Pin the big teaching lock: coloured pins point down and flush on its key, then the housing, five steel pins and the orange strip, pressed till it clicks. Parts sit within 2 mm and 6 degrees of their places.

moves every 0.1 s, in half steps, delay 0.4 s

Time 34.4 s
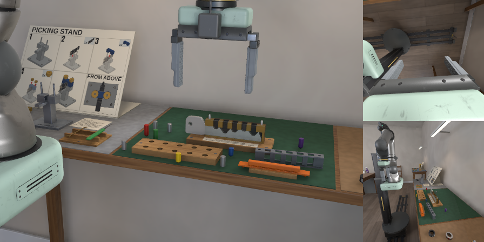C518 R517542417500600500595500468110e437447441

hold
R502502510
R505506522501500498500
R511514546504500498500
R516522571506500500500
R520528588506500500500
R522530595507500498500
R520530596508498497500
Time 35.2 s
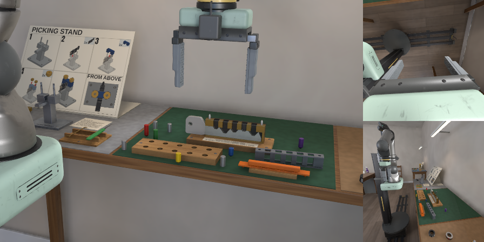C518 R518543421501600501595499468110e437447441

R520530596508498497500
R520530596507500498500
R523528596507500498500
R523528596507500498500
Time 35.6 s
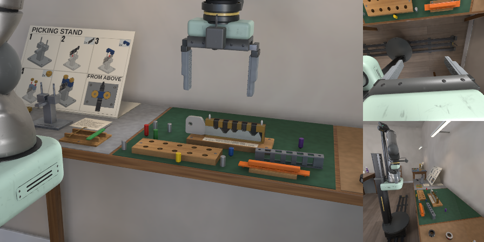C518 R522549440502600506595500468110e441448444

R520530596507500498500
R520528596508500497500
R522528595508500497500
R521528592507500498500
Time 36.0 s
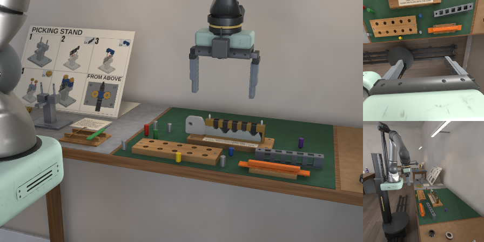C518 R527556462503599511595500469110e446451450

R520528591505498497500
R516522574505500497500
R511514549504500498500
R506508526
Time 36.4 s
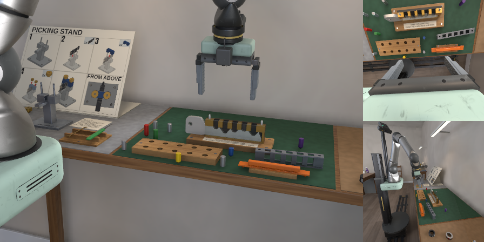C518 R531562483505599516595500469110e453454457

hold
R500500500501500498500
hold
R500500500500500500484
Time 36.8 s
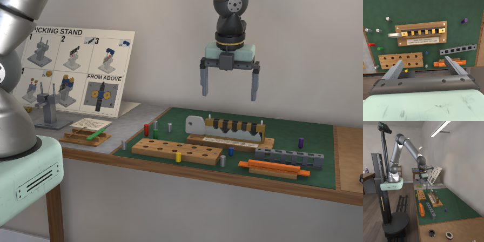C518 R534567497506598519595500469110e459459463

R502504501499504502500
R501510498500512503467
R503520497498524506500
R503534497495536509484
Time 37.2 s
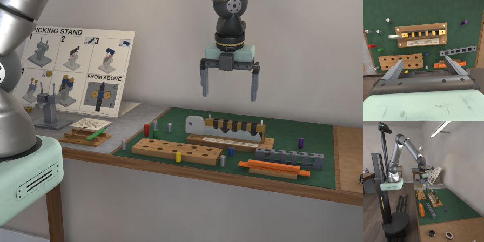C518 R534567498507598520595500469110e459459463

R504542498494544510500
R505544497492550509483
R505546497492552509500
R505548497492552509492
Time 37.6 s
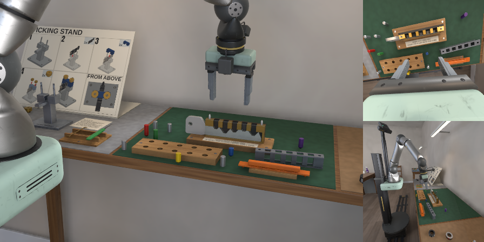C518 R535570498506598517590502456064e460460465

R504546495491552508500
R503546497492552506492
R505544497492550506500
R505544497492546503500
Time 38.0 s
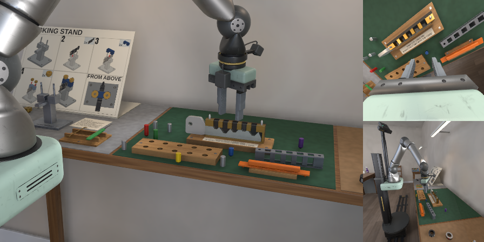C518 R536580497503599510567505426036e464465473

R504538498493534502500
R501528498496518502500
R501518498
R500508500500502500500
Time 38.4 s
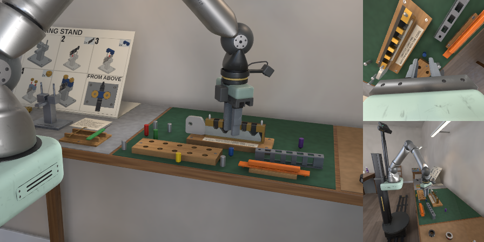C518 R537591496500600503532502405028e468473481

hold
hold
R500502500
R500512500
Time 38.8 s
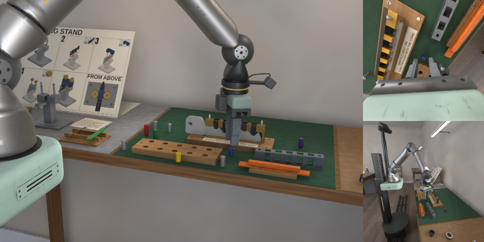C518 R537596496500600500520500402028e470478486

R498520499
R498522499
R500516500
R502510501
R500504500500500500472
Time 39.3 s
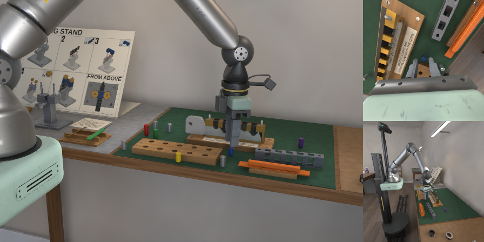C518 R537597496500600500520500402028e471478486

hold
hold
hold
R500498500
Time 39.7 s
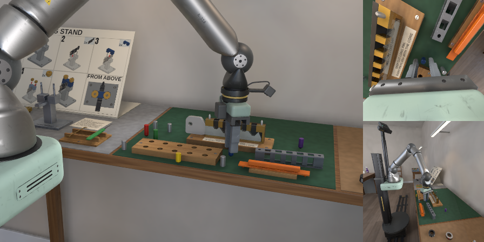C518 R537601496500600500520500402028e472480487

R502484501
R503468505500504500500
R510456519500514500500
R520446535500528500500
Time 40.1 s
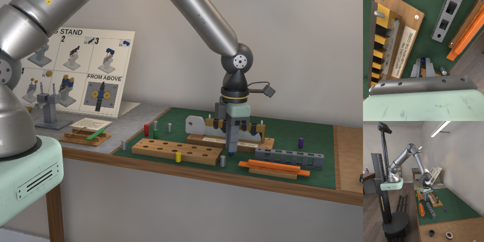C518 R537601496500600500520500402012e473480487

R531440553500542500500
R536440562500550500500
R535454561500546500500
R528474550500538500500
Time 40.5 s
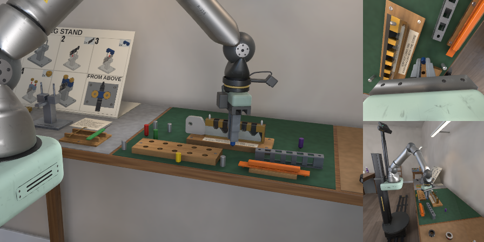C518 R539593499500600500512500401012e470478487

R518496531500526500500
R508512515501512498500
R503510505501504498500
hold
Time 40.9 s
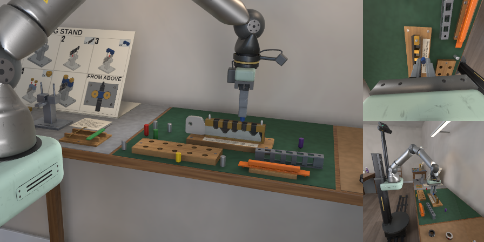C518 R546582512500600500477500403012e468481493

hold
hold
R500506500
R500512500
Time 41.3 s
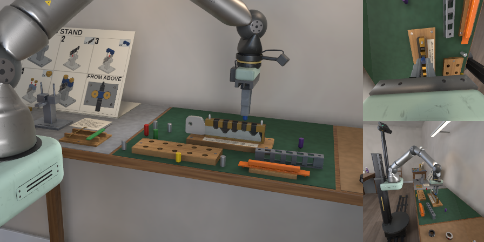C518 R548583515500600500468500405012e469484496

R500518500
R500522500
R500520500
R500516500
hold
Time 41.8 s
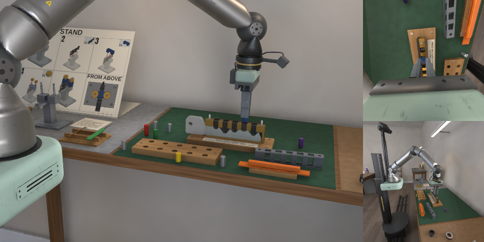C518 R548585515500600500469500405012e469485496

hold
R500500500
hold
R500500500500500500516
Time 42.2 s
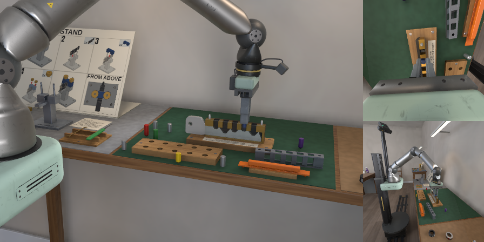C518 R548589515500600500469500405012e470487497

hold
hold
hold
R500498500
R503486500
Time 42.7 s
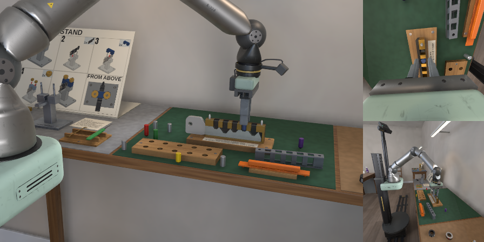C518 R548589515500600500469500405023e471487497

R511474499498500499500
R537472497497500495500
R561480494497500492500
R575490493496500489500
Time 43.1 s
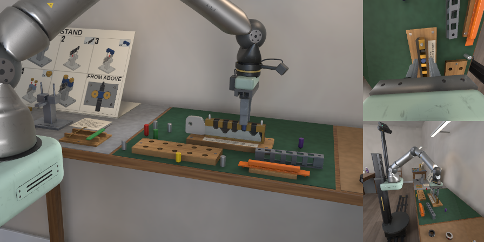C518 R548589515500600500469500405028e470487497

R576498494496500489500
R579514494496500489500
R580530492496500486500
R586540492496500486500
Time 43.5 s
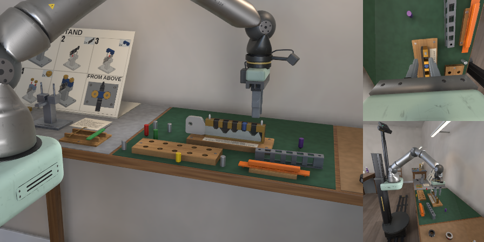C518 R558583514505600498468500405028e473489496

R585542493496500486500
R561538494498500490500
R530528499500500494500
R511516499
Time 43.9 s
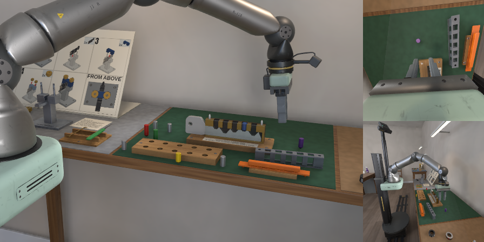C518 R573586513512599495468500405028e482501495

hold
R500500500
hold
R500502500
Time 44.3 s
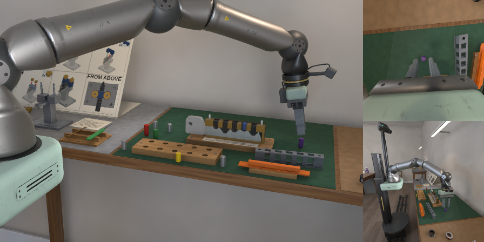C518 R586594512519598493468500405028e490515492

R500512500
R500522500
R500522500
R500516500
R500510500
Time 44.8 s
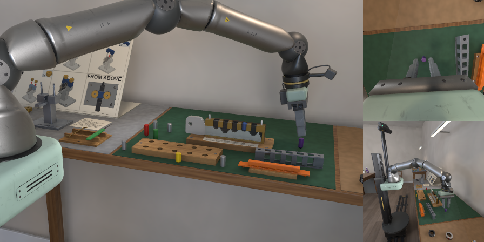C518 R587595512520598493468500405028e491516492

hold
hold
R500500500500500500472
hold
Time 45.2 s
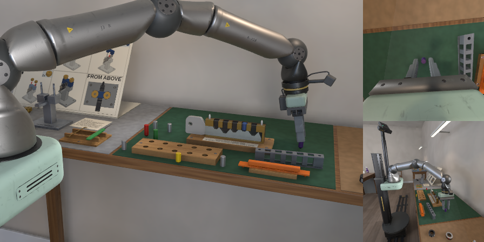C518 R587599512519598493468500405028e491518492

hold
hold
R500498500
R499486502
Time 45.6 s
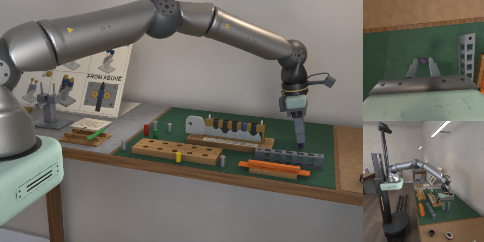C518 R587600512520598493468500405023e491518492

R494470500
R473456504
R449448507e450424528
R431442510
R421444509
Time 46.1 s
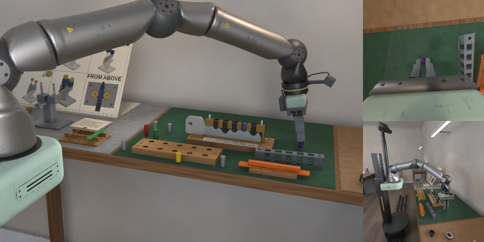C518 R587599512519598493468500405012e491518492

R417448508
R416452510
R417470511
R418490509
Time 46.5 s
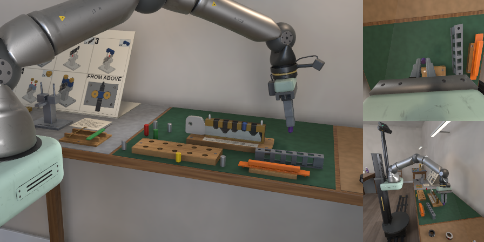C518 R577588513520598494468500405013e481502497

R418506509
R424512509
R449516507
R477518502
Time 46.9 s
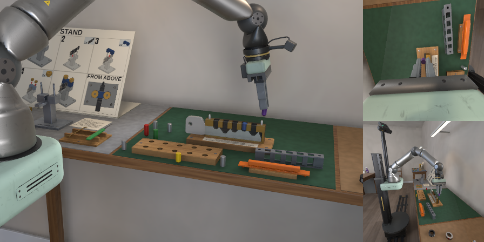C518 R558578515520598494468501405012e465485500

R494512500
hold
hold
R500500500
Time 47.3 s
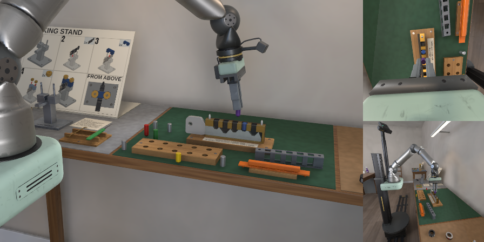C518 R542580517520598494468500405012e455478501

hold
R500506500
R500514500
R500522500
R500526500
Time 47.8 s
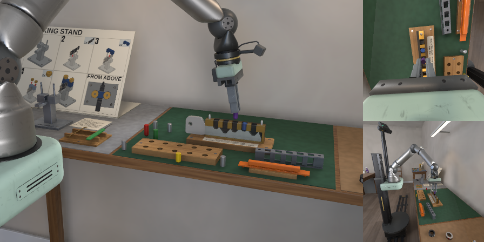C518 R542582517519598493468500405012e455478501

R500524500
R500518500
hold
hold
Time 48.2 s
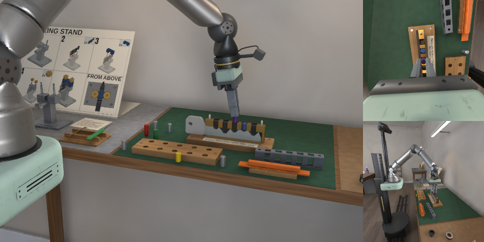C518 R542585517519598493468500405012e456479502

R499500502
hold
hold
hold
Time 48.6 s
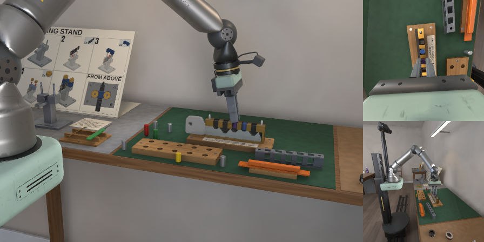C518 R542588517520598494468500405012e457481503

R500500500500500500516
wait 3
R500494500
R498484499
R486482488502500501500
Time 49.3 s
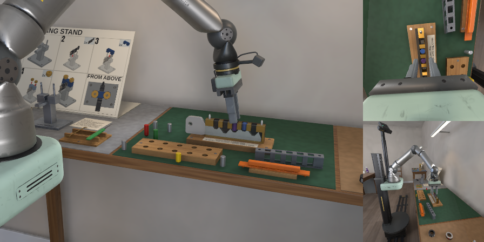C518 R541588517520598494468500405028e457481503

R467490471502500504500
R448500453502500507500
R433508443502500510500
R427514438504500511500
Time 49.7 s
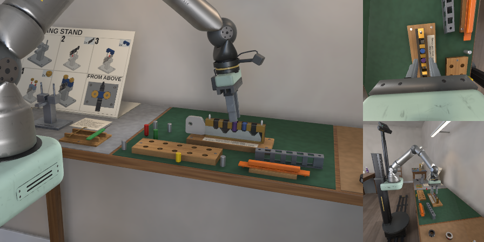C518 R541588517519598493468500405028e456480502

R427518438505500512500e487466466
R427518438502500513500e490470465
R427518438502500513500e494472461
R430518440504500511500
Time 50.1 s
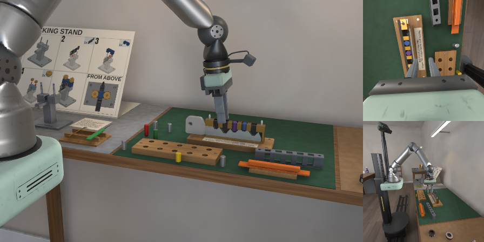C518 R533586509516599495468500405028e453472496

R435518447504500511500
R453518460
R474520478500500506500
R488514492
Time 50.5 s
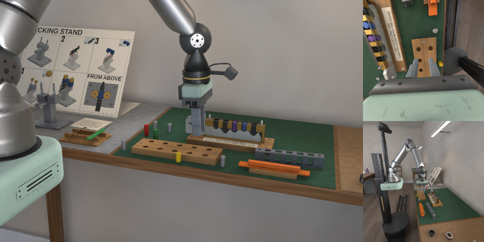C518 R516590495507600498468500405028e450465488

R498506496
R500502500
hold
hold
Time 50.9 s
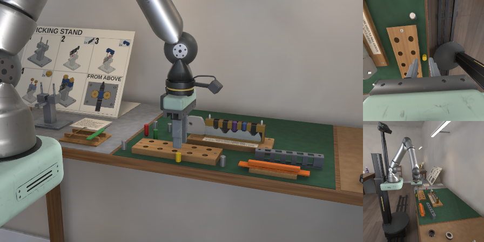C518 R504594485501600500469500405028e451462482

R500512500
R499522502
R499522502
R500516500
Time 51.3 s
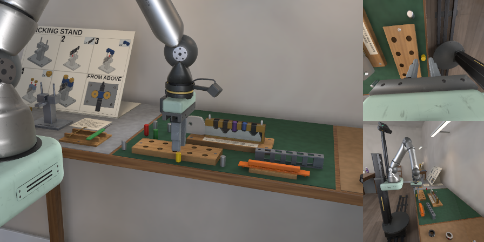C518 R503596484500600500468500405028e452463482

R500510500
R500504500
hold
R500500500500500500472
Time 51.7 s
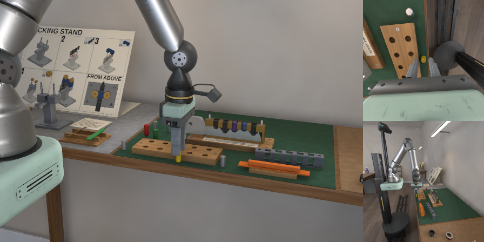C518 R503599484500600500468500405028e454465483

hold
hold
hold
R500498500
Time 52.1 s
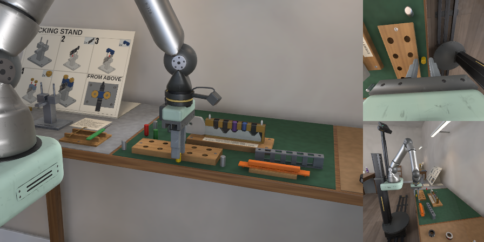C518 R503601484500600500468500405028e455465484

R502486501
R505472504
R513464519
R525460535
R540460555
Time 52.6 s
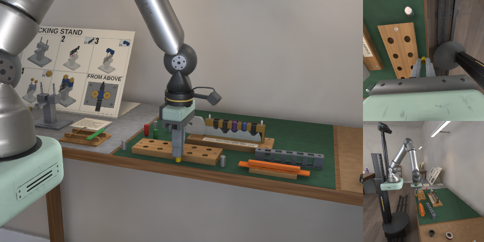C518 R503600484500600500468500405012e455465484

R551464570
R556468576
R556468576
R554466575
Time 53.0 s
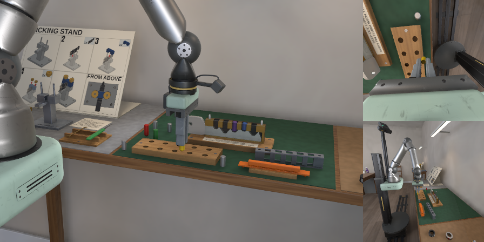C518 R506593489500600500469500405012e451463484

R553470574501500498500
R546478566
R537490552
R524506531
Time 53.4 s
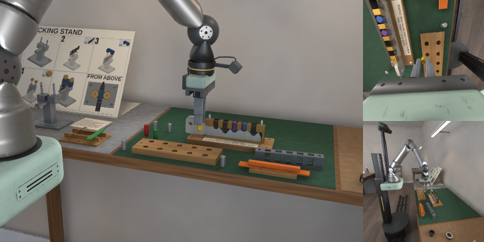C518 R518585505499600500468499405012e451467491

R511518512
hold
R499504502
hold
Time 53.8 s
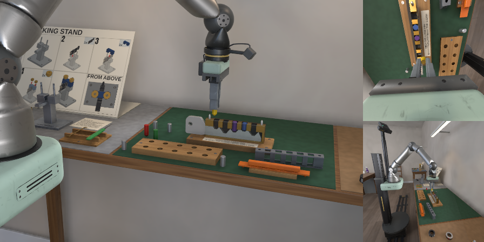C518 R528580519500600500468500405012e455474496

hold
R500506500
R500512500
R500520500
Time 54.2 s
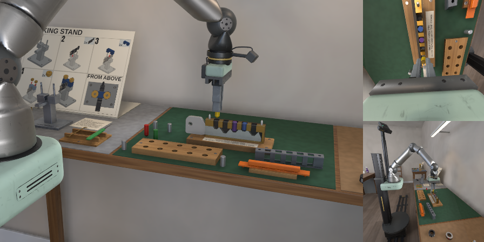C518 R529582521500600500468500405012e456476498

R500524500
R500522500
R501516498
R501508498
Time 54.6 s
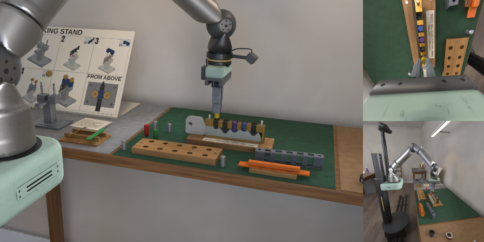C518 R529583521500600500468500405012e457476498

R500504500
hold
hold
R500498500500500500516
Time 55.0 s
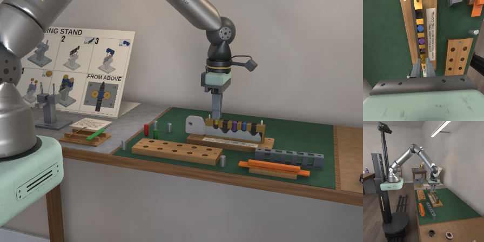C518 R529588521500600500469500405012e458478499

hold
hold
hold
R500498500
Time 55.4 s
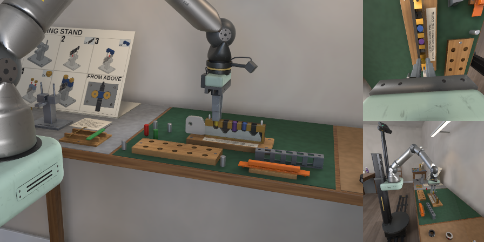C518 R529589521500600500468500405012e458479499

R500486500
R494472500
R473472501
R449482501
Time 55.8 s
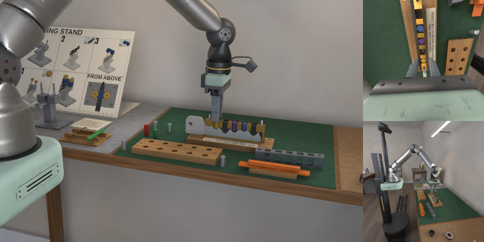C518 R529589521500600500468500405028e458479499

R421494503
R402506503
R394514504
R397520504e442474500
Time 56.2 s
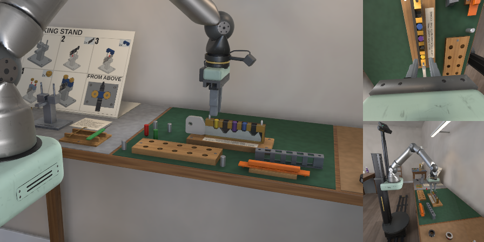C518 R528585521500600500468500405028e455475498

R402530503e451484505
R414538503e465492504
R443534502
R472526499
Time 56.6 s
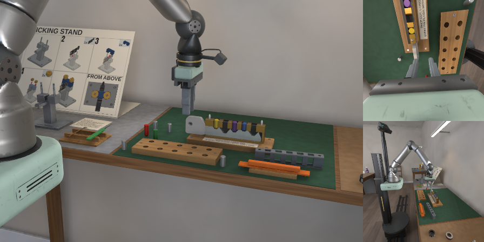C518 R506585522500600500468500405028e443467496

R489516501
hold
hold
R502512501
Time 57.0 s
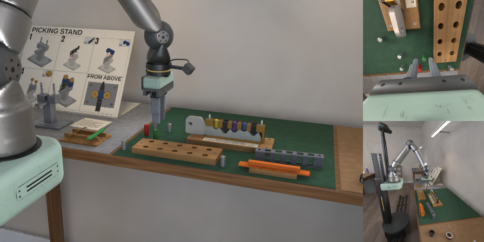C518 R488592522500600500468500405028e435465497

R502522501
R500524500
R500518500
R500510500
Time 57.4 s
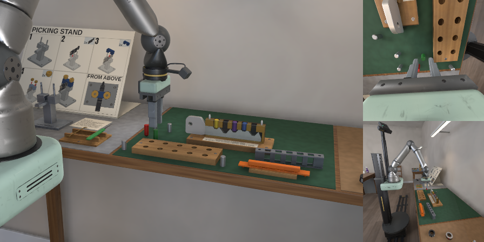C518 R487594522500600500468500405028e435466497

hold
R500500500
R500500500500500500472
hold
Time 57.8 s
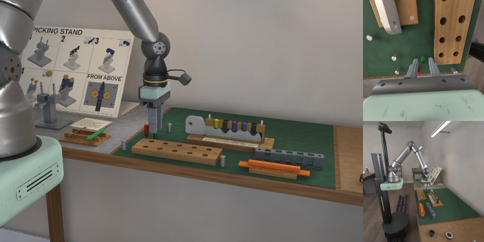C518 R487598522500600500469500405028e437468500

R500500500
hold
R500498500
R503486500
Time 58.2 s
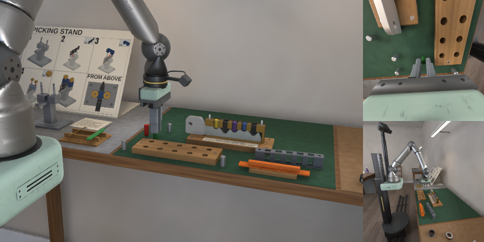C518 R487599523500600500468500405012e438468500

R510470498
R536458494
R563454491
R584454488
R594456485
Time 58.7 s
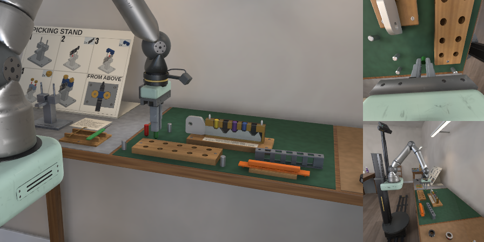C518 R488597522500600500469500405012e437468499

R600458485
R601460484
R602468485
R602480485
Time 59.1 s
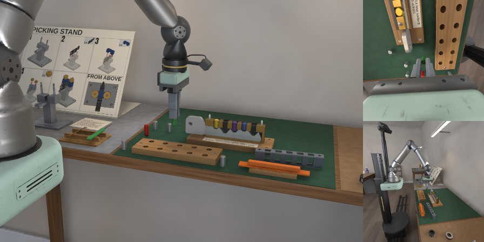C518 R500588521500600500468500405012e440466496

R605490485
R605496485
R601502486
R588508486
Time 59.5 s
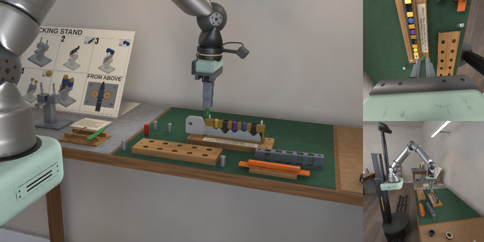C518 R525579517500600500468500405012e451470495

R557514491
R527518496
hold
R501504498
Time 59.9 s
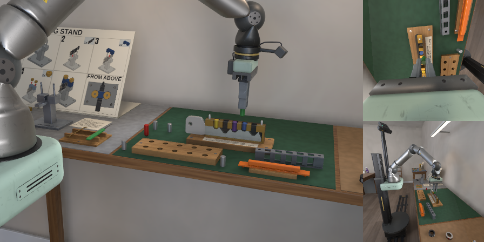C518 R546578514499600500468500405012e466481495

hold
hold
R500508500
R502516501
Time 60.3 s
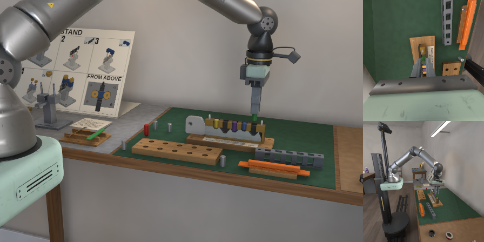C518 R554581513500600500468500405012e473487494

R502524501
R500528500
R500526500
R500522500
hold
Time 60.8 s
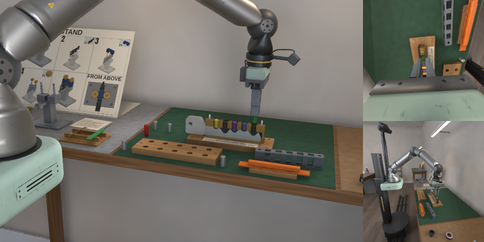C518 R554582513500600500468500405012e473488494

hold
R500500500
hold
R500500500500500500517
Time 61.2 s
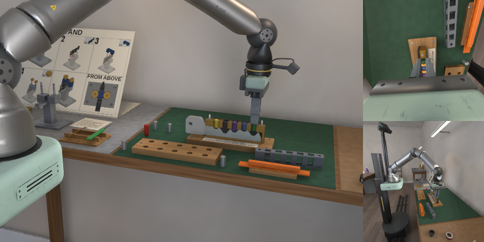C518 R554589513500600500468500405012e475490495

hold
hold
hold
R499498502
R496490502
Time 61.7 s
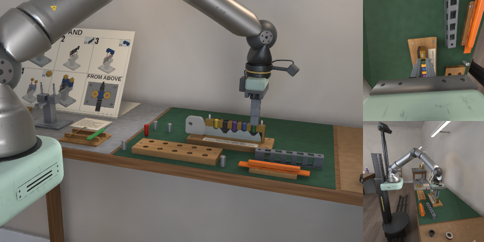C518 R554589513500600500468500405023e475490495

R490480502
R465478507
R436482514
R417486521e436454516
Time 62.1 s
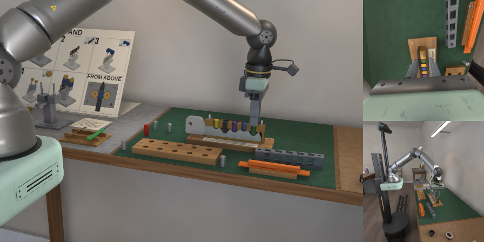C518 R554589513500600500468500405029e475490495

R407492523
R403496525
R402496522
R401502523
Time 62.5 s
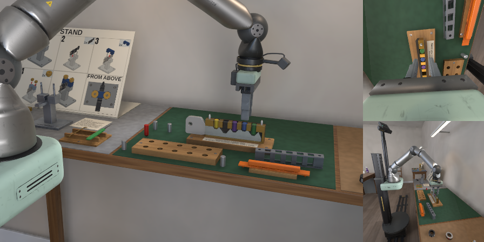C518 R548585514500600500468500405029e468484496

R401506523
R404510523
R404514523
R404518523
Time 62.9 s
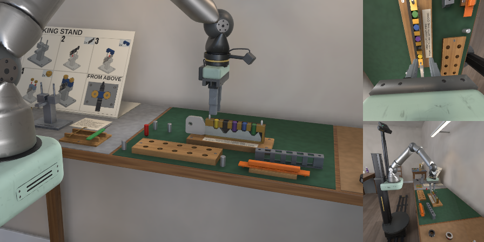C518 R525583520500600500468501405029e453474497

R404520523
R411524521
R423524519
R451524511
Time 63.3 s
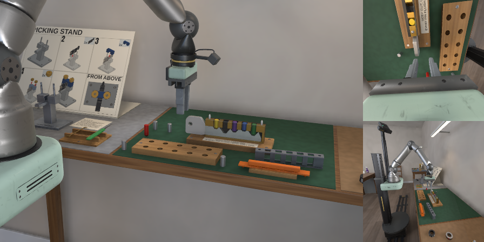C518 R503586525500600500468500405029e440467497

R476520506
R493512502
hold
R500500500
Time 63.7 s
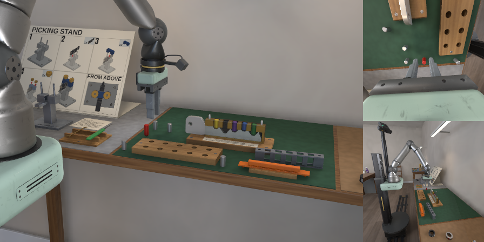C518 R485590529500600500468500405029e431465498

hold
R500502500
R502512501
R502522504
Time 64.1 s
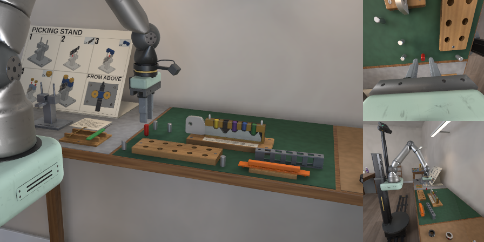C518 R480593530500600500468500405029e430466499

R500522503
R500516500
R500510500
hold
hold
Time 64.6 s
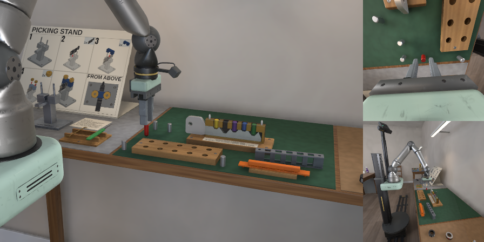C518 R480596530500600500468500405029e431467501

R500500500500500500471
hold
hold
hold
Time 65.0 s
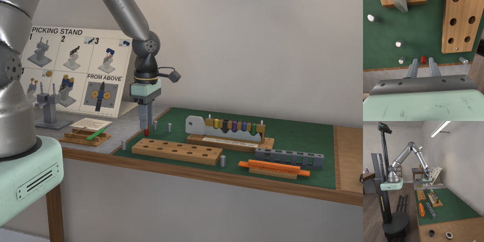C518 R480598531500600500468500405029e432469502

R500498500
R503484500
R510468498
R535454493
R561446487
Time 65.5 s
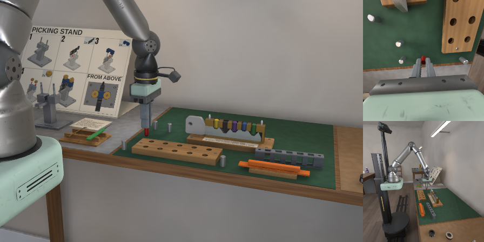C518 R480598531500600500468500405012e432469502

R582444481
R591446480
R596454480
R600462478
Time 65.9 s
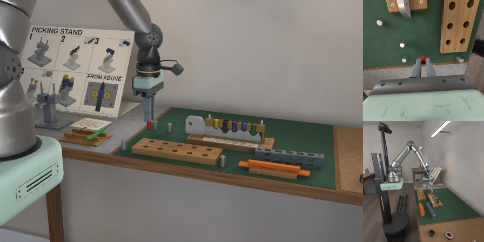C518 R484592530500600500468500405012e432466499

R605474476
R605486476
R602498479
R592508481e559544511
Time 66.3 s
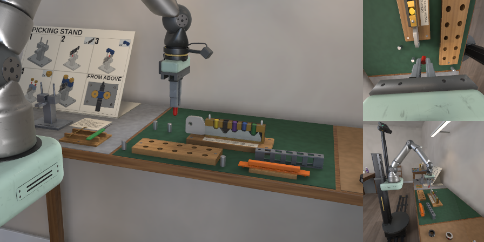C518 R503580526500600500468500405012e439466496

R561518487
R528522495
R510514498
hold
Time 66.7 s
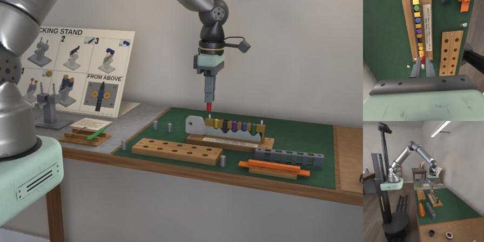C518 R524576521500600500468500405012e453472496

hold
hold
hold
R500508500
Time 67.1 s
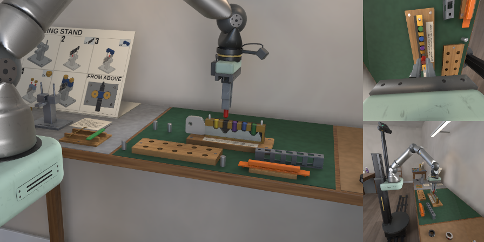C518 R535580519500600500468500405012e459478497

R502518501
R502528501
R500532500
R500530500
R500524500
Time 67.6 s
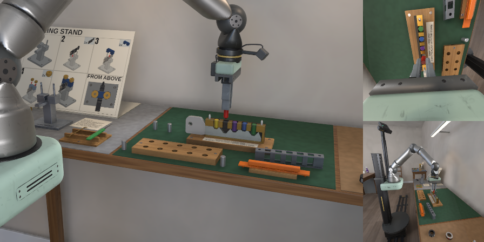C518 R535581519500600500468500405012e459478498

hold
R500504500
hold
R500500500
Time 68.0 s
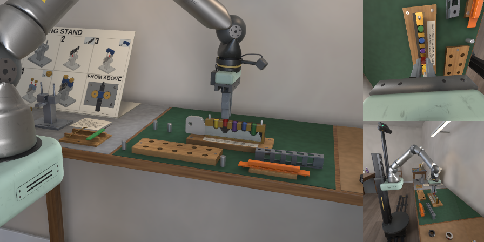C518 R535587519500600500468500405012e461481499

R500500500500500500516
hold
hold
hold
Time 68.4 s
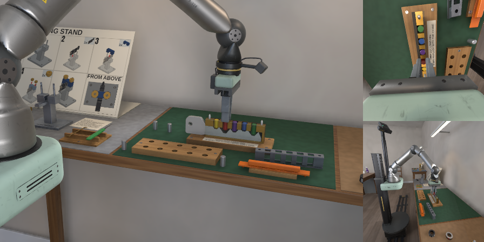C518 R535589519500600500468500405012e462482499

R500498500
R501490498
R506480492
R525478477500498500500
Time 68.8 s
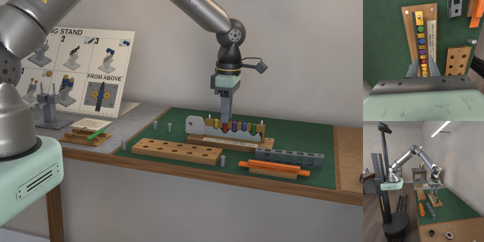C518 R535589519500600500468500405028e462482499

R545480460500496500512
R558486444500496500500
R567492437500496500500
R569500435500496500500
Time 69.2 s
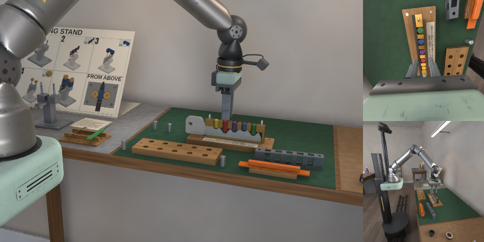C518 R537586518500600500469500405028e462481499

R567510437500494500500
R566520438500494500500
R565530440500496500500
R559536443500496500500
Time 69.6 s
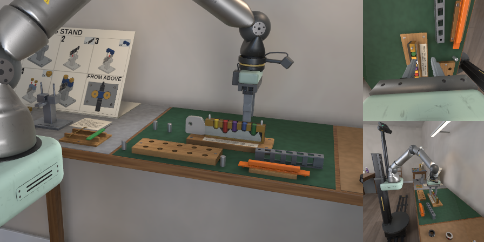C518 R550584505500600500472500404040e470483493

R553534450501496498500
R536530467
R516522485
R505512497
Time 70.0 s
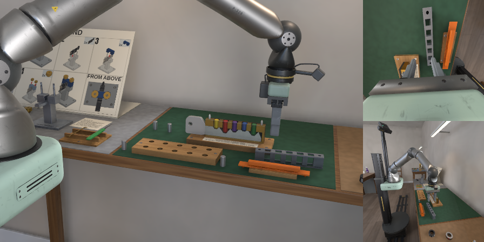C518 R563588493499600500475500403040e482491486

hold
hold
hold
R500516500497498500500
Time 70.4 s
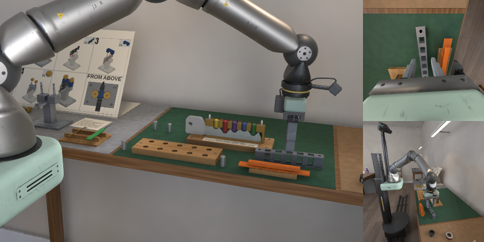C518 R571594486500600501477500403040e489498481

R500530500
R500532500
R500524500
R500514500
hold
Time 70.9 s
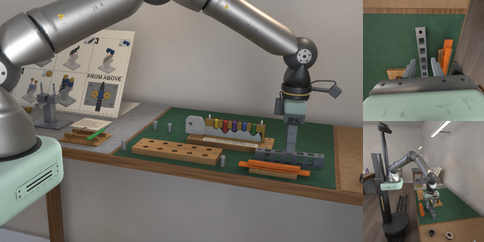C518 R572597486500600499477499403040e490499482

hold
R499502502500500500460
hold
R500500500
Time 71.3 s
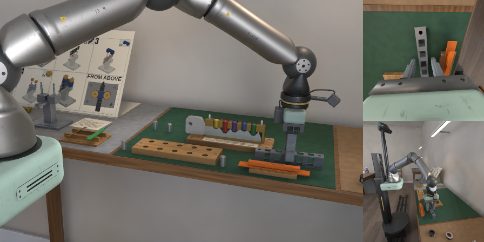C518 R572601486500600499477499403040e491502482

hold
R500498500
R499484502
R495466506503502500500
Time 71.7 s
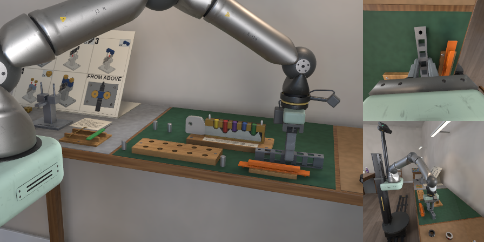C518 R572602486500600499477499403022e491502482

R478452523
R458444543500504500500
R442442561497506500500
R437446567499506502500e438452542
R433452572500506500500
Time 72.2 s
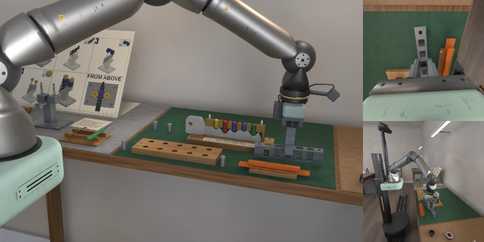C518 R571597487500600501476501403022e490500482

R431458572500506500500
R432468571
R439482566500504500500
R457498545500504500500
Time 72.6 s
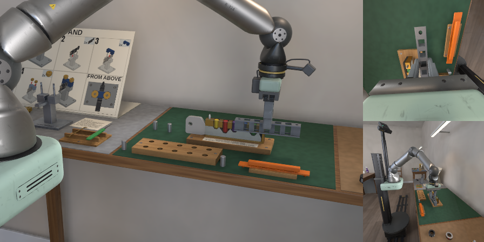C518 R558585500500600500473500404022e478488489

R478508523
R494508508
hold
hold
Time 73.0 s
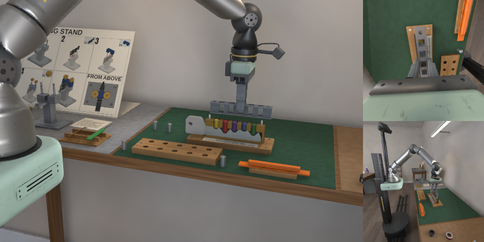C518 R544579514501600500469500405022e465480495

hold
R502504501500502503500
R502508501
R502514501500500500500
R500516500
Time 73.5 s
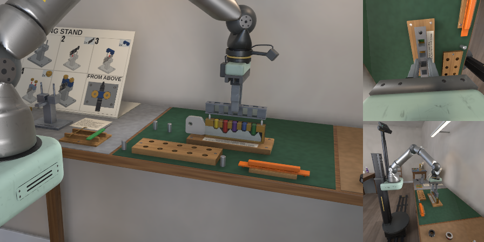C518 R541580517500600500469500405022e463480497

R500516500
R500514500
hold
hold
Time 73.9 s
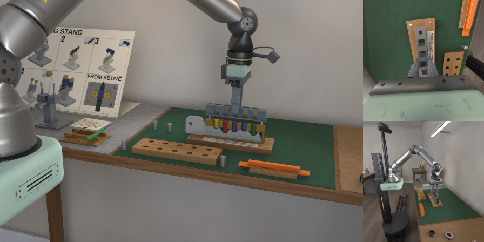C518 R542582517499600500468500405022e465482497

hold
R500502500500500500519
hold
hold
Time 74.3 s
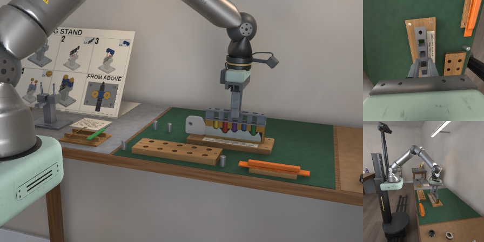C518 R542585517500600500468500405022e465483498

hold
R500490500
R500476500
R500470494
R496474486
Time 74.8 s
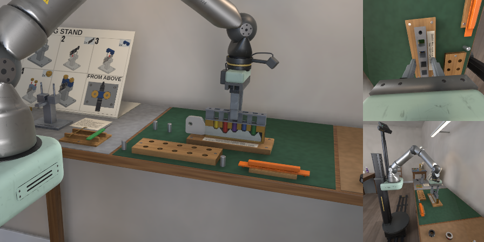C518 R542585517500600500468500405041e465483498

R489482467500500500488
R481492445
R479504435
R479516438
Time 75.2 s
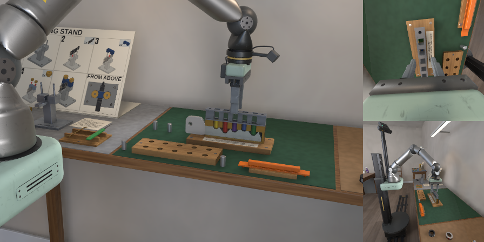C518 R542580516500600500468500405041e464481497

R479528435
R476540424
R475546418
R475548418
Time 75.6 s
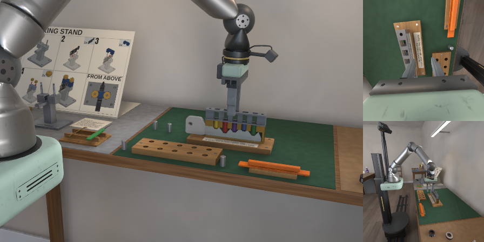C518 R538580504500600500468500405041e462475492

R479542438
R489534464
R495522485
hold
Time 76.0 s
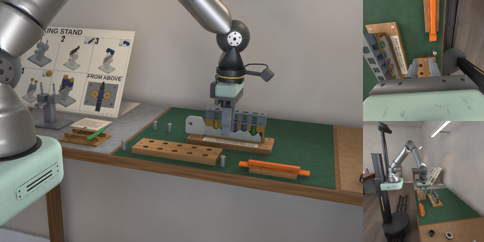C518 R533589487500600500468500405029e463472486

R500502500
hold
R500500500
R500506500
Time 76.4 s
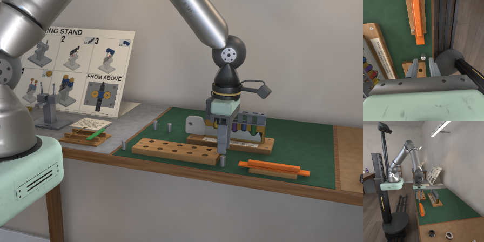C518 R530595480500600500468500405029e467472483

R500518500
R500522500
R500520500
R502514501
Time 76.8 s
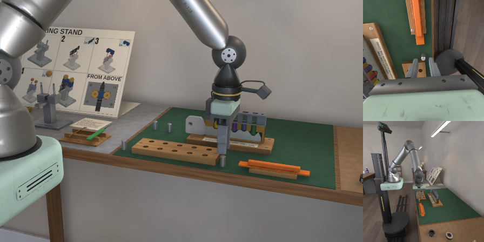C518 R530595480500600500468500405029e467472483

hold
hold
R498500499500500500472
hold
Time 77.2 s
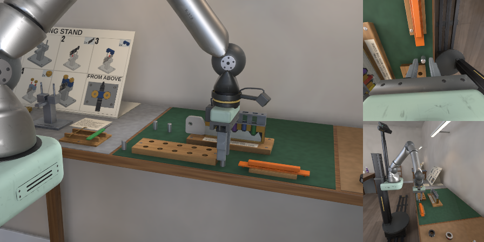C518 R530600480500600500468500405029e469475484

R500500500
hold
R500498500
R500484503
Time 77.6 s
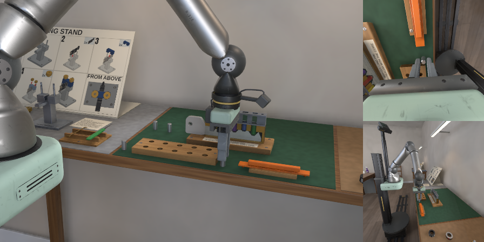C518 R530600480500600500468500405012e469475484

R502466507
R509452526
R515444550
R523440572
R526440583e477506533
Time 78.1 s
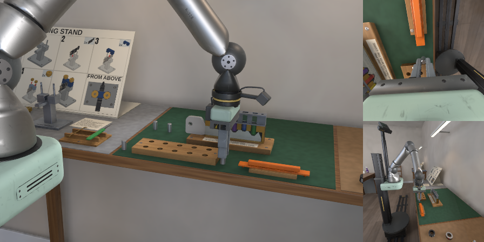C518 R530598481500600500468500405012e469474484

R528444587
R528448587
R528454582
R523466575
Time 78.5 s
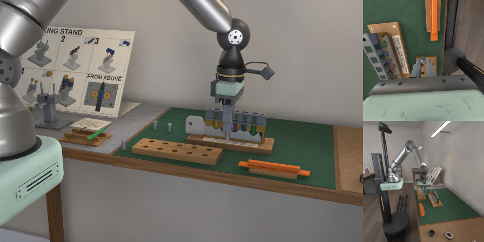C518 R534585493500600500468500405012e463472486

R514490551
R506508524
R503510505
R502504501
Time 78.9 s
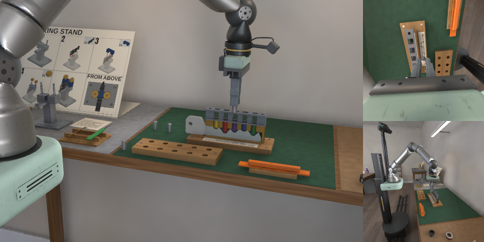C518 R540574512500600500468500405012e461475493

hold
hold
R500506500
R503514500
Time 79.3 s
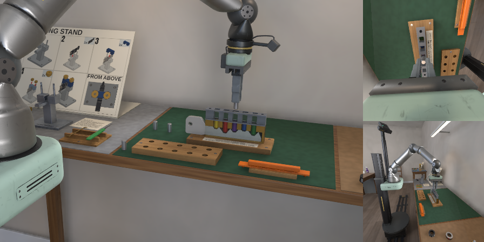C518 R541575517500600500468500405012e462478496

R503520500
R500524500
R497522500
R500518500
hold
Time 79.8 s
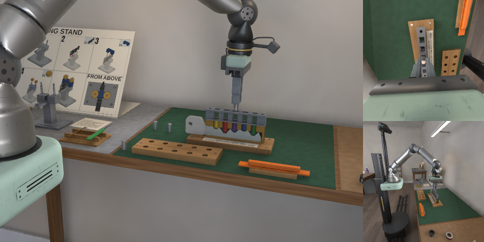C518 R542576517500600500468500405012e463479496

hold
R500500500
hold
R500500500500500500516
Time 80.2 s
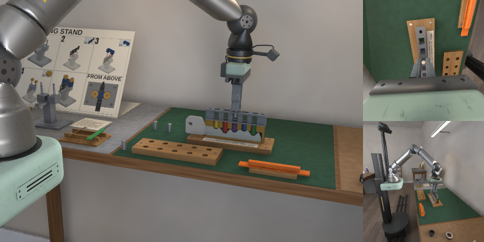C518 R542581517500600500468500405012e464481497

hold
hold
hold
R499498502
R497490503
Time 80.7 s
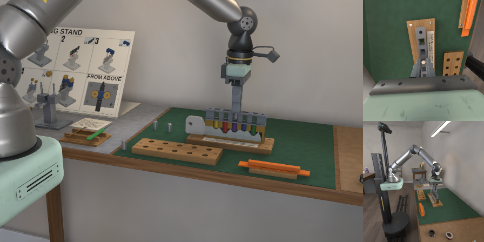C518 R542581517500600500468500405020e464481497

R491482508
R470484529
R447492552
R434500565
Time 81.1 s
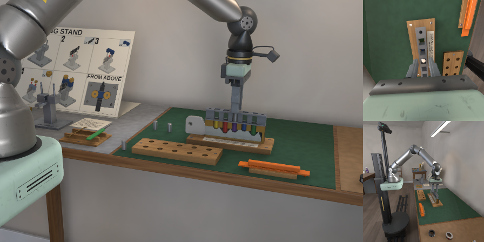C518 R542581517500600500468500405028e464481497

R432508568
R434524565
R439538559
R446554551
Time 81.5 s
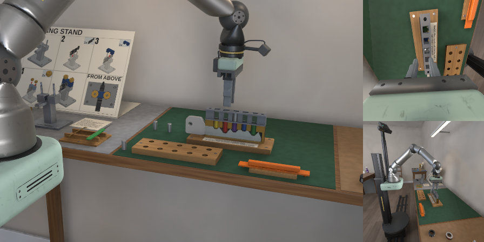C518 R537578522500600500468500405028e459478498

R454562545
R467556532
R483538517
R493520505
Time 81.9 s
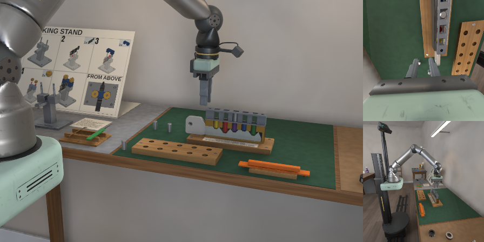C518 R522582536500600500468500405028e450478504

hold
hold
hold
R502512501
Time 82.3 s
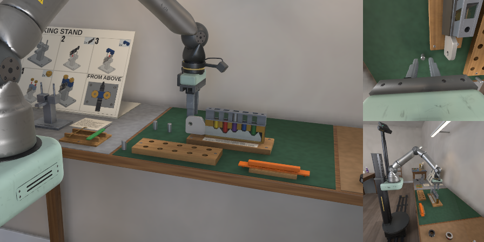C518 R513595545500600500468500405028e448483510

R502522501
R502522501
R500516500
R500510500
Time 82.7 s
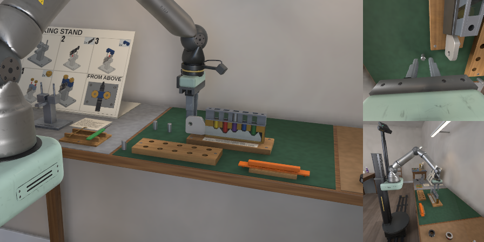C518 R513596545500600500468500405028e449484510

hold
hold
R500500500500500500472
hold
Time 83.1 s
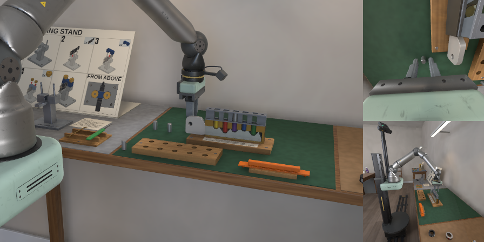C518 R513600545500600500468500405028e450486511

hold
hold
R500498500
R501486498
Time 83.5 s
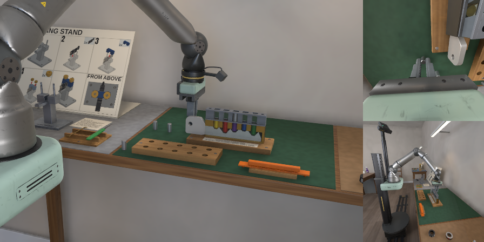C518 R513600545500600500468500405012e450486511

R504470495
R511450483
R522434468e491466477
R529428457
R533428449
R537434445
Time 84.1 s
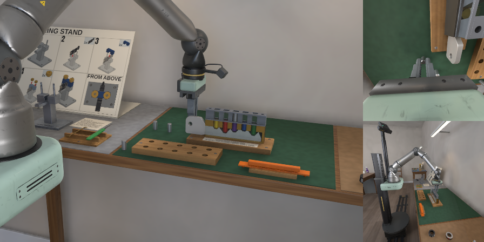C518 R513598545500600500468500405012e449485510

R538444443
R538464443
R535482446
R526500464
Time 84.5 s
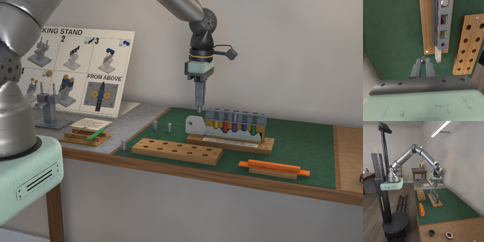C518 R519582536500600500468500405012e449477504

R511512483
hold
R500504500
R500500500
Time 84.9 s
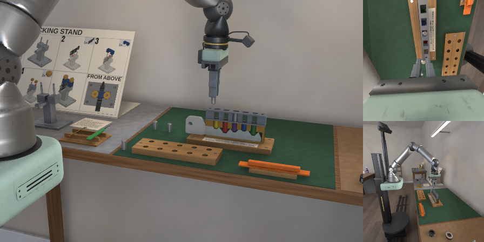C518 R528573523500600500468500405012e452472497

hold
R500500500
R502506501
R502514501
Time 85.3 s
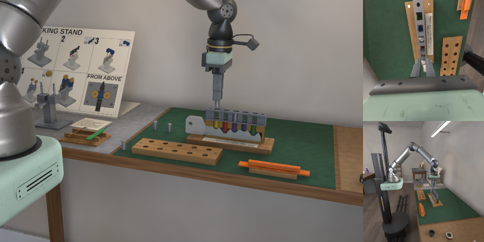C518 R529575521500600500468500405012e454473497

R500520500
R500522500
R500522500
R500518500
R500510500
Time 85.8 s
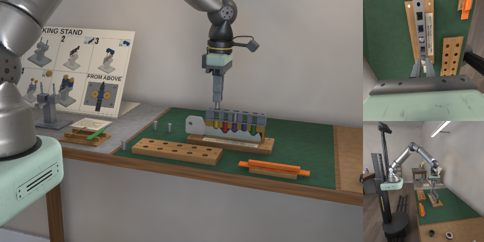C518 R529576521500600500468500405012e454474497

hold
hold
hold
R500500500500500500516
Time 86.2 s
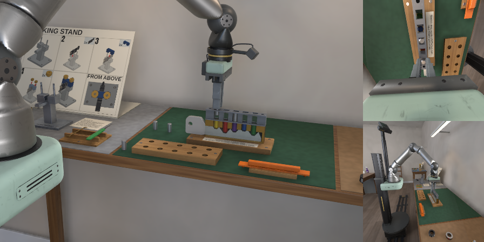C518 R529581521500600500468500405012e456476498

hold
hold
hold
R497494500
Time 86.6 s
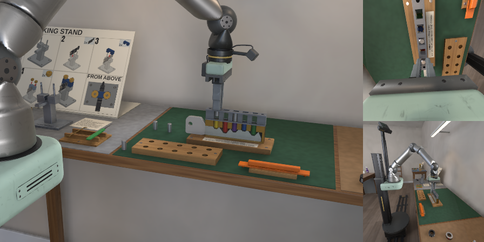C518 R529581521500600500468500405013e456476498

R496484502
R484482510
R462490523
R439504535
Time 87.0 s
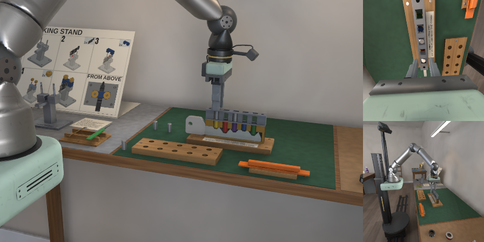C518 R529581521500600500468500405028e456476498

R425516541
R421528546
R421536546
R425544544
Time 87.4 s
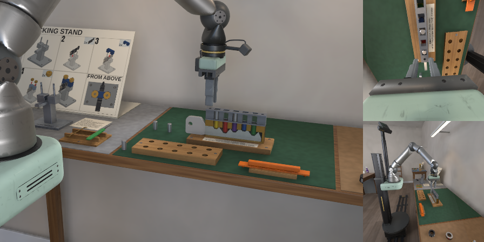C518 R523579525500600500468500405028e452473498

R433550538
R450548528
R473538516
R490524505
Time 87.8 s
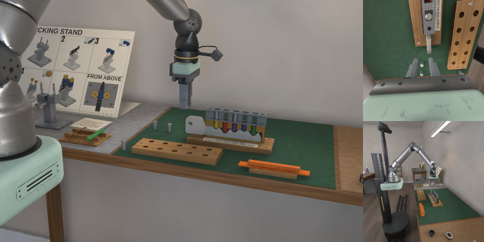C518 R506585535500600500468500405028e443472502

hold
hold
hold
R500512503
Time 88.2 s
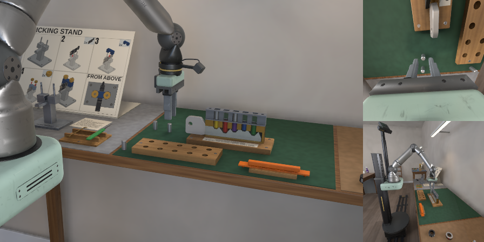C518 R497595540500600500468500405028e439475507

R500522503
R500522503
R500516500
R500510500
R500504500
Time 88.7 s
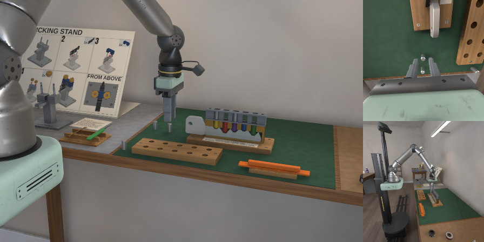C518 R496596540500600500468500405028e439476507

hold
R500500500500500500472
hold
hold
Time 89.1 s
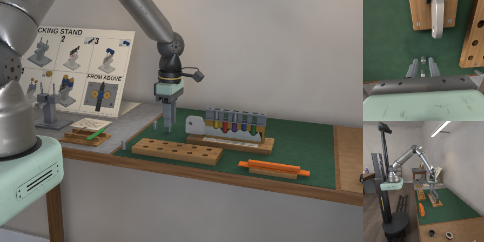C518 R496600540500600500468500405028e441478509

hold
R500498500
R500486500
R504470498
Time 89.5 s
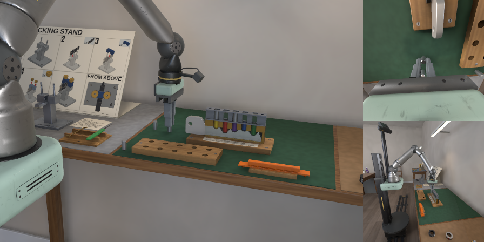C518 R496600540500600500468500405012e441478509

R520450488
R538434480
R550428472
R560432467e511482475
R568440461
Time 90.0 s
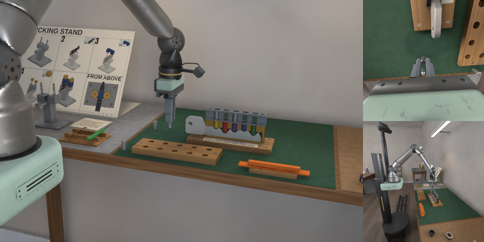C518 R497596540500600500468500405012e440476508

R575450459
R580464455
R582478457
R578490458
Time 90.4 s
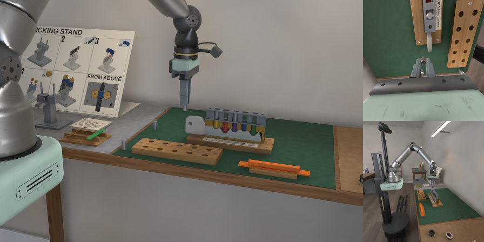C518 R509580533500600500468500405012e442471501

R567498462
R542506475
R520512488
R508510497
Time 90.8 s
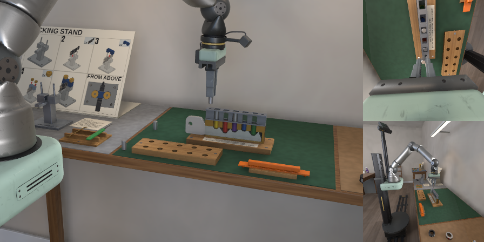C518 R527573524499600500468500405012e450472497

hold
hold
hold
R499506502
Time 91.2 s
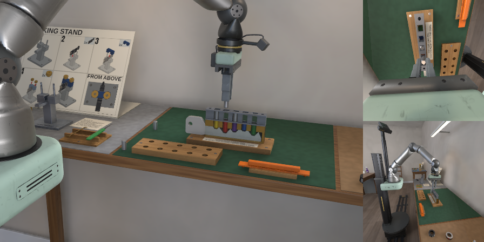C518 R535575519499600500468500405012e458475496

R500514503
R500520503
R500522500
R498522499
R500520500
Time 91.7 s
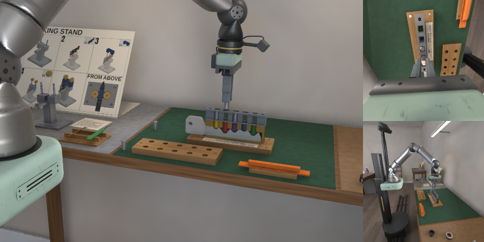C518 R535576519500600500468500405012e458476496

hold
hold
hold
R500500500500500500516
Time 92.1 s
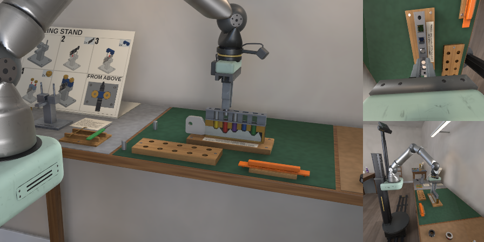C518 R535580519500600500468500405012e459478497

hold
hold
hold
R497494500
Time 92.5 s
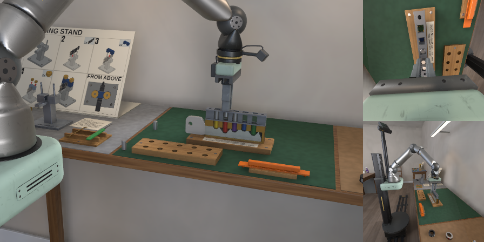C518 R535581519500600500468500405014e460478498

R495484503
R477482512
R450490525
R427500540
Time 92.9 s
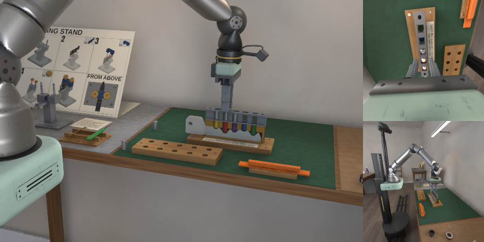C518 R535581519500600500468500405028e460478498

R413510547
R410522547
R410530547
R410536547
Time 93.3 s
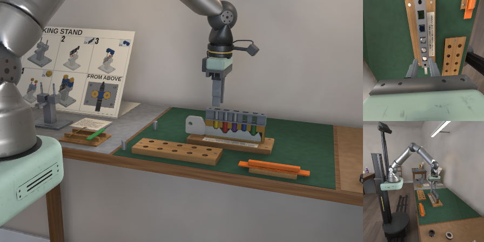C518 R527578523500600500468500405028e455475498

R410536547
R414536545e452506525
R420536542
R437534533
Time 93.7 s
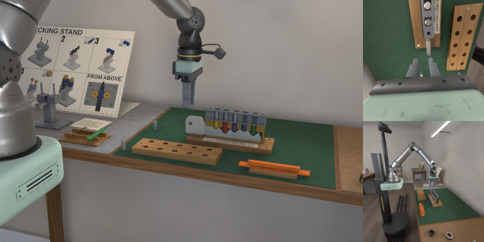C518 R507584534500600500468500405028e443471501

R463530519
R485520508
R496508502
R500500500
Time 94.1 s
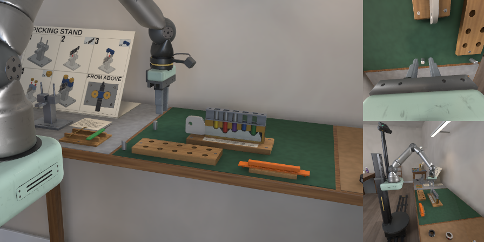C518 R489592543500600500468500405028e433472506

hold
hold
R502512501
R502524501
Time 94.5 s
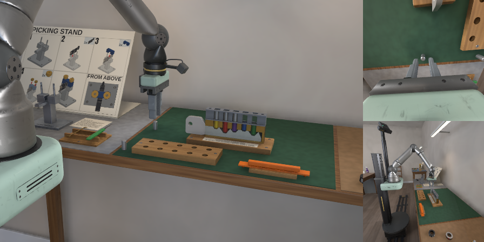C518 R485595545500600500468500405028e432474508

R500524503
R499516502
R500510500
hold
hold
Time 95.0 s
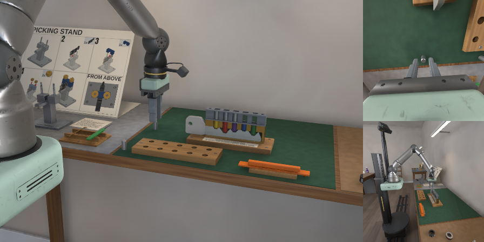C518 R486599545500600500468500405028e432476509

R500500500500500500472
hold
hold
hold
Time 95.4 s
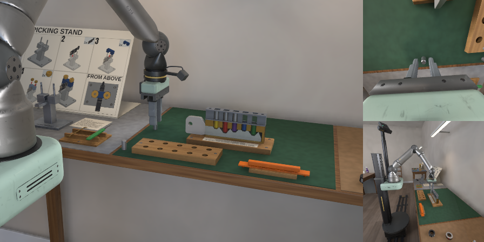C518 R486600545500600500468500405028e433477510

R500498500
R501486498
R507470495
R527456486
R551450478
R568448466
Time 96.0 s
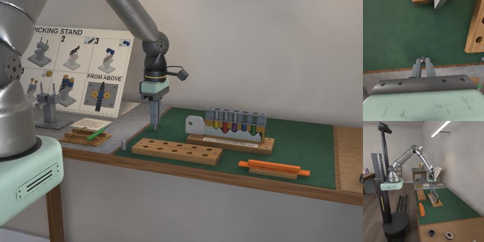C518 R486600545500600500468500405012e433477510

R575448461
R581448461
R582450459
R579454460
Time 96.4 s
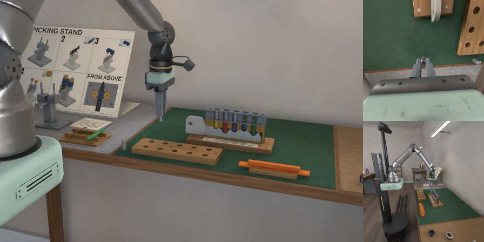C518 R492592542500600500468500405012e434473506

R575458461
R574472463
R574488463
R581494461
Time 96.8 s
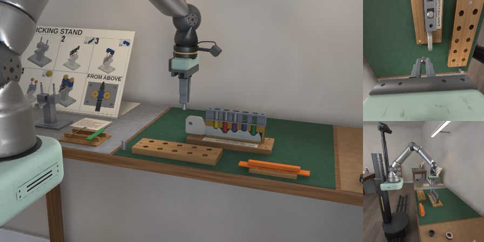C518 R509580534500600500468500405012e442471501

R587494456
R586498458
R574502463
R548508478
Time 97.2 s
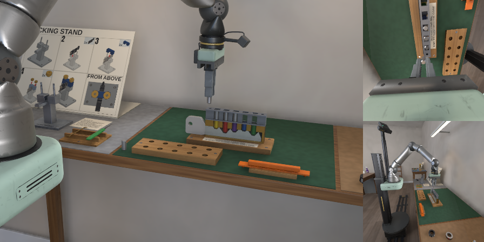C518 R526573525499600500468500405012e452473497

R523512488
R507510498
hold
R500500500
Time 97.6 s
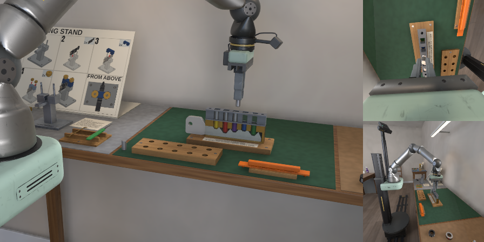C518 R545573516499600500468500405012e464479495

hold
hold
R500506500
R502514501
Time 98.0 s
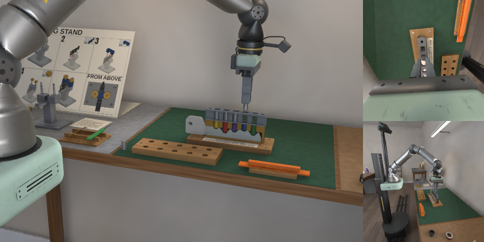C518 R548575515500600500468500405012e467481494

R502520501
R500524500e502512510
R498522499
R500516500
R500510500
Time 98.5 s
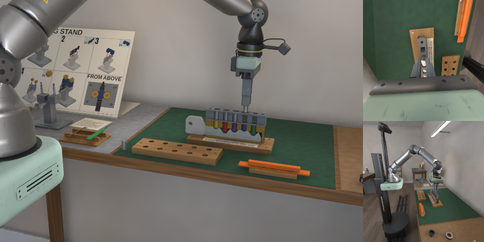C518 R548577515500600500468500405012e467482495

hold
hold
hold
R500500500500500500517
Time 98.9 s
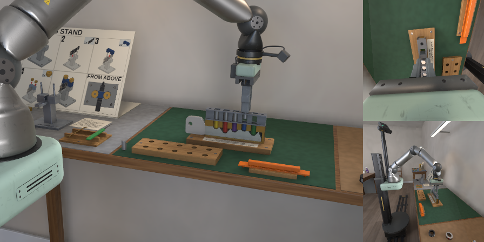C518 R548581515500600500468500405012e468484496

hold
hold
hold
R498494499
R496484499
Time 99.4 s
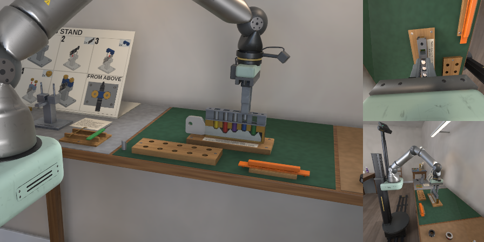C518 R548581515500600500468500405027e468484496

R476480498500506500500
R443486493500514500500
R417494490500520500500
R401502487500524500500
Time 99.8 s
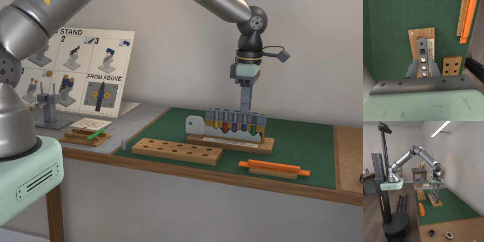C518 R548581515500600500468500405029e468484496

R395510487500526500500
R393514487500528500500
R394518486499528502500
R395524484499526502500
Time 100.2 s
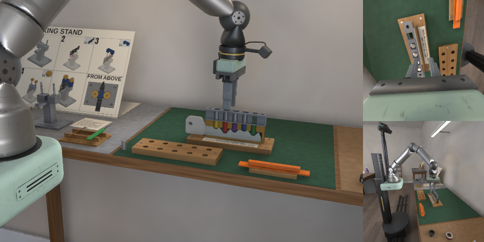C518 R534578513500600500457500410029e459476495

R395526487500524500500
R395526487500526500500
R397526485499526502500
R398528487499526502500
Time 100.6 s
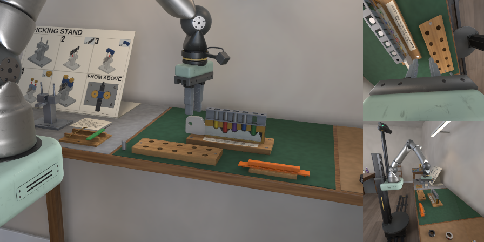C518 R510582510500600500439500421029e444466493

R400528488500524500500e450488497
R407526489500522500500e456490496
R430524490499518502500
R460524495499510502500
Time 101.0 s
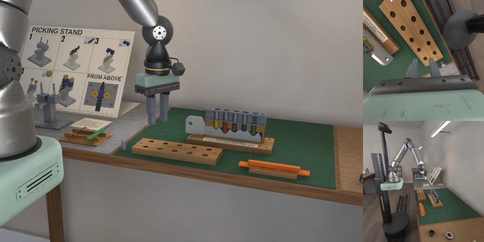C518 R489587507500600500426500433029e432460490

R483518499500504500500
hold
hold
R500500500
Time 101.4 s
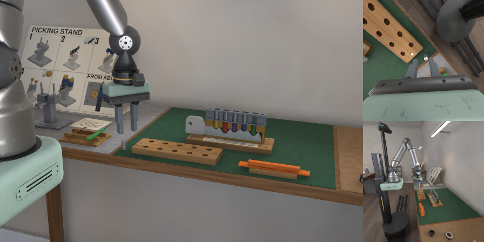C518 R469594504500600500415500447029e423458490

hold
R500506500
R500518503
R500524503
R500520500
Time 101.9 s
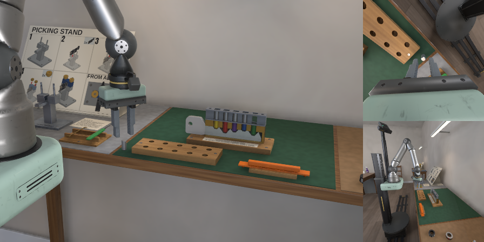C518 R467595504500600500415500448029e423458490

R500514500
hold
hold
hold
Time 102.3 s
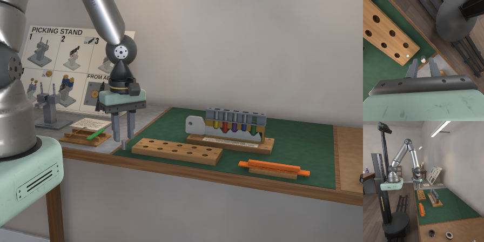C518 R467599504500600500415500448029e426460493

R500500500500500500471
hold
hold
hold
R500492500
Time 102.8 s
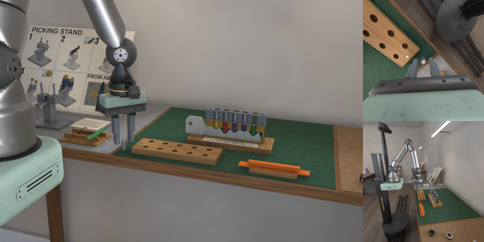C518 R467600504500600500415500448029e427461494

R503476500
R513466500500498500500
R531468503500492500500
R557472507500486500500
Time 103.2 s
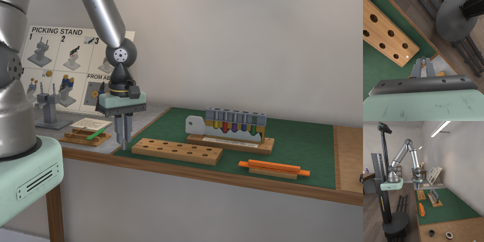C518 R467600504500600500415500448012e427461494

R584470509500482500500
R599470508500478500500
R603470509500476500500
R604468510500476500500
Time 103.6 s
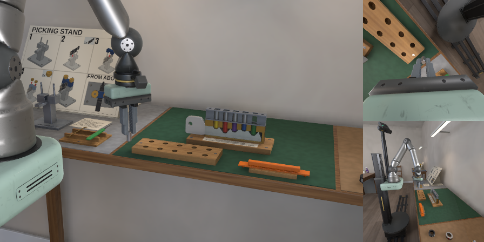C518 R472593505500600500417500444012e425459491

R604468510500476500500
R603470509500476500500
R602470510501476498500
R604470510501476498500
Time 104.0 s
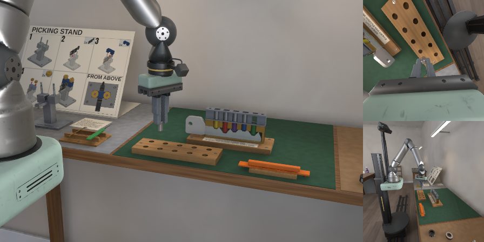C518 R491587506500600500426500432012e433461492

R603470509500476500500
R604472510500476500500
R604476510501476498500
R600484509501478498500
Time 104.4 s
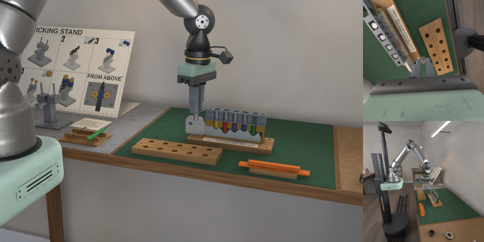C518 R517579509500600500442500418012e445466493

R593490508501480498500
R572500509501484498500
R540510505500490500500
R516512503
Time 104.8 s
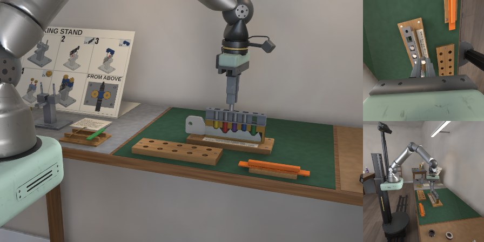C518 R541574511500600500459500409012e459475494

hold
hold
hold
R500506500
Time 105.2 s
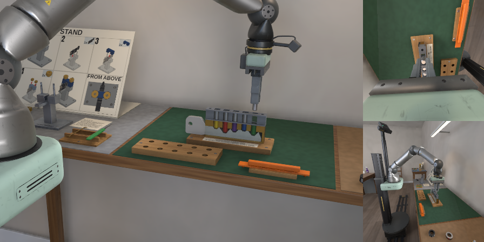C518 R554574513499600500468500405012e471484493

R502512501
R502520501
R500524500
R500524500
R500518500
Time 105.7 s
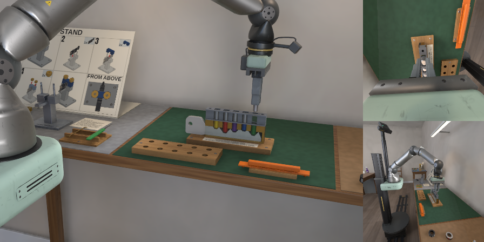C518 R554575513500600500468500405012e472485494

R498510499
hold
hold
hold
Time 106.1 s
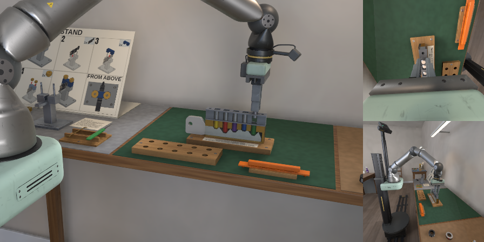C518 R554579513500600500468500405012e473487494

R500500500500500500516
hold
hold
hold
R501494498
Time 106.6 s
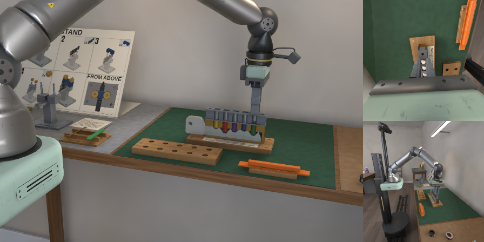C518 R554581513500600500468500405012e473487494

R501482496
R504482477500500500490
R506492447e502486486
R508510423
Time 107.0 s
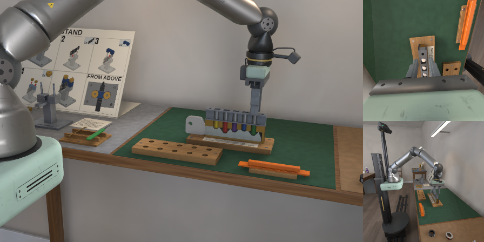C518 R554581513500600500468500405028e473487494

R510526411
R512538405
R512542405
R511544410
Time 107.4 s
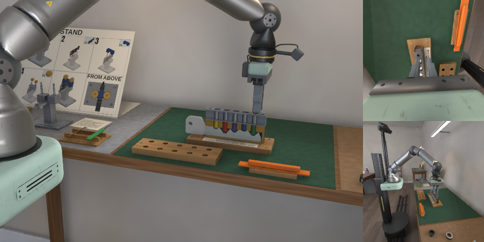C518 R555579507500600500468500405018e473485492

R510546414
R507542433
R504532461
R502520486
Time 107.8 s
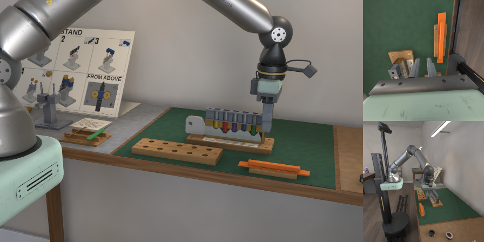C518 R557586486500600500468500405018e478485485

R501508496
hold
hold
R500514500
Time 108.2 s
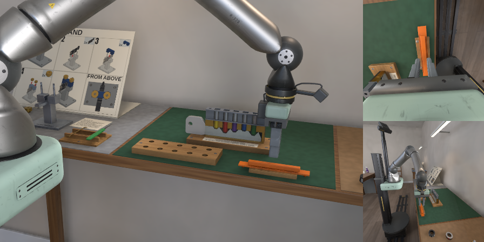C518 R559595472499600500468500405018e484487479

R500528500500500497500
R502530501
R499522502
hold
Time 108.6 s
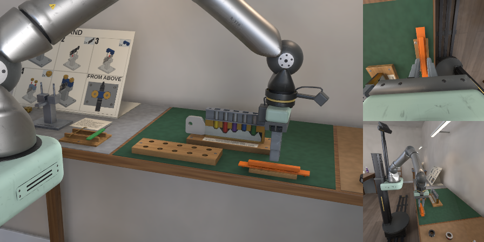C518 R559596471500600500468500405018e484488479

R500504500
R502502501500500500482
hold
R500502500
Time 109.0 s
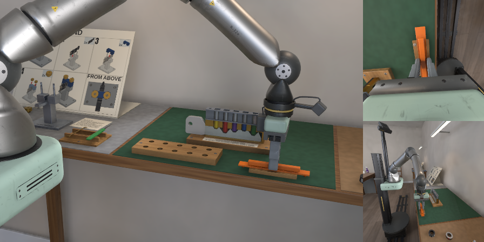C518 R559602472501600500468500405018e486490479

hold
R500500500
R499488502
R498472506500500503500
R491456523
R481450547500500500500
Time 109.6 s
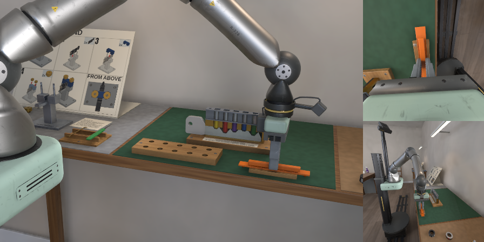C518 R559602472501600500468500405011e486491479

R473450569
R469454579
R468456583
R467456585
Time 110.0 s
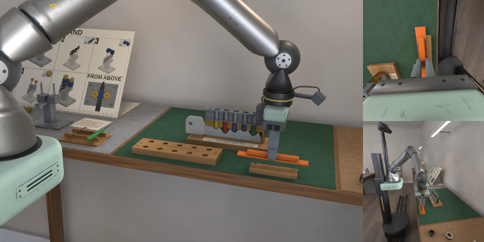C518 R558595475500600500468500405011e483488480

R467456588
R467460588
R470470582e464496533
R472482573
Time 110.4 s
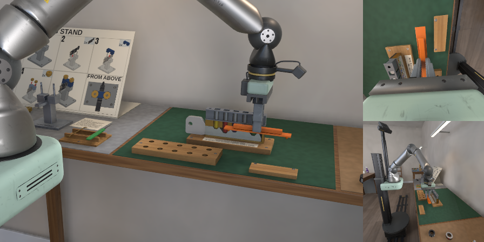C518 R551584493500600500468500405011e474481487

R481498550
R491508523
R498508509
hold
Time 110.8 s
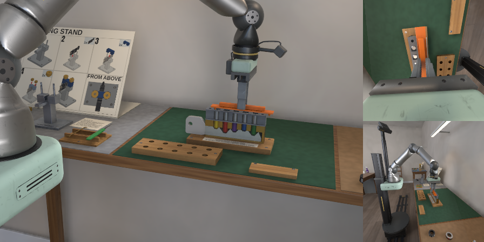C518 R544577512500600500468500405011e465478494

hold
hold
R500506500
R500510500500498500500
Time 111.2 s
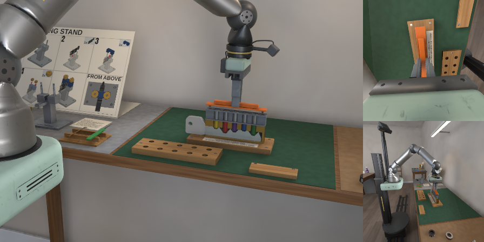C518 R542578517500600500468500405011e463479497

R500514500
R500514500
hold
hold
hold
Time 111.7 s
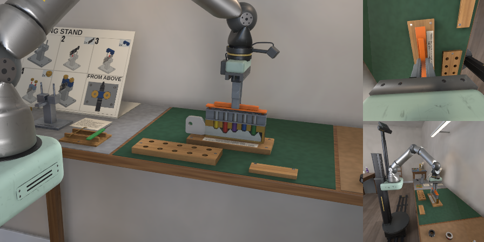C518 R542579517500600500469500405011e463480497

R499512502
R499522502
R499530502
R499536502
hold
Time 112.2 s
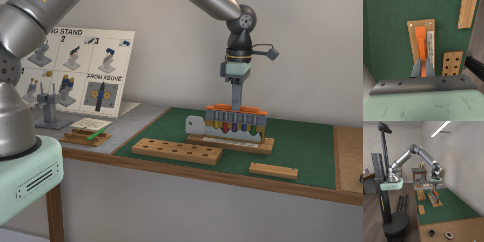C518 R542580517501600500469500405011e463480497

hold
R500518500
R500506500499500502529
R500502500
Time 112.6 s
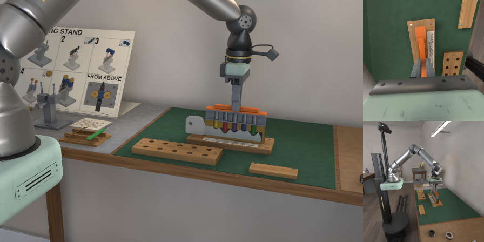C518 R542581517501600500469501405011e464481497

hold
hold
R499496502500500500509
R499482502
R500464497500500500517
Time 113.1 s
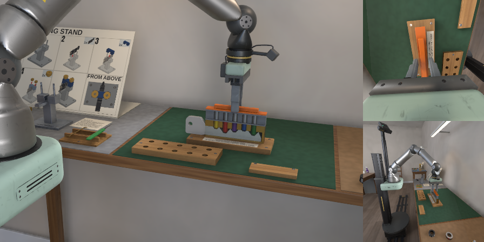C518 R542581517500600500469500405028e464481497

R496446483
R489438467500500500527
R480436446
R476444432500500500517
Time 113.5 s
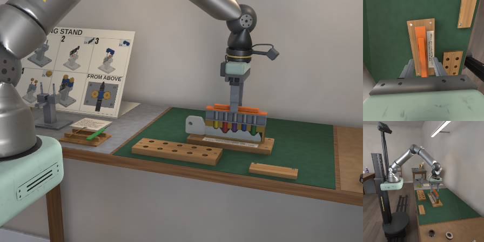C518 R542579517500600500469500405049e463480497

R480458441
R487472460
R494488482
hold
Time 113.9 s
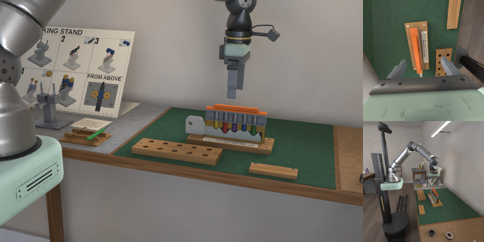C518 R539566510501600500469500405093e458471491

R500500500
hold
R500500500
hold
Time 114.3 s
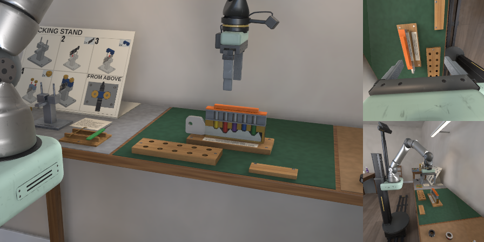C518 R536559501501600500469500405110e454465485

hold
hold
hold
hold
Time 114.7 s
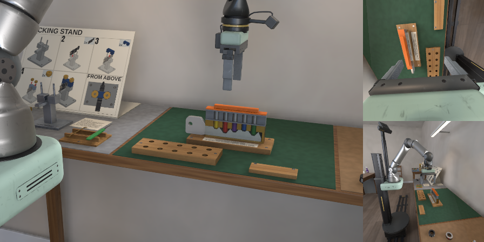C518 R536559500500600500469500405110e454465485

hold
hold
hold
hold
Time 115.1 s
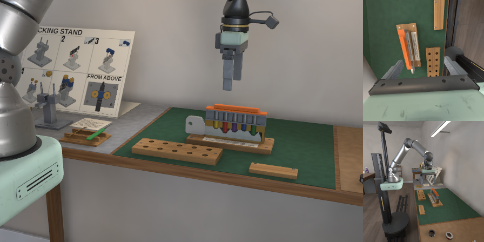C518 R536559500500600500469500405110e454465485

done
